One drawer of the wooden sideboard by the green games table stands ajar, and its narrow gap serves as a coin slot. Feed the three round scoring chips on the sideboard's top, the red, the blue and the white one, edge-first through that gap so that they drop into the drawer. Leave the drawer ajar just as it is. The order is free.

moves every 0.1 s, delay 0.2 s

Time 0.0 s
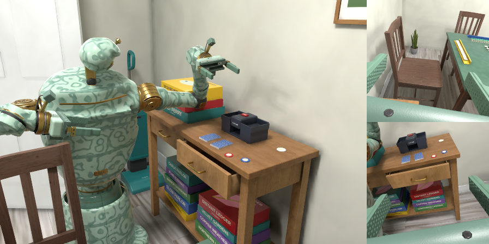C519 R432581468581527551553500415110e318584446 L541555537547520414412509454110e519604624

hold
R499498501 L499498501
R499494501e501500501 L499494501e501496499
R499488502e502498501 L499488502e502492498
R499483502e502493503 L498483502e501486500
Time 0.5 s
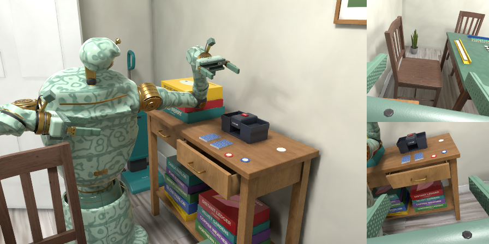C519 R432581468581527551553500415110e318584446 L541555537547520414412509454110e520604624

R499480501499500500500e502488504 L499480502499500500500e500481501
R500475501e502484504 L499475501e500476502
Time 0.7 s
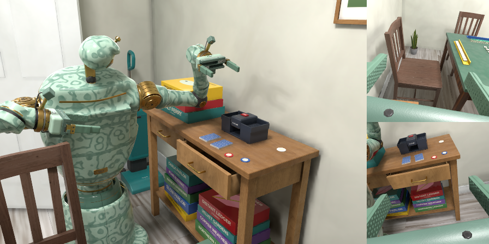C519 R432579469581527551553500415110e318584446 L541552538547520414412509454110e520602624

R500472502e503483504 L499472502e503473501
R500472500e503483504 L499473501e502473501
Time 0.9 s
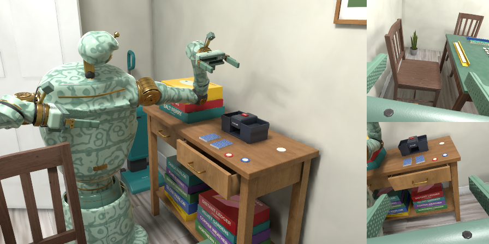C519 R432574469581528551553500415110e318581447 L541548538547520414412509454110e520598624

R500474500e502482505 L500475500e501474502
R500476500e501481505 L500475500e500474503
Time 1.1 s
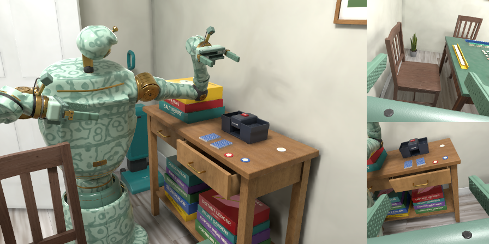C519 R432569469581528551553499415110e319577448 L540542538547519414412508454110e521593624

R500478501500500499500e501482505 L499478501e499476503
R500479500e501483505 L499479501e499477503
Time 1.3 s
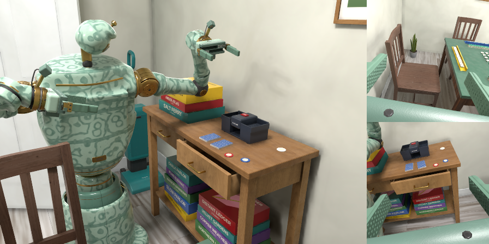C519 R432563469581528551553500415110e320573449 L541536538547519414412508454110e521587625

R499479500e501483505 L500479500e499478503
R499478501e502482505 L500478500e499477503
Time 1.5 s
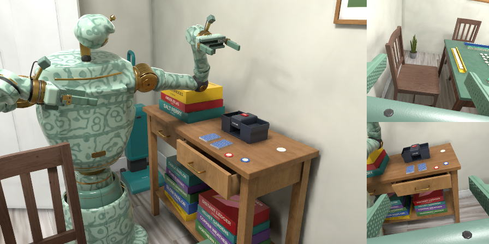C519 R432558469581527551553499415110e320570450 L540532538547520414412508454110e521582625

R500477501e502481505 L500477500e499476503
R500477500e502480505 L500477501e499475503
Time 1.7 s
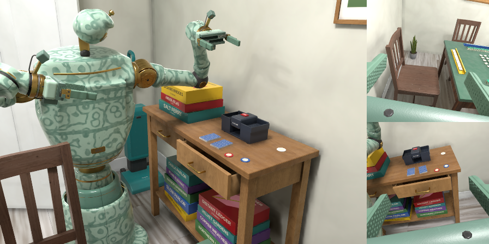C519 R432554469581527551553499415110e321566451 L540527538547519414412508454110e521577626

R500479500e502481505 L500479500e498477504
R500478500e502481504 L499478500e499476503
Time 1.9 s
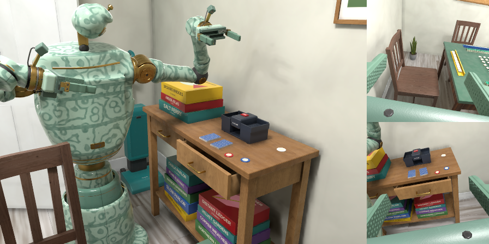C519 R432549469581527551553499416110e321562452 L541522538547519414412508454110e520572626

R500480500e502482504 L499480500e499478503
R500482500e502484504 L500482500e499480502
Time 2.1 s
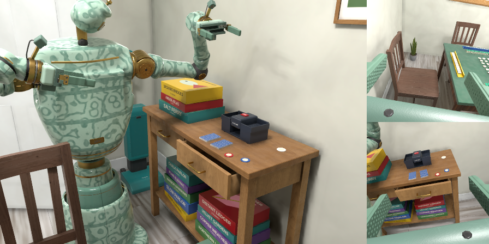C519 R432545469581527551554499416110e321558453 L541518538547519414412508454110e520567627

R500481500e502483504 L501481500e499479502
R500480500e502483504 L500480500e499478502
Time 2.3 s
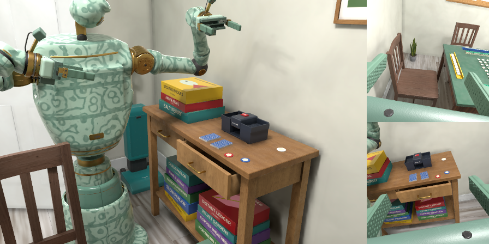C519 R432539469581527551554499416110e322552454 L540513538547519414412508454110e520560628

R500480500e503483504 L499480500e499478502
R500480499e503482504 L499479500e499477502
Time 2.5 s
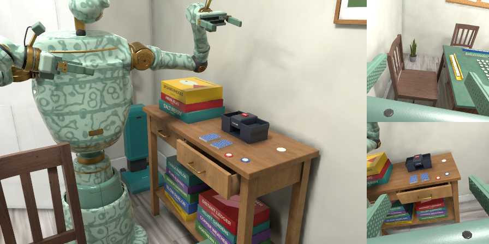C519 R432536469581527551553499416110e322551454 L541510538547519414412508454110e520558628

R500479500500500501500e503482504 L500479500501500500500e500477501
R500481500e503483504 L501481499e499479501
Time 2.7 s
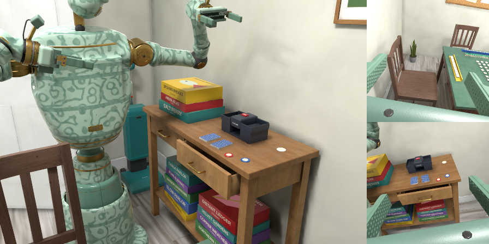C519 R432532469581527551554499416110e323547455 L541506538547519414412508454110e519553629

R501483499e502484505 L500483499e498481502
R501489500501500500500e501489504 L500488500e498487501
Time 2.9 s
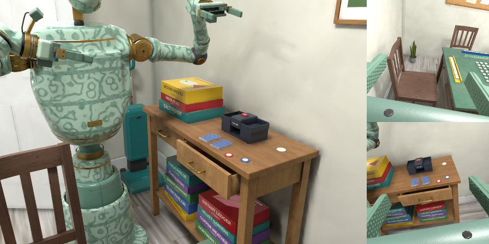C519 R432528469581527551554500416110e323543456 L541501538547520414412509454110e519548629

R500493500e501496502 L500493500e500494499
R500498499e501502500 Le501499498
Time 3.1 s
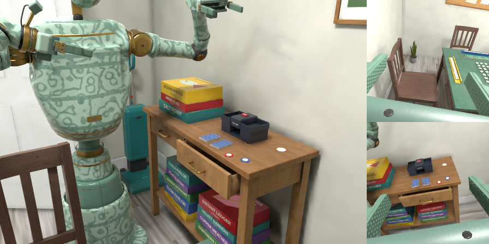C519 R432524469581528551554500416110e324540457 L541498538547520414412509454110e519544629

hold
hold
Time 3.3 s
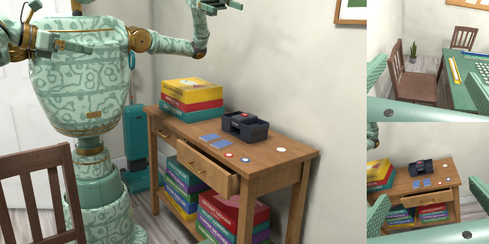C519 R432523469581527552554500416110e324539457 L541496538547520414412509454110e519542629

hold
hold
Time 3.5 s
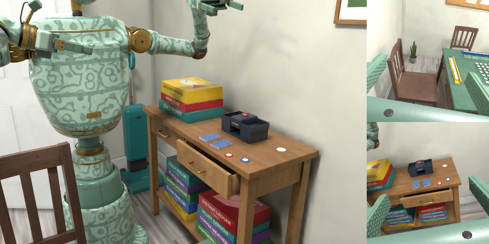C519 R432523468581527552553501415110e325539457 L541496537547520414412509454110e519543629

L492505488501506499495
L484512474501513499485
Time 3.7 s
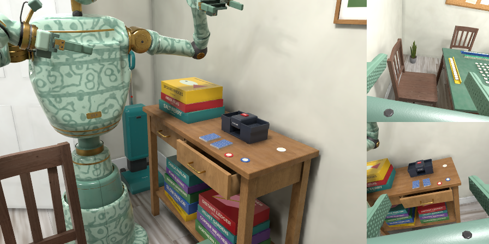C519 R432523468581527552553500415110e325539457 L541496537547520414412509454110e519543629

L476517464501520500500
L469521459500524501489
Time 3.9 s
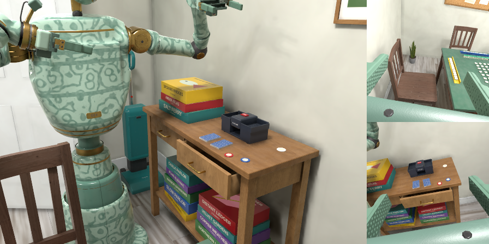C519 R432523469581527552553500416110e325539457 L539498534542521412409510459095e519542629

L464522458497525502500
L461522459494525504489
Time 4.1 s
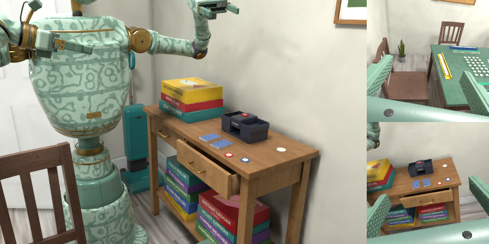C519 R432523468581527552553500416110e325539457 L535501528532522408405510469095e519542628

L461520463492524508500
L465518468491521510488
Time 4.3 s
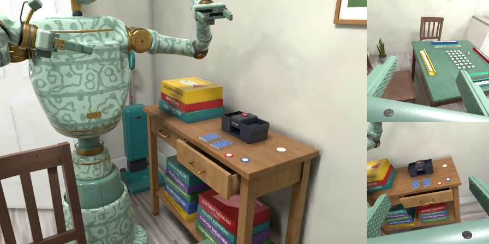C519 R432523468581527552553500416110e325539457 L528505519515521403401509486084e520542627

L472516472490516512500
L478514476490512513500e504502489
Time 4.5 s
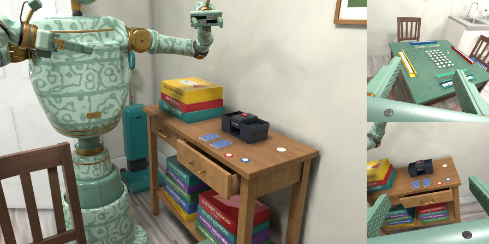C519 R432523468581527552553500416110e325539457 L520510511497516401400503503073e521541626

L487508486493507509500e502499495
Le501492500
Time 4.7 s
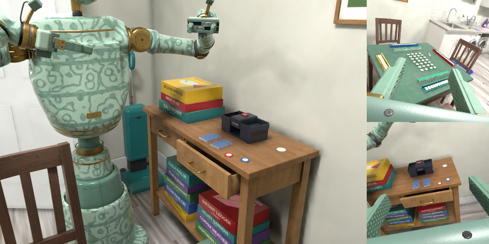C519 R432523468581527552553500416110e325539457 L514514505484509402401495515061e522541624

L498502498499501503491e501490502
L497508491496501508500e501506495
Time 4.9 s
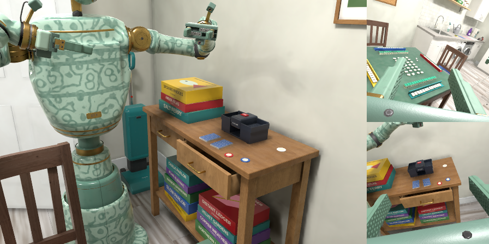C519 R432523468581527552554500416110e325539457 L511516501478502402403489521061e522541623

L498515484493501514500
L502522481493498517500
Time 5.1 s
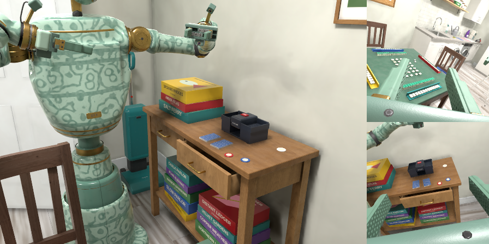C519 R432523469581527552554500416110e325539457 L511516501478501403403488522052e522539623

L507527482495494517500
L512532484498491516500
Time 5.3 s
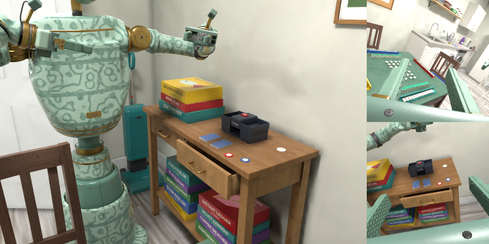C519 R432523469581527552554500416110e325539457 L511519498477494403405479524052e522544620

L517536488500489515500e507479497
L525545493503485514500e505485497
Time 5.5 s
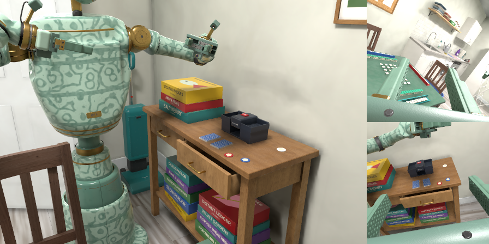C519 R432523468581527552554500416110e325539457 L513527493484487402408466520052e523546617

L530557496507481513500
L531564502511479510500
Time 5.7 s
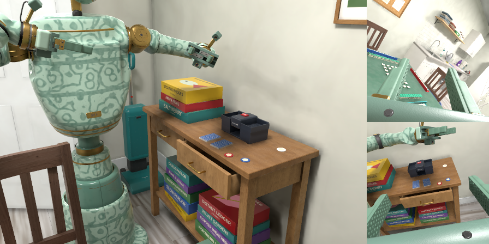C519 R432523468581527552553500416110e325539457 L515532491490486401410458515052e524544617

L530570508514479508500
L527569515515480506500
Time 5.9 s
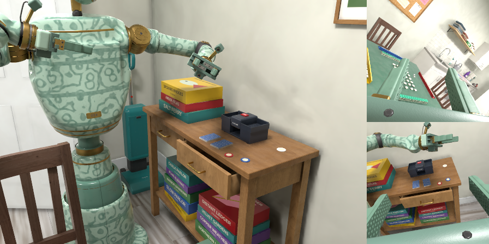C519 R432523468581527552553500416110e325539457 L522543490505489401414449501052e524543616

L524570520517480505500
L521567526519481503500
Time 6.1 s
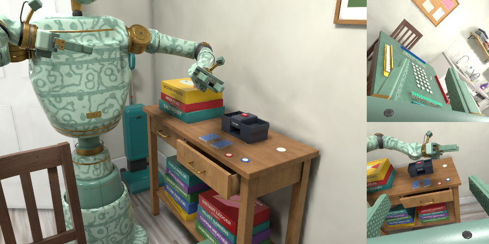C519 R432523468581527552554500416110e325539457 L528557491520499402418445484052e524545615

L519567532521483501500
L517563538522484499500
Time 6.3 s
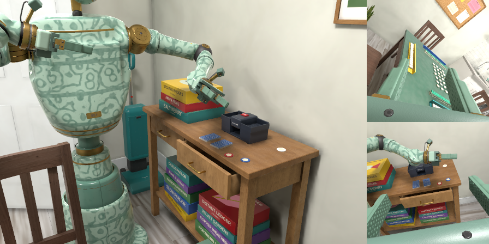C519 R432523468581527552554500416110e325539457 L534572495534511407424445466052e524547615

L514561543523485499500
L512558548524486498500
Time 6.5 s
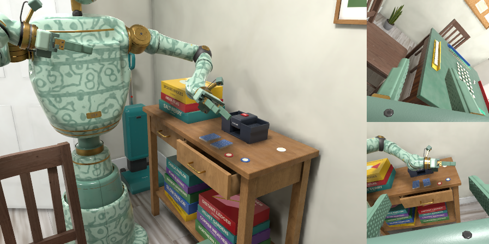C519 R432523468581527552554500416110e325539457 L538586501545525414430450449052e523548616

L510553551525487497500
L508545551524489496500
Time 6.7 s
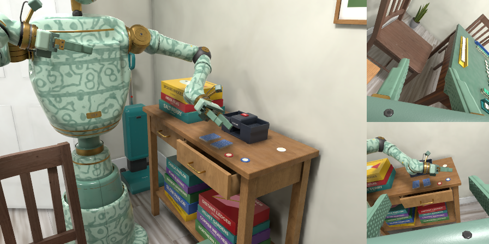C519 R432523468581527552554500416110e325539457 L541599510554538425436461434052e523549616

L505537547521491497500
L504527538517493498500
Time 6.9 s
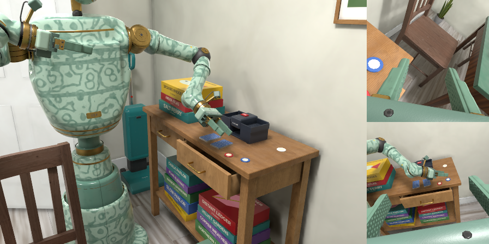C519 R432523468581527552554500416110e325539457 L543611521561549438442475422052e522550617

L502517527513495498500
L501508515
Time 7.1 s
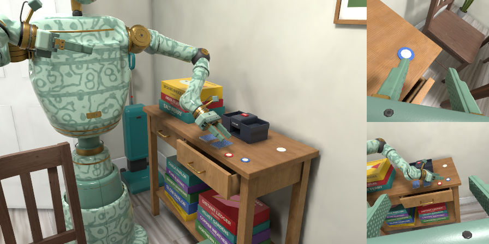C519 R432523468581527552554500416110e325539457 L545620533567557453448492415052e521551618

L500502505
hold
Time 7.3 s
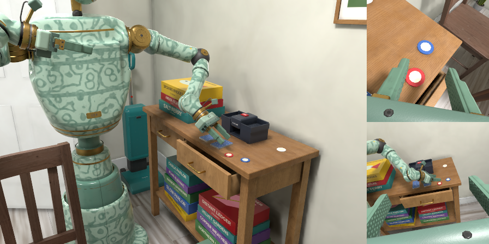C519 R432523468581527552554500416110e325539457 L545623537569560459450498413052e521551619

L500500500500500500500
hold
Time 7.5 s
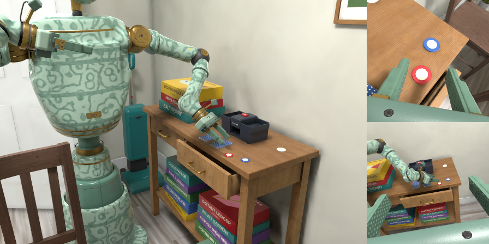C519 R432523468581527552554500416110e325539457 L545624538569560460450500413052e521551619

L502506499
L506514498
L509522497
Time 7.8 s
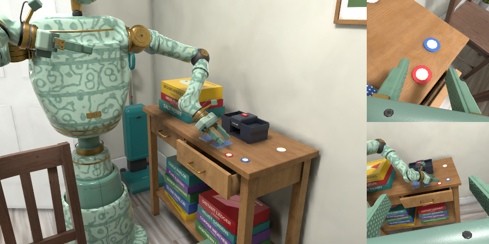C519 R432523468581527552554500416110e325539457 L545624538569560460450500413052e521551619

L510526496501500500500e498515489
L507521496e498513489
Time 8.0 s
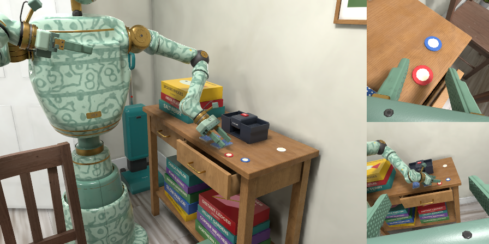C519 R432523468581527552554500416110e325539457 L547628538569560460450500413052e521553618

L505513497e499508493
L502508499
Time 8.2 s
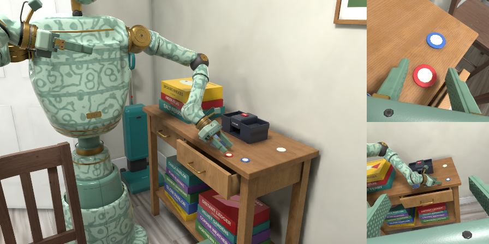C519 R432523468581527552553500416110e325539457 L549633537569560461451501413052e520556616

L501506500
L500503500
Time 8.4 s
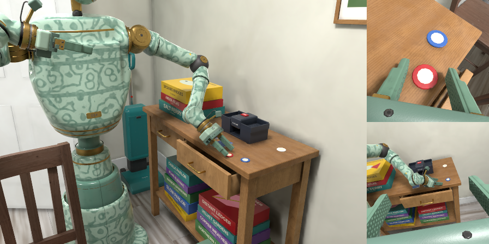C519 R432523468581527552554500416110e325539457 L550636536569560461451501413052e520558614

L500501500
hold
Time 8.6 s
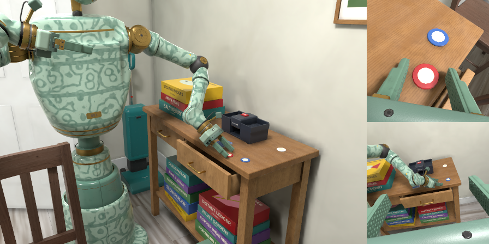C519 R432523468581527552554500416110e325539457 L550637536569560461451501413052e520559614

L500499500500500500460
L500499500500500500460
L500500501500500500460
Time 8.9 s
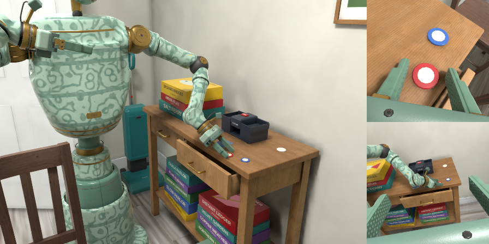C519 R432523468581527552554500416110e325539457 L550637536569560461451501413052e520559614

L500500501500500500490
L499497501500500500490
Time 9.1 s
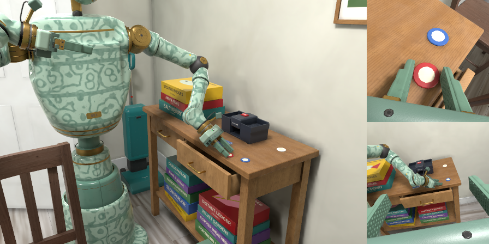C519 R432523468581527552554500416110e325539457 L550637536569560461451501413037e520559614

L498492501500500500490
L496485503
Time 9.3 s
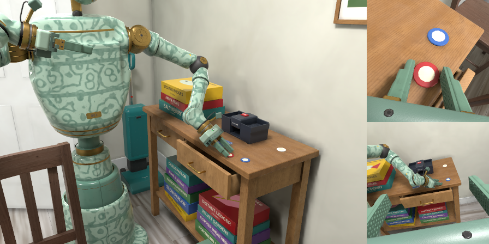C519 R432523468581527552554500416110e325539457 L550637536569560461451501413037e520559614

L493477504
L493477504
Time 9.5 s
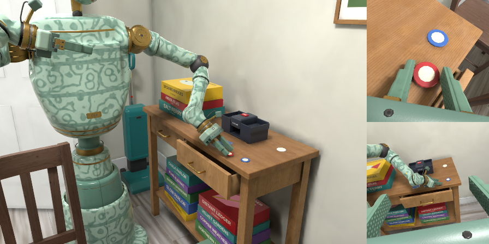C519 R432523468581527552554500416110e325539457 L550635536569561461451501413037e520558614

L496487502
hold
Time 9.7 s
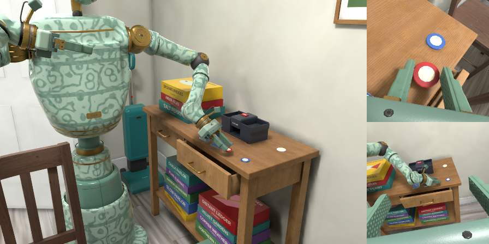C519 R432523468581527552554500416110e325539457 L548629538569561461450501413037e521554617

hold
hold
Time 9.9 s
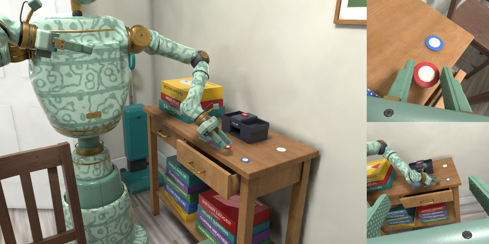C519 R432523468581527552554500416110e325539457 L547628538569561461450501413037e521554617

L497491502494492503500
L495484504488484507500
L494484504482476511500
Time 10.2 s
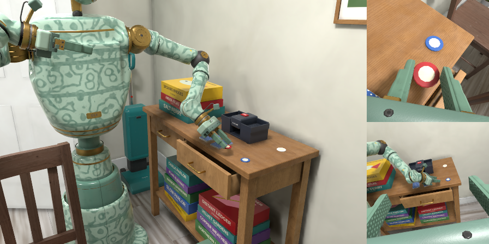C519 R432523468581527552554500416110e325539457 L548628538569560461450501413037e521554617

L495490502479471513500
L497495501478469513500
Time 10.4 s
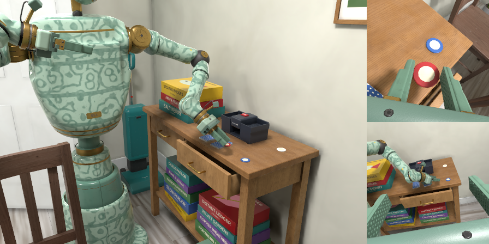C519 R432523468581527552554500416110e325539457 L546624539571561464465487407037e521553618

L497499501477468512500
L497500500477468510500
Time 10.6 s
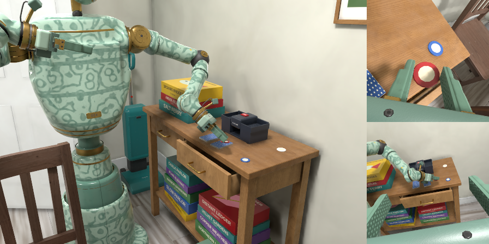C519 R432523468581527552554500416110e325539457 L545623539572562469481474405037e521554617

L497501500476468509500
L496501499476468509500e494516492
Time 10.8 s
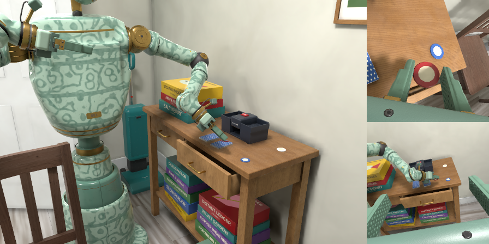C519 R432523468581527552554500416110e325539457 L545622539572564475506458410037e520556616

L495502499476467508500
L495501499476467507500
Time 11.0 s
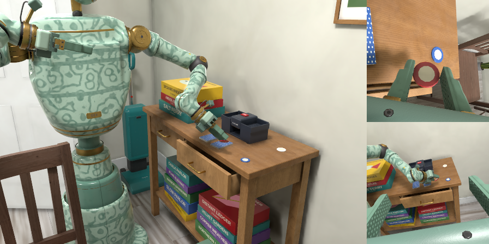C519 R432523468581527552554500416110e325539457 L544623539573566482534441426037e518562614

L495502499476467506500
L495502498476467505500
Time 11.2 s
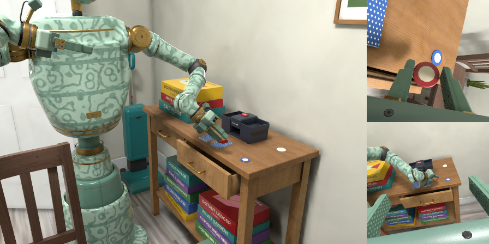C519 R432523468581527552554500416110e325539457 L543623538573567486549435442037e517564613

L495502497477467504500
L494502497477467503500
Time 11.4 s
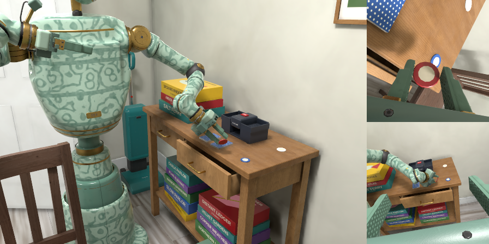C519 R432523468581527552554500416110e325539457 L542623538572569493565429475037e513571611

L494502496477466503500e481526487
L494502495477466502500
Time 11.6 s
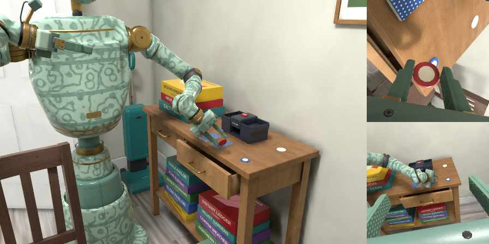C519 R432523468581527552554500416110e325539457 L541624538571570497570428496037e511574610

L495502495477466500500
L495503495478465499500
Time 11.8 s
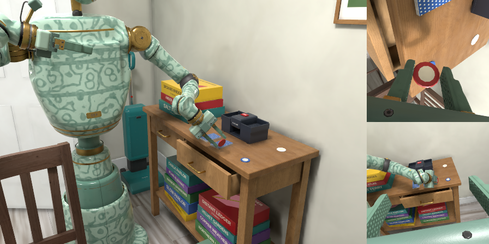C519 R432523468581527552554500416110e325539457 L540624537570572503569432525037e507580607

L495503494478465499500
L495503493478465498500e471522475
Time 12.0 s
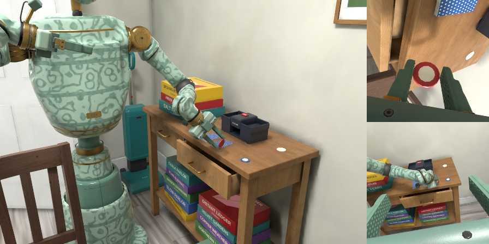C519 R432523468581527552554500416110e325539457 L539625536568573508560439552037e502586604

L495503493479465497500e473518474
L496504493480465497500e473515472
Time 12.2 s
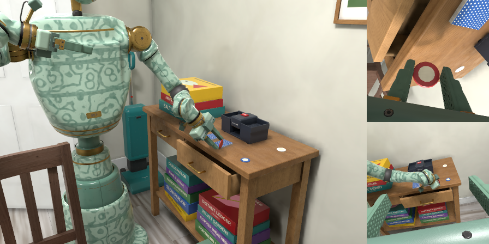C519 R432523468581527552554500416110e325539457 L538626535565575513543449575037e495592599

L497506493481465496500e473512471
L498511493481465495500e477508472
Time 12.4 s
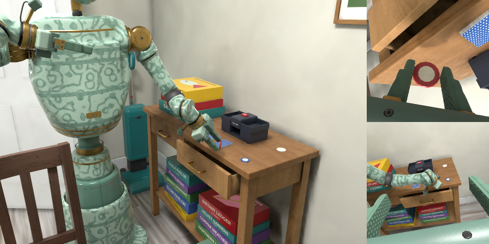C519 R432523468581527552554500416110e325539457 L537627533563576518521461590037e490595593

L499518494482465495500e482505476
L501525496485471496500e490502483
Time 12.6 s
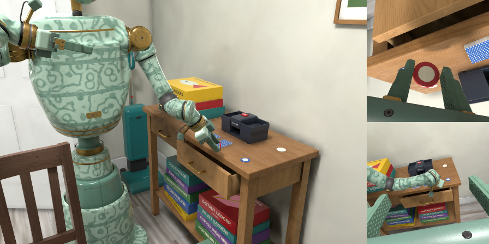C519 R432523468581527552554500416110e325539457 L537628532559577523496474597037e484598587

L502529498489478496500e496500491
L502525500493487497500
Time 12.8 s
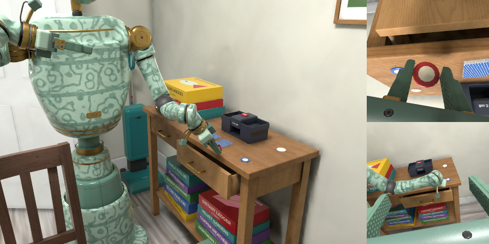C519 R432523468581527552554500416110e325539457 L537632530555579528470488595037e480599582

L502518501496494498500
L502508500
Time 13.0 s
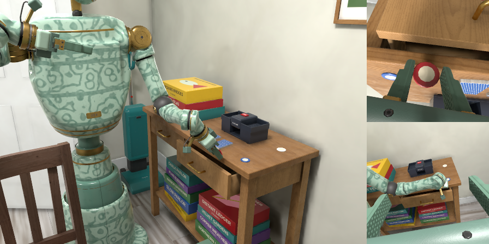C519 R432523468581527552553500416110e325539457 L537638530552580530454496589037e479599579

L500503500499500500500
hold
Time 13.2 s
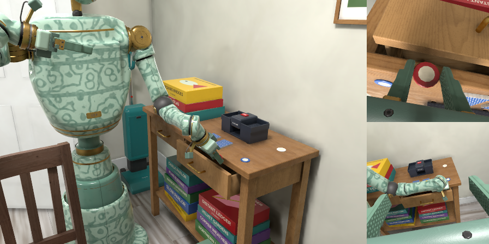C519 R432523468581527552553500416110e325539457 L538643530552580531449500586037e479599579

L500499501
hold
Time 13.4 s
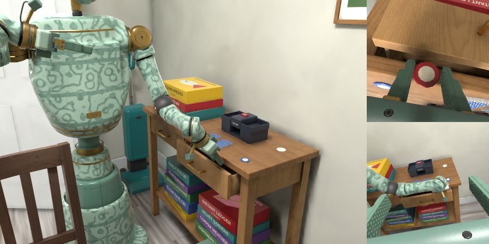C519 R432523468581527552553500416110e325539457 L538643530552580530449501586037e479599579

L502499502
L504499503
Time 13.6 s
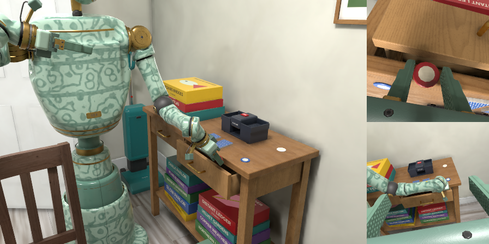C519 R432523468581527552554500416110e325539457 L538643530552580530449501586037e479599579

L505499503501500500500
L505500503
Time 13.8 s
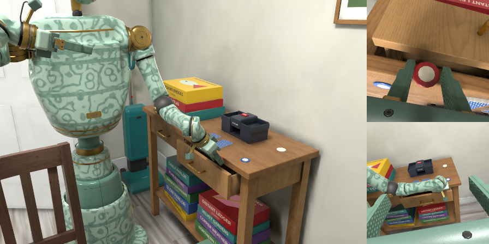C519 R432523468581527552554500416110e325539457 L538643530552580530449501586037e479599579

L505500503
L504499503
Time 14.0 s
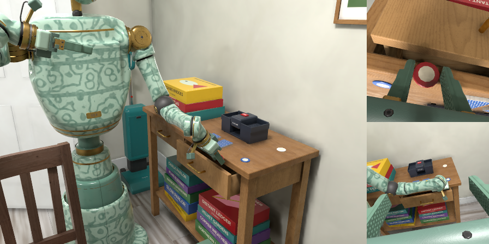C519 R432523468581527552554500416110e325539457 L539643531552580531449500586037e480599580

L504499503
L505499503
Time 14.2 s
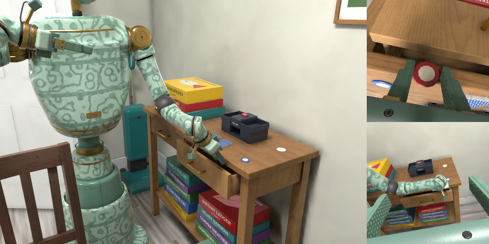C519 R432523468581527552554500416110e325539457 L541643532552580531449500586037e481599580

L500500500
hold
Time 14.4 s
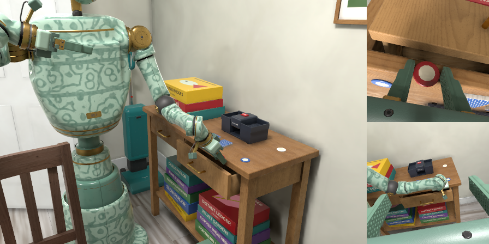C519 R432523468581527552554500416110e325539457 L541643532552580531449500586037e481599580

hold
L500499501
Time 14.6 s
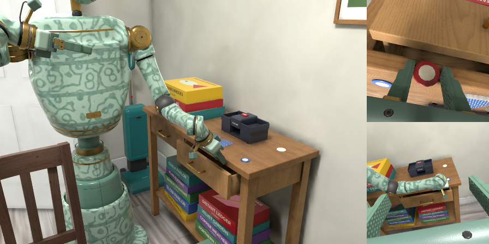C519 R432523468581527552553500416110e325539457 L541643532552580531449500586037e481599580

hold
hold
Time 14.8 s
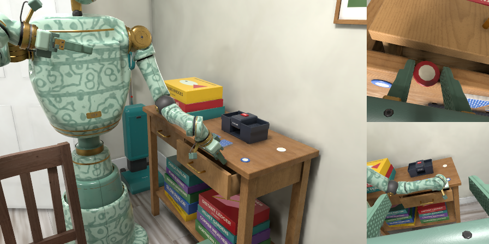C519 R432523468581527552554500416110e325539457 L541643532552580531449500586037e481599580

L500500500
L500503500
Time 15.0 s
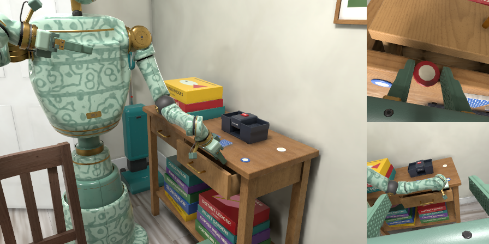C519 R432523468581527552554500416110e325539457 L541643532552580531449500586037e481599580

L499506500500500500515
hold
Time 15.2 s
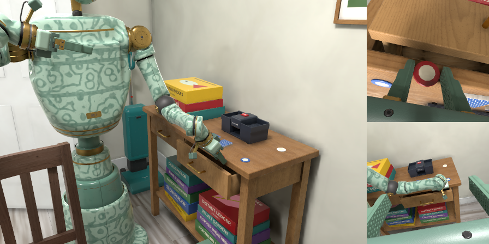C519 R432523468581527552554500416110e325539457 L541643532552580531449500586037e481599580

hold
L500500500
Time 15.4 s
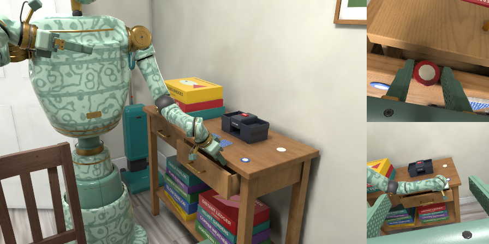C519 R432523468581527552554500416110e325539457 L541644532552580531449500586051e481599580

hold
hold
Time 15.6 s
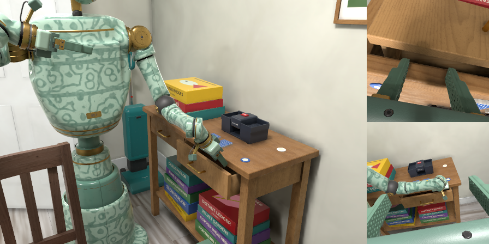C519 R432523468581527552554500416110e325539457 L541644532552580531449500586052e481599580

hold
hold
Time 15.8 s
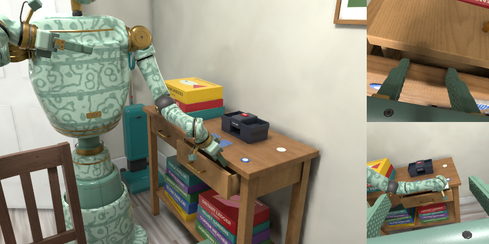C519 R432523468581527552554500416110e325539457 L541644532552580531449500586052e481599580

hold
L497488499501503501500
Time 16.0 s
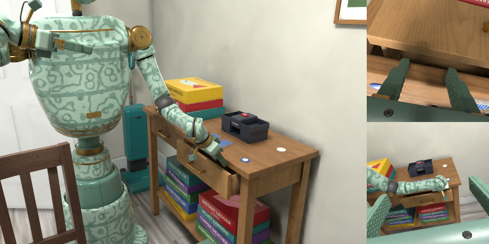C519 R432523468581527552554500416110e325539457 L541644532552580531449500586052e481599580

L494476498503507502500
L492466497509517504500
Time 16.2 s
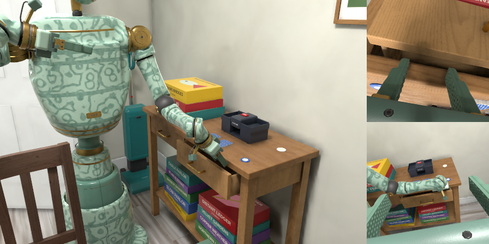C519 R432523468581527552554500416110e325539457 L541644532552580531449500586052e481599580

L492463497515526506500e503499503
L496471499519532508500e512496508
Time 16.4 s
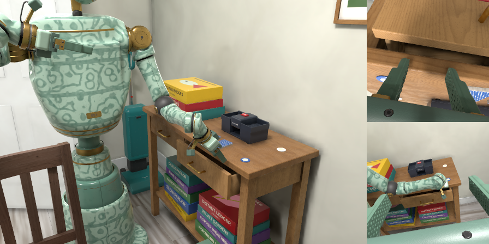C519 R432523468581527552554500416110e325539457 L539636531553580529460494591052e480599581

L501484502521534508500e518494512
L504493503522534507500e522492515
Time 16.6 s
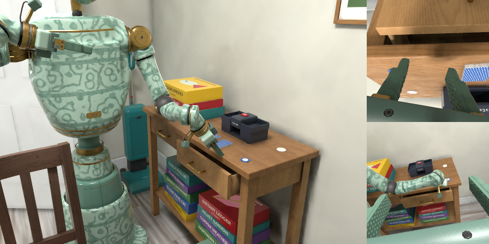C519 R432523468581527552554500416110e325539457 L538630530555579527476483596052e480599581

L505495503522535507500
L506496503522534507500
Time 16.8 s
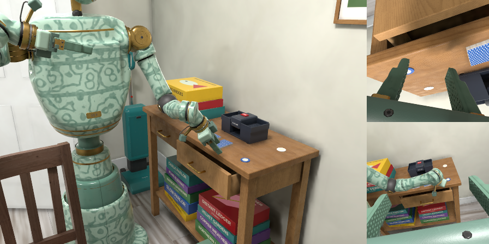C519 R432523468581527552554500416110e325539457 L538628531557578526502468595052e484598584

L506496503523534507500
L507496502523534506500
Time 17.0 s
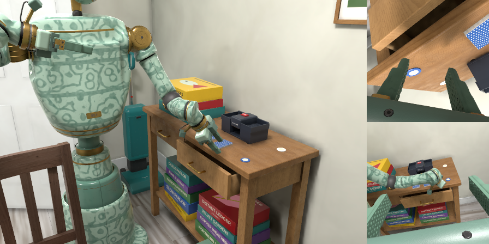C519 R432523468581527552554500416110e325539457 L539627531560577523527454584052e489596587

L508496502523534505500e529479514
L508496502523534505500
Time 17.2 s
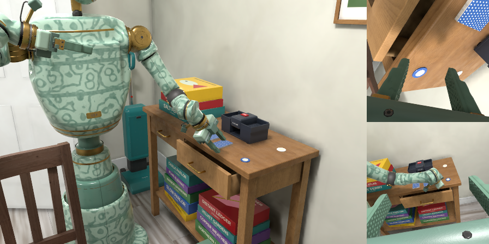C519 R432523468581527552554500416110e325539457 L541626532562576521548443566052e494593590

L509496502523534504500
L509496500523534503500
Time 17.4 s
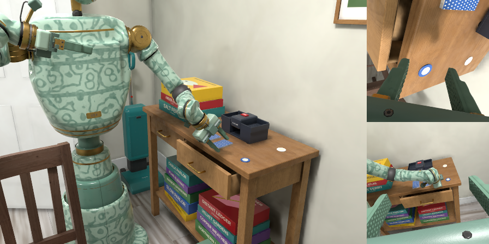C519 R432523468581527552554500416110e325539457 L542625532564574518563435542052e499589593

L510496500523534502500
L511496499523534501500
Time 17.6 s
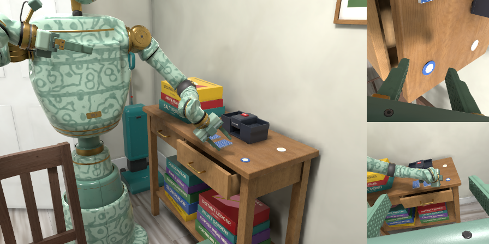C519 R432523468581527552554500416110e325539457 L544625532566573515572432514052e505584596

L511496499523534500500
L511496498522534498500
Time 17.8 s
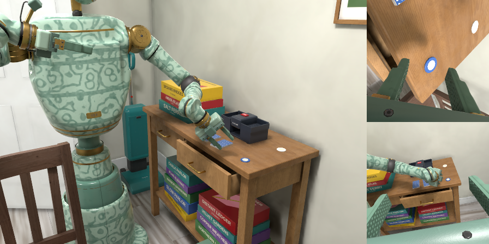C519 R432523468581527552554500416110e325539457 L546624532569572510573433484052e509580598

L512496497522535497500
L512497497522535496500
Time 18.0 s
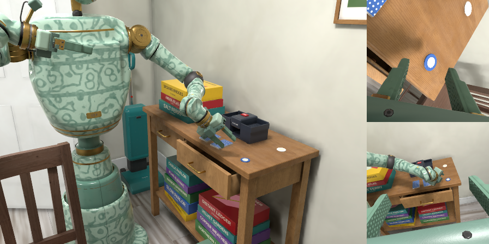C519 R432523468581527552554500416110e325539457 L549623532571570505565438456052e513575599

L512498497521535494500
L513498496520535493500
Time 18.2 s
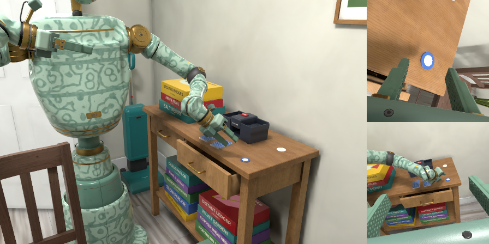C519 R432523468581527552554500416110e325539457 L551622531573568498549446432052e516570602

L513500495520535491500
L513502495519535490500
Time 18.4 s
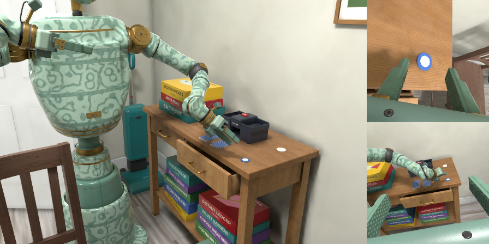C519 R432523468581527552554500416110e325539457 L554622530575566489527456414052e519566604

L513505495519534489500
L513509495517531489500
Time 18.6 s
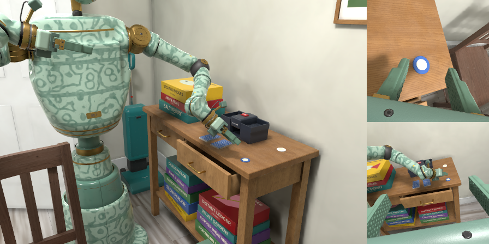C519 R432523468581527552554500416110e325539457 L557622529575563480501468405052e520562606

L511513495515527489500
L509517495511520491500
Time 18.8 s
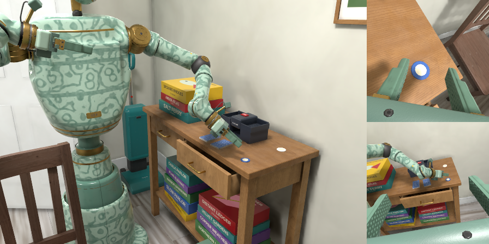C519 R432523468581527552554500416110e325539457 L559624528574560470476482405052e521558608

L506518495507513494500
L503512497503507497500
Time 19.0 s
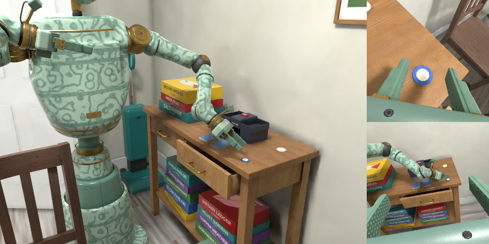C519 R432523468581527552554500416110e325539457 L562627527573558463458494409052e522557609

hold
hold
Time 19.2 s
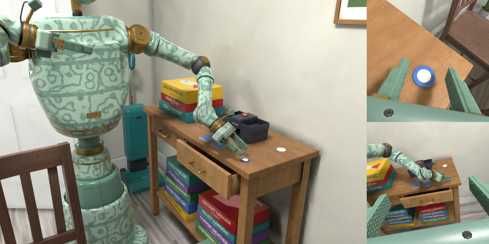C519 R432523468581527552553500416110e325539457 L563631526572557460451500413052e521559608

hold
L500500500
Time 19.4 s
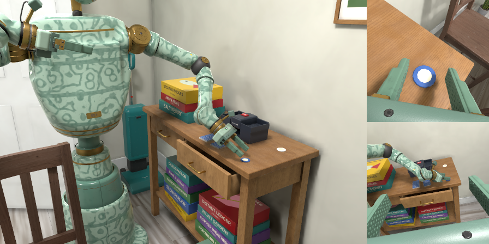C519 R432523468581527552554500416110e325539457 L563631526572557459450500413052e521559608

hold
L501503499
L504508498501499501500
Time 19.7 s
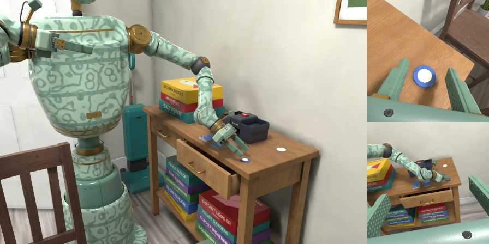C519 R432523468581527552554500416110e325539457 L563631526572557459450500413052e521559608

L505512498
L504510498
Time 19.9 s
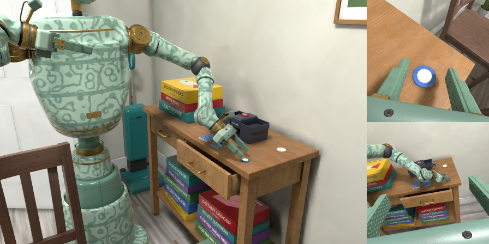C519 R432523468581527552554500416110e325539457 L564632526572557459451500413052e521559607

L502508499
L501506499
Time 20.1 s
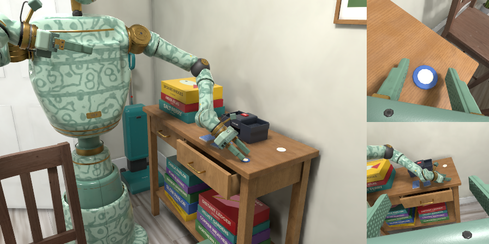C519 R432523468581527552554500416110e325539457 L565635525571558460451500413052e521561606

L501504500
hold
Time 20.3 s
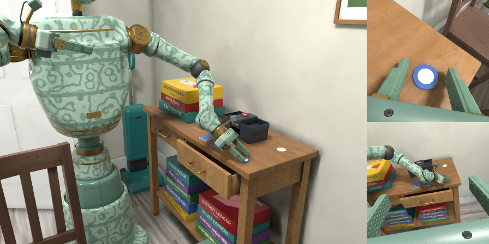C519 R432523468581527552554500416110e325539457 L565636525571558460451500413052e520562605

hold
L499499500500500500460
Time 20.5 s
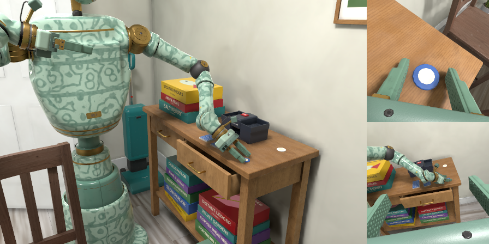C519 R432523468581527552554500416110e325539457 L566637525571558460451500413052e520563604

L500499500500500500460
L500499500500500500460
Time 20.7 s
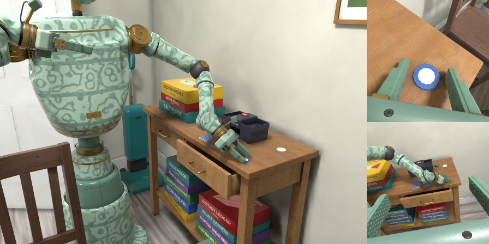C519 R432523468581527552554500416110e325539457 L565637525571558460451500413052e520563604

L500500501500500500490
L499499501500500500490
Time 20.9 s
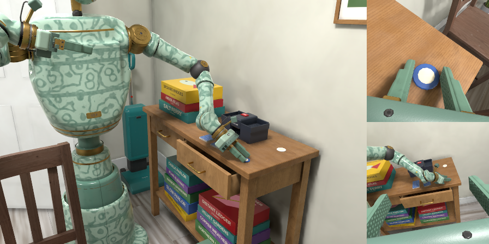C519 R432523468581527552554500416110e325539457 L566637525571558460451500413037e520563604

L498494501500500500490
L496488502
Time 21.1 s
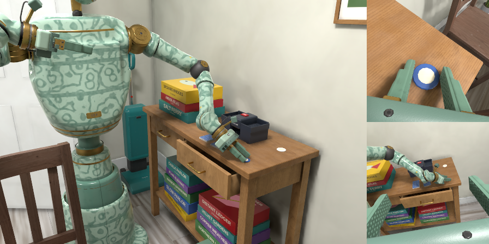C519 R432523468581527552554500416110e325539457 L565637525571558460451500413037e520563604

L494480504
L492476505
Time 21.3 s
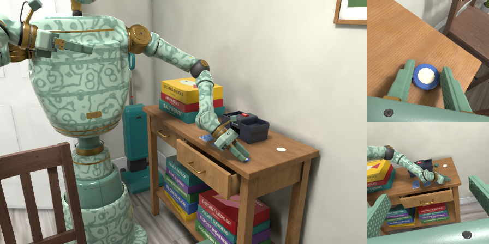C519 R432523468581527552554500416110e325539457 L565636525571558460451500413037e520562605

L494482504
hold
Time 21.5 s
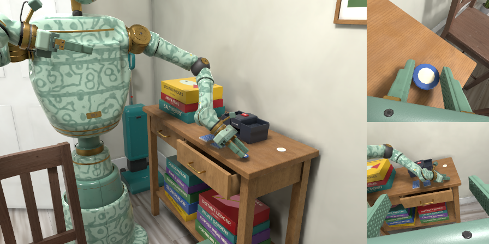C519 R432523468581527552554500416110e325539457 L563631526571558460451500413037e521560607

hold
hold
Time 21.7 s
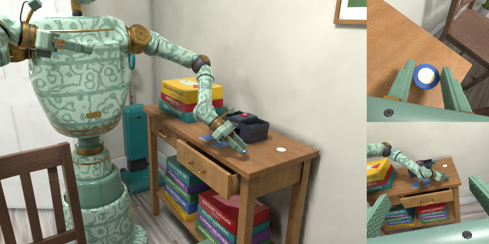C519 R432523468581527552554500416110e325539457 L562628526571558460451500413037e522557609

hold
hold
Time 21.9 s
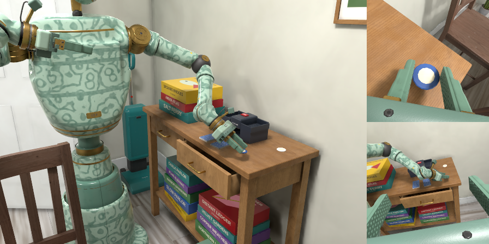C519 R432523468581527552554500416110e325539457 L562628526571558460451500413037e522557609

L496491503494493504500
L492484506488486508500
L490484508482478511500e501495504
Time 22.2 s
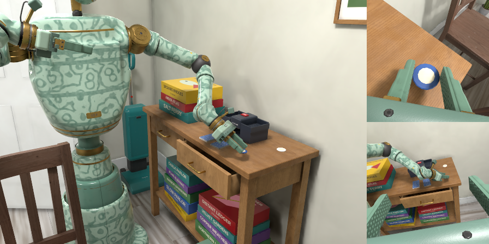C519 R432523468581527552554500416110e325539457 L562628526571558461452499412037e522557609

L490489508479472513500
L491495507477469513500
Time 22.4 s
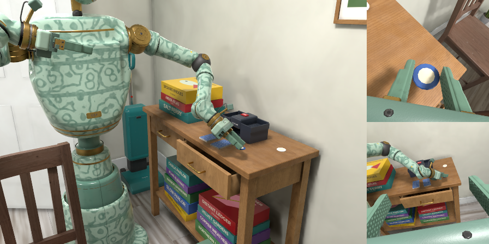C519 R432523468581527552554500416110e325539457 L560624528572559463464487408037e522556610

L491499506476468513500
L491500506476468512500
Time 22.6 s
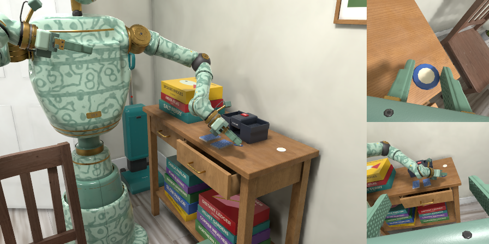C519 R432523468581527552554500416110e325539457 L558622530573561469486469406037e522556611

L490501506476468511500
L490502506476468509500
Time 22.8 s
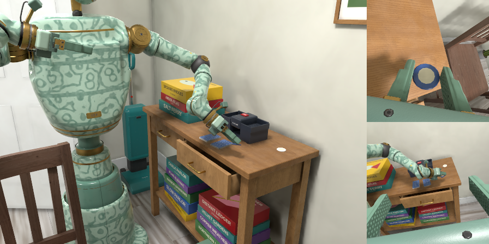C519 R432523468581527552554500416110e325539457 L556622531574562475511452413037e521558610

L490502505475467509500
L490501504475467508500
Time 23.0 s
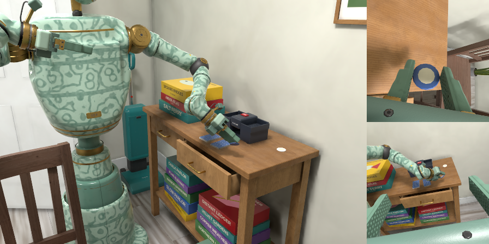C519 R432523468581527552554500416110e325539457 L554623532574564481534440427037e520561610

L489501504476467507500e491517494
L488502504476466506500e489519493
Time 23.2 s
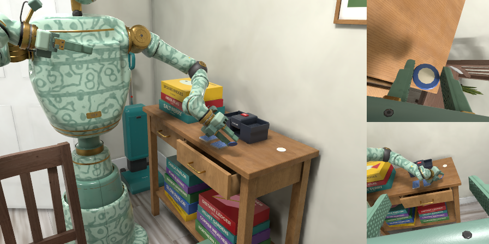C519 R432523468581527552554500416110e325539457 L552623533574566487553432450037e518565609

L488502504476466505500e487522493
L488503503477466504500e484524492
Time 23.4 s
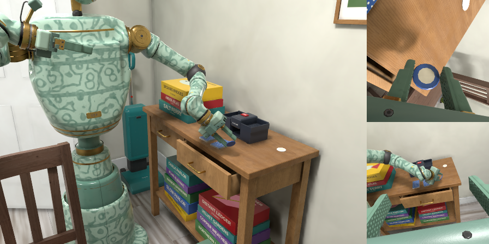C519 R432523468581527552554500416110e325539457 L550623534573568493565428476037e516568608

L488502502477466503500
L488502502477465502500
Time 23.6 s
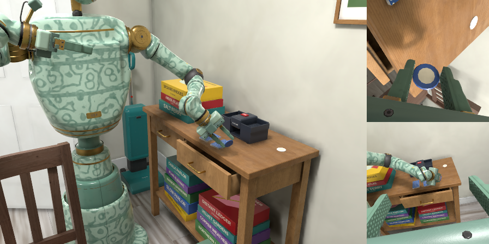C519 R432523468581527552554500416110e325539457 L547624535571570499570429506037e513573607

L488503502478465501500
L488503501478465500500
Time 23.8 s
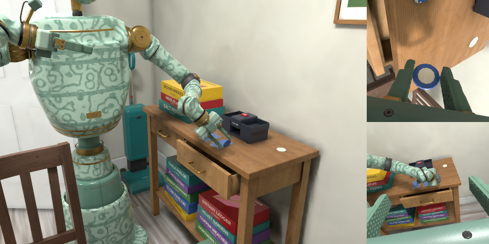C519 R432523468581527552554500416110e325539457 L545625535569572504567434535037e510578605

L489503500478465499500
L489503500479464499500e469524482
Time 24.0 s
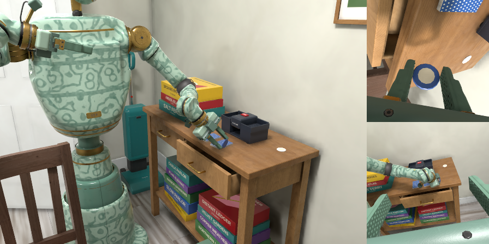C519 R432523468581527552554500416110e325539457 L542625535567574510555442561037e504584603

L488503501479463498500e468523480
L489504500480464497500e467520479
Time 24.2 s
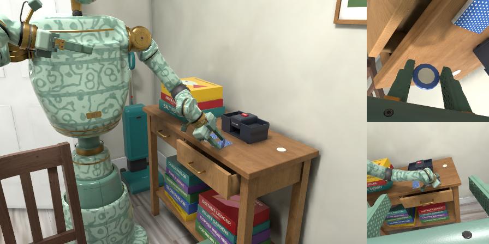C519 R432523468581527552554500416110e325539457 L540626535564576515536454581037e498590600

L490507500481464497500e468517478
L493514501482464496500e472512479
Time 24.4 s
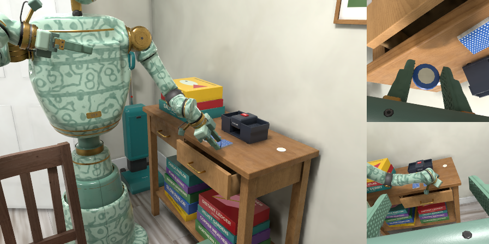C519 R432523468581527552554500416110e325539457 L538627535560578520512467594037e491594595

L496521502483465496500e479508484
L500528503486472496500e490503492
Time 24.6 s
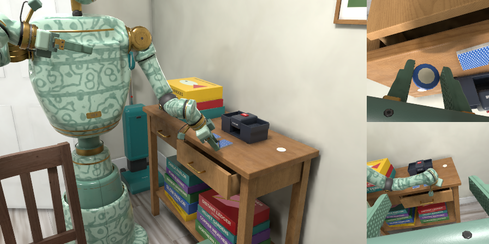C519 R432523468581527552554500416110e325539457 L536629535556580524486480597037e484598591

L505532504490481497500
L506528504494490498500
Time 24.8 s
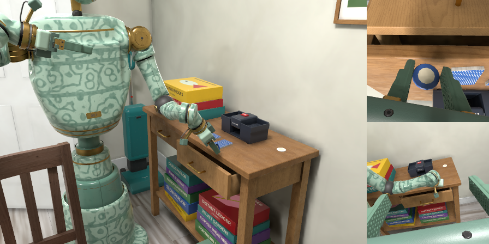C519 R432523468581527552554500416110e325539457 L535634536551581528462492592037e480600587

L504518503497495499515
L502509502
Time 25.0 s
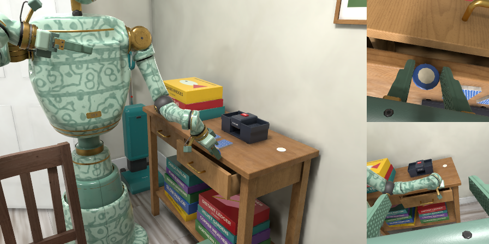C519 R432523468581527552554500416110e325539457 L537641537550582530451498587037e479600586

hold
hold
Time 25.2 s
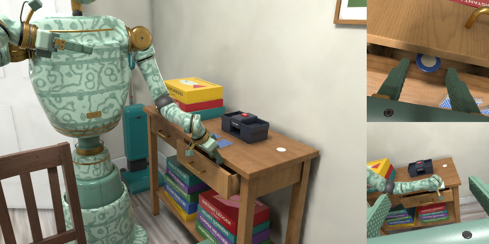C519 R432523468581527552553500416110e325539457 L537644537549582530449500586052e480600587

hold
hold
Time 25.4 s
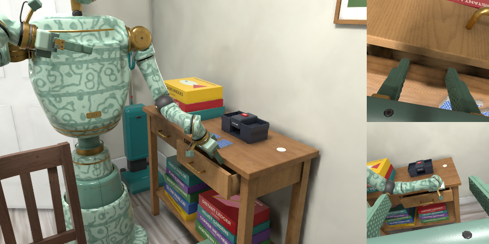C519 R432523468581527552553500416110e325539457 L538645537549582530449500586052e480600587

hold
hold
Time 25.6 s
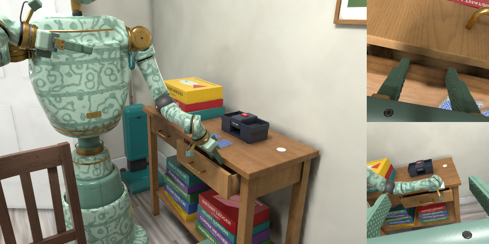C519 R432523468581527552554500416110e325539457 L538645537549582529449500586052e480600587

hold
L497488499501502501500
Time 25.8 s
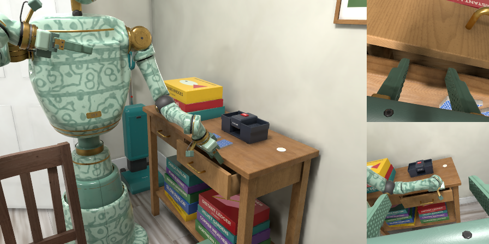C519 R432523468581527552554500416110e325539457 L538645537549582529449500586052e480600587

L495475498503506501500
L501464498509516503500e504499499
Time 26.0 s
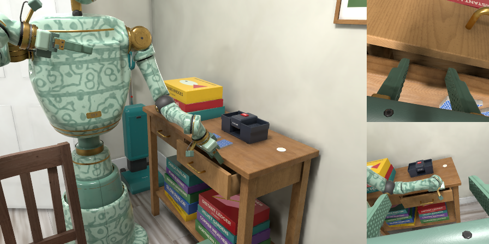C519 R432523468581527552554500416110e325539457 L538644537549582530449500586052e480600587

L510461501516525505500e516494501
L522469505522532506500e529488507
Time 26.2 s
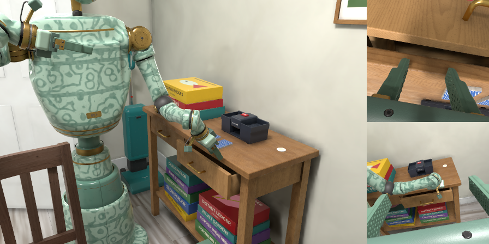C519 R432523468581527552554500416110e325539457 L536638537550582529455497589052e479600586

L530482508523533506500e537482514
L534490510524533506500e541477518
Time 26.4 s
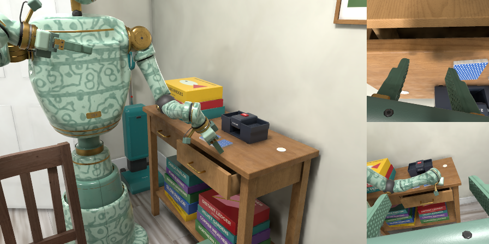C519 R432523468581527552554500416110e325539457 L539630537553580529474483595052e482599587

L534494510524533506500
L534496510525533507500
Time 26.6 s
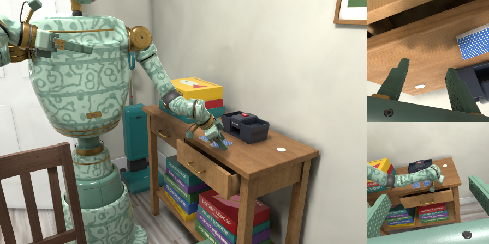C519 R432523468581527552554500416110e325539457 L546627539557577529499465594052e489596590

L532496510525532507500
L532496509526531507500
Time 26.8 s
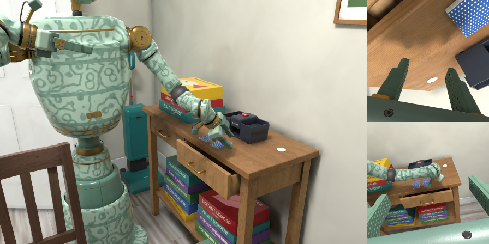C519 R432523468581527552554500416110e325539457 L553626541561574529522449583052e498590594

L531496508527531507500
L531496507527531507500
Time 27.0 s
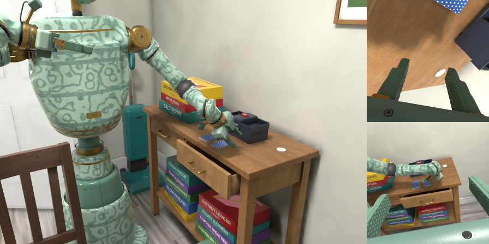C519 R432523468581527552553500416110e325539457 L560625543563572528543437565052e505584596

L531496507527531507500
L530497507528530506500
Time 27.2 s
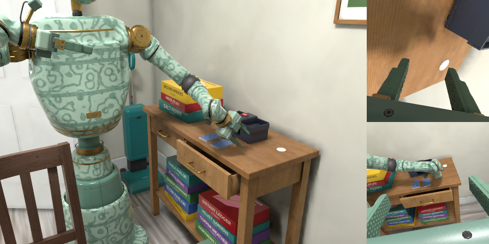C519 R432523468581527552553500416110e325539457 L567624544566570528558429540052e510579598

L529497506529529506500
L530496505530529506500
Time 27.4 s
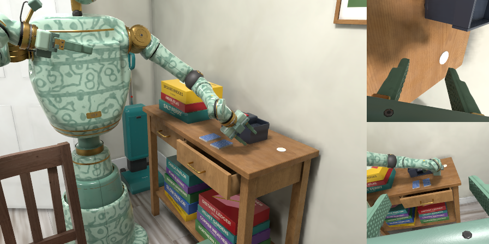C519 R432523468581527552553500416110e325539457 L573624546569567527567427512052e514574599

L530496504530529506500
L530497503530528506500
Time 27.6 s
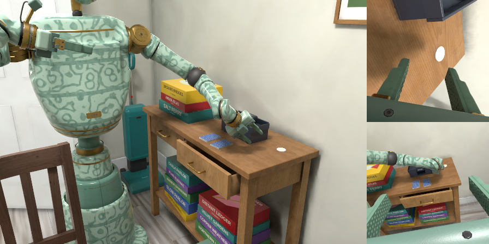C519 R432523468581527552553500416110e325539457 L580623547572564527569430482052e517570598

L529498503530528506500
L529499503531528506500
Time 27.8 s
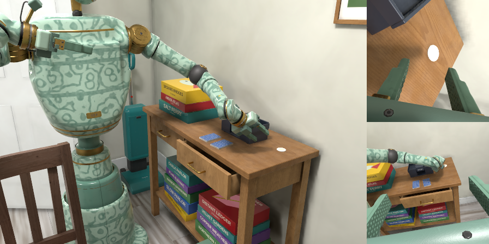C519 R432523468581527552553500416110e325539457 L588623548575561525564444447052e519566597

L529502503531527505500
L527508502529524504500
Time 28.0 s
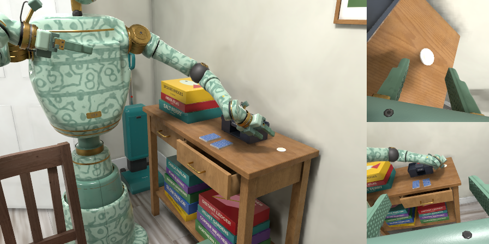C519 R432523468581527552553500416110e325539457 L592622549577560524556456430052e520565596

L525514501525520503500
L519519501518515502500
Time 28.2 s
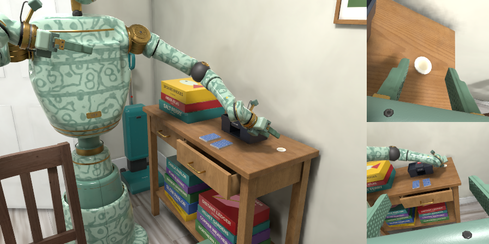C519 R432523468581527552553500416110e325539457 L599623549579557523542476413052e521563594

L513520501512510502500
L505513501
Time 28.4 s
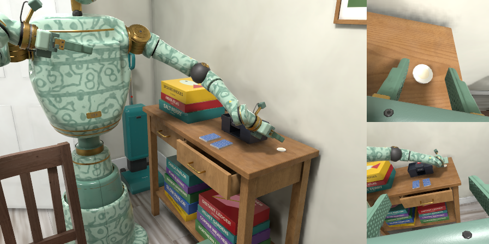C519 R432523468581527552553500415110e325539457 L604627550581555522531492405052e521564590

L501505499501501500500
hold
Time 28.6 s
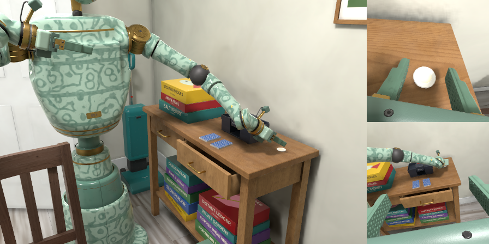C519 R432523468581527552553500415110e325539457 L606631550581555521525500403052e519565586

hold
hold
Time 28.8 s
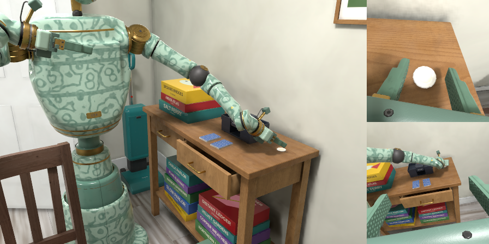C519 R432523468581527552553500416110e325539457 L607631550581554521525500403052e519566585

hold
L501505502
L504511502
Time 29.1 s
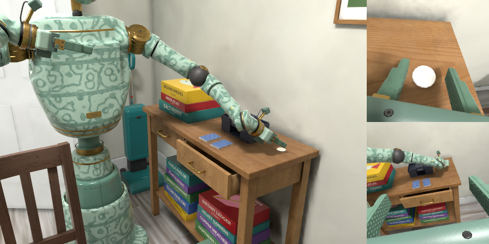C519 R432523468581527552554500416110e325539457 L607631550581554521525500403052e519566584

L504512501
L503508501500501500500
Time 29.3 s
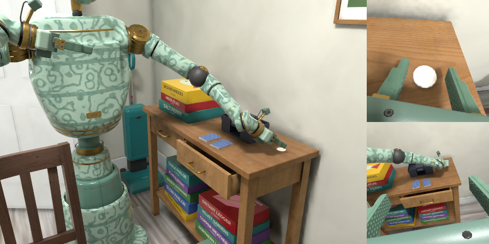C519 R432523468581527552554500416110e325539457 L607633550581554521525500403052e519566584

L502506501
L502505501
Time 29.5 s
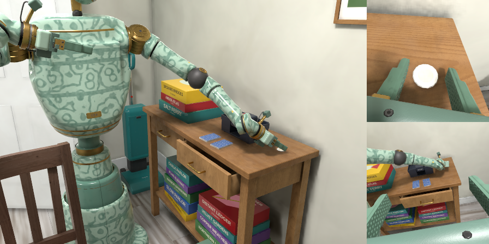C519 R432523468581527552553500416110e325539457 L608635550581554521525500403052e517568580

hold
L500500500
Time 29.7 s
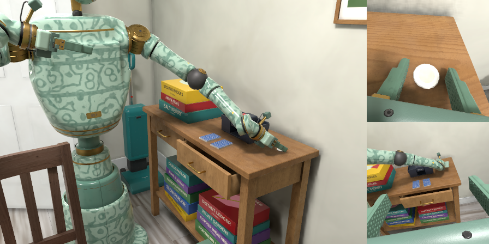C519 R432523468581527552554500416110e325539457 L608637551581554520524500403052e517568579

hold
L500500501500500500460
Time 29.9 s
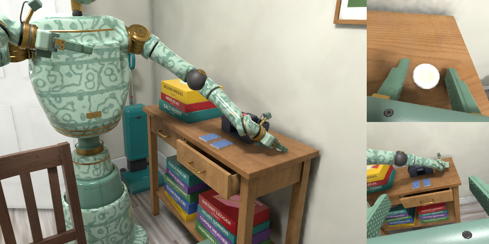C519 R432523468581527552554500416110e325539457 L609637550581554520524500403052e516569578

L500500501500500500460
L499499500500500500463
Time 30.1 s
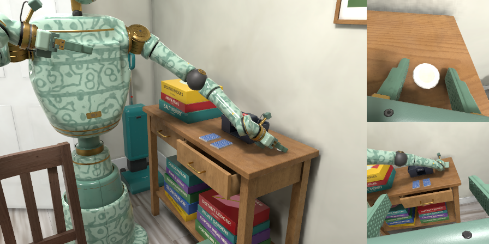C519 R432523468581527552554500416110e325539457 L609637551581554520525500403049e516569578

hold
L499497500
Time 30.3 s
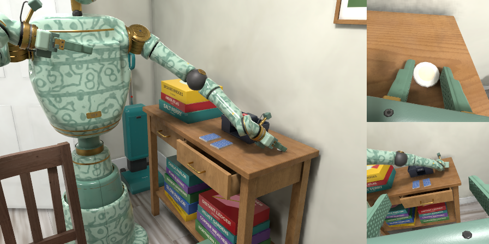C519 R432523468581527552554500416110e325539457 L609637551581554520524500403037e516569578

L497493499
L494485499
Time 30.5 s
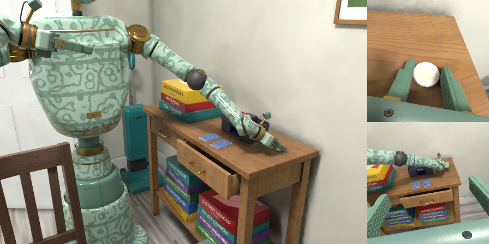C519 R432523468581527552554500416110e325539457 L608637551581554521525500403037e516569578

L490476499
L491477499
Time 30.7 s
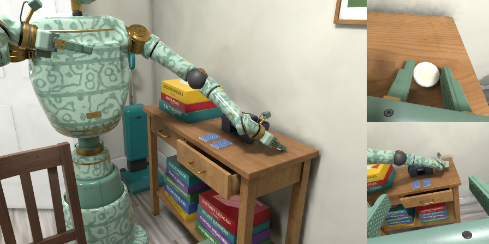C519 R432523468581527552554500416110e325539457 L608635550581554520524500403037e517568580

L495487499
hold
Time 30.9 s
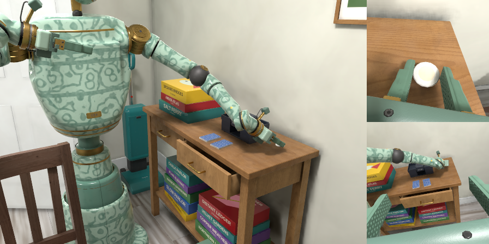C519 R432523468581527552554500416110e325539457 L605630550582554520524500403037e519566586

hold
hold
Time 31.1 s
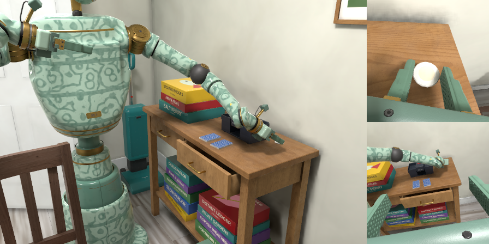C519 R432523468581527552554500416110e325539457 L605628550581554520524500403037e520565588

L485495498494494500500e502496508
L468490495486488499500
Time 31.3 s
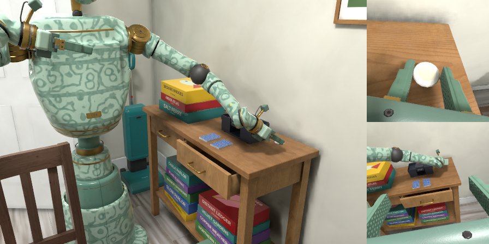C519 R432523468581527552554500416110e325539457 L605628550581554520524500403037e520565588

L456487494478481498500
L452487494471476497500
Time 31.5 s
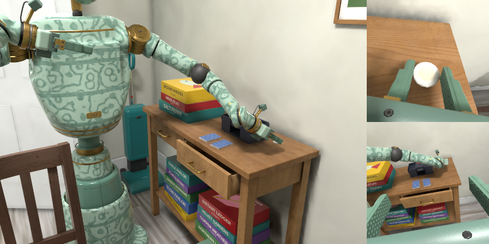C519 R432523468581527552554500416110e325539457 L601627549580555521529494405037e520564589

L454489496468473496500
L459493498468472496500
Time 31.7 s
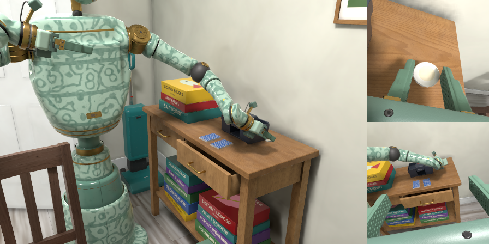C519 R432523468581527552554500416110e325539457 L591624547578558523542477412037e521564594

L465495499469471495500
L468497499469470495500
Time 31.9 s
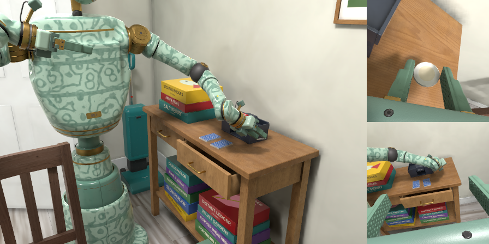C519 R432523468581527552554500416110e325539457 L582622547576561523557457430037e520565598

L469499499470469495500e492512503
L470500499470469495500
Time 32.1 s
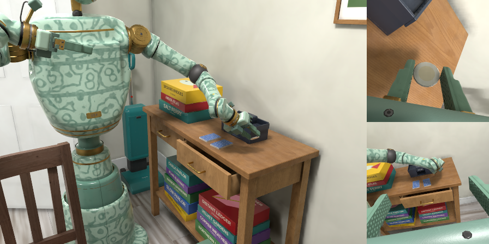C519 R432523468581527552554500416110e325539457 L575621546573564525567441454037e519567600

L470500498471469495500
L470502498471469495500
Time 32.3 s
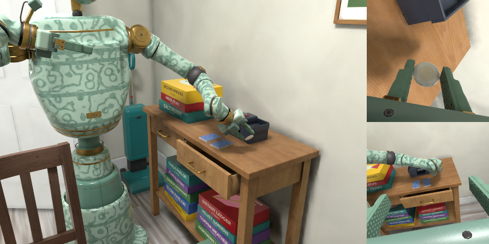C519 R432523468581527552554500416110e325539457 L569621546570567526571432483037e517569601

L471503498472468494500
L471504497473467494500
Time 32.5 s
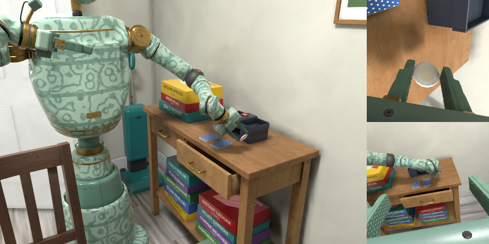C519 R432523468581527552554500416110e325539457 L562621545566570526569429514037e514573602

L471505496474467494500
L471506496474467493500
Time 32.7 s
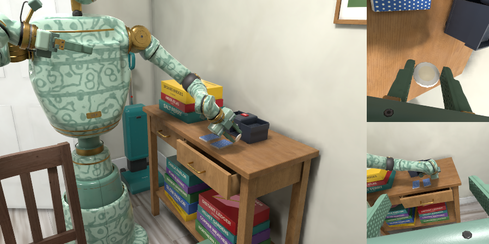C519 R432523468581527552554500416110e325539457 L556622545563573527560433544037e511577602

L472506496476467493500
L472506496476466493500
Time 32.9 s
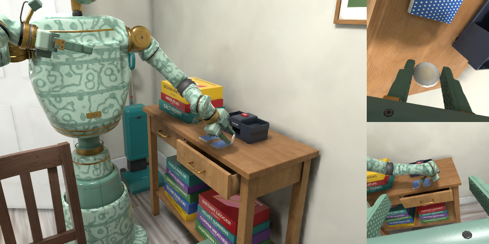C519 R432523468581527552554500416110e325539457 L550624544560576527543441568037e505583600

L473507495476465493500e463524486
L474509495477465493500e464520487
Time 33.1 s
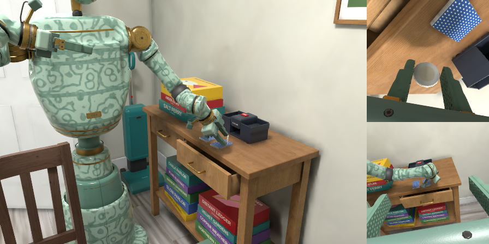C519 R432523468581527552554500416110e325539457 L544625543557578528522454586037e498590599

L477516496478465494500e468516489
L482525498479466494500e473513494
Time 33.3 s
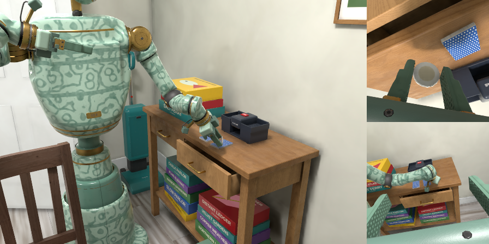C519 R432523468581527552554500416110e325539457 L539626542554580528497469595037e490595596

L492532501484474495500
L500535503489483496500
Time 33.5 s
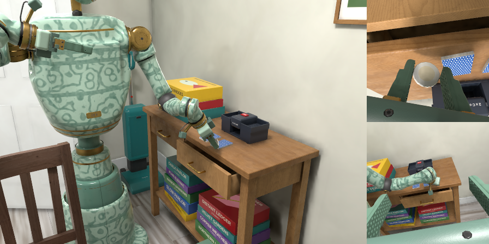C519 R432523468581527552554500416110e325539457 L534631541550582528471485595037e483599593

L504528504494491498500
L504519503497496499515
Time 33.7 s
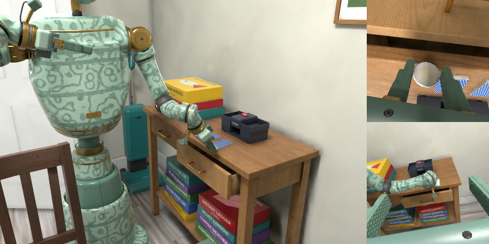C519 R432523468581527552554500416110e325539457 L533640542548583528453497588037e480600593

L502509501
L500503500499500500500
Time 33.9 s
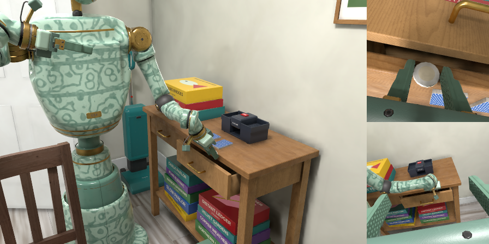C519 R432523468581527552554500416110e325539457 L534643543547584528450500587037e480600594

hold
L500499501
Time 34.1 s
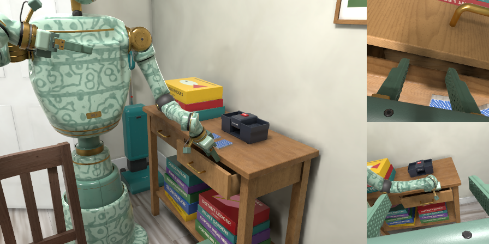C519 R432523468581527552554500416110e325539457 L535645543548584528449500586052e481600594

hold
hold
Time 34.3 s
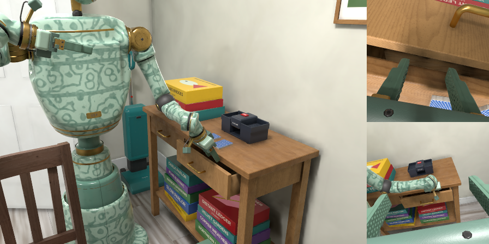C519 R432523468581527552554500416110e325539457 L534645542547584527449501586052e481600594

hold
hold
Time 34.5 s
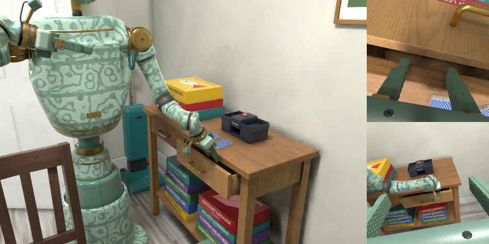C519 R432523468581527552554500416110e325539457 L535645543547584527449501586052e481600595

L497486498500500501507e498501497
L493472496501500501538e491503491
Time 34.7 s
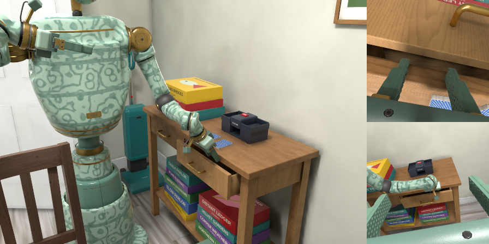C519 R432523468581527552554500416110e325539457 L535645543547584527449501586052e481600595

L487459492e482506482
L484454490500500500522e471508472
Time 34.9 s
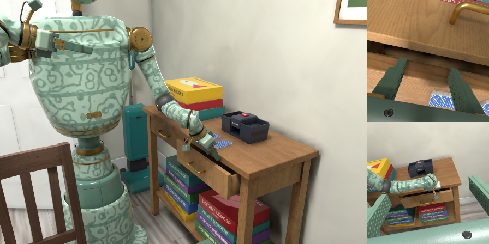C519 R432523468581527552554500416110e325539457 L534641542547584527450500586074e480600594

L486459491e469507469
L489471494e473504473
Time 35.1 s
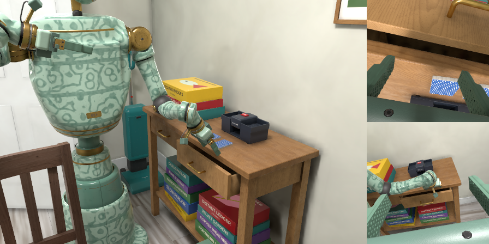C519 R432523468581527552554500416110e325539457 L531632540547584527450500586105e477601591

L494485497
hold
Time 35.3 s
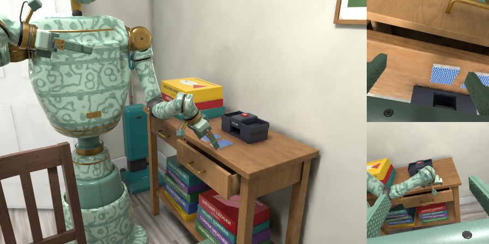C519 R432523468581527552554500416110e325539457 L528625539547584527450500586110e470603585

hold
hold
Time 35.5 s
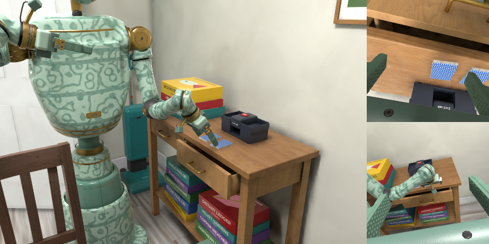C519 R432523468581527552554500416110e325539457 L527622538547584527450500586110e467603581

hold
hold
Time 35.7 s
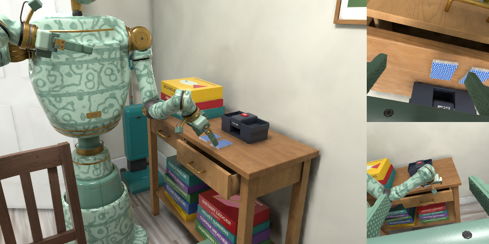C519 R432523468581527552554500416110e325539457 L527622538547584527449500586110e467603581

hold
hold
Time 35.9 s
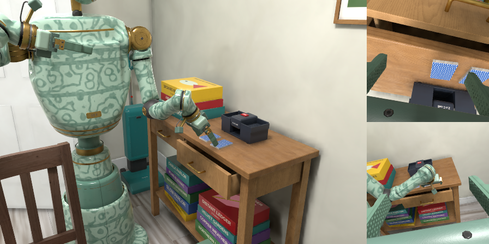C519 R432523468581527552554500416110e325539457 L527622538547584528449500586110e467603581

hold
hold
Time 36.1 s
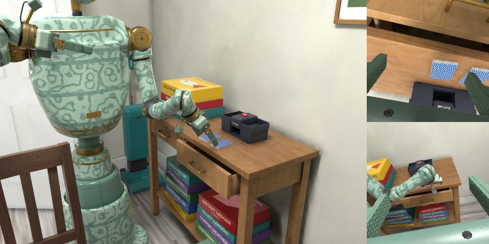C519 R432523468581527552554500416110e325539457 L527622538547584528449500586110e467603581

hold
hold
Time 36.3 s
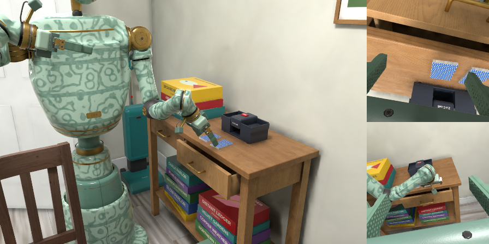C519 R432523468581527552554500416110e325539457 L527622538547584528449500586110e467603581

done
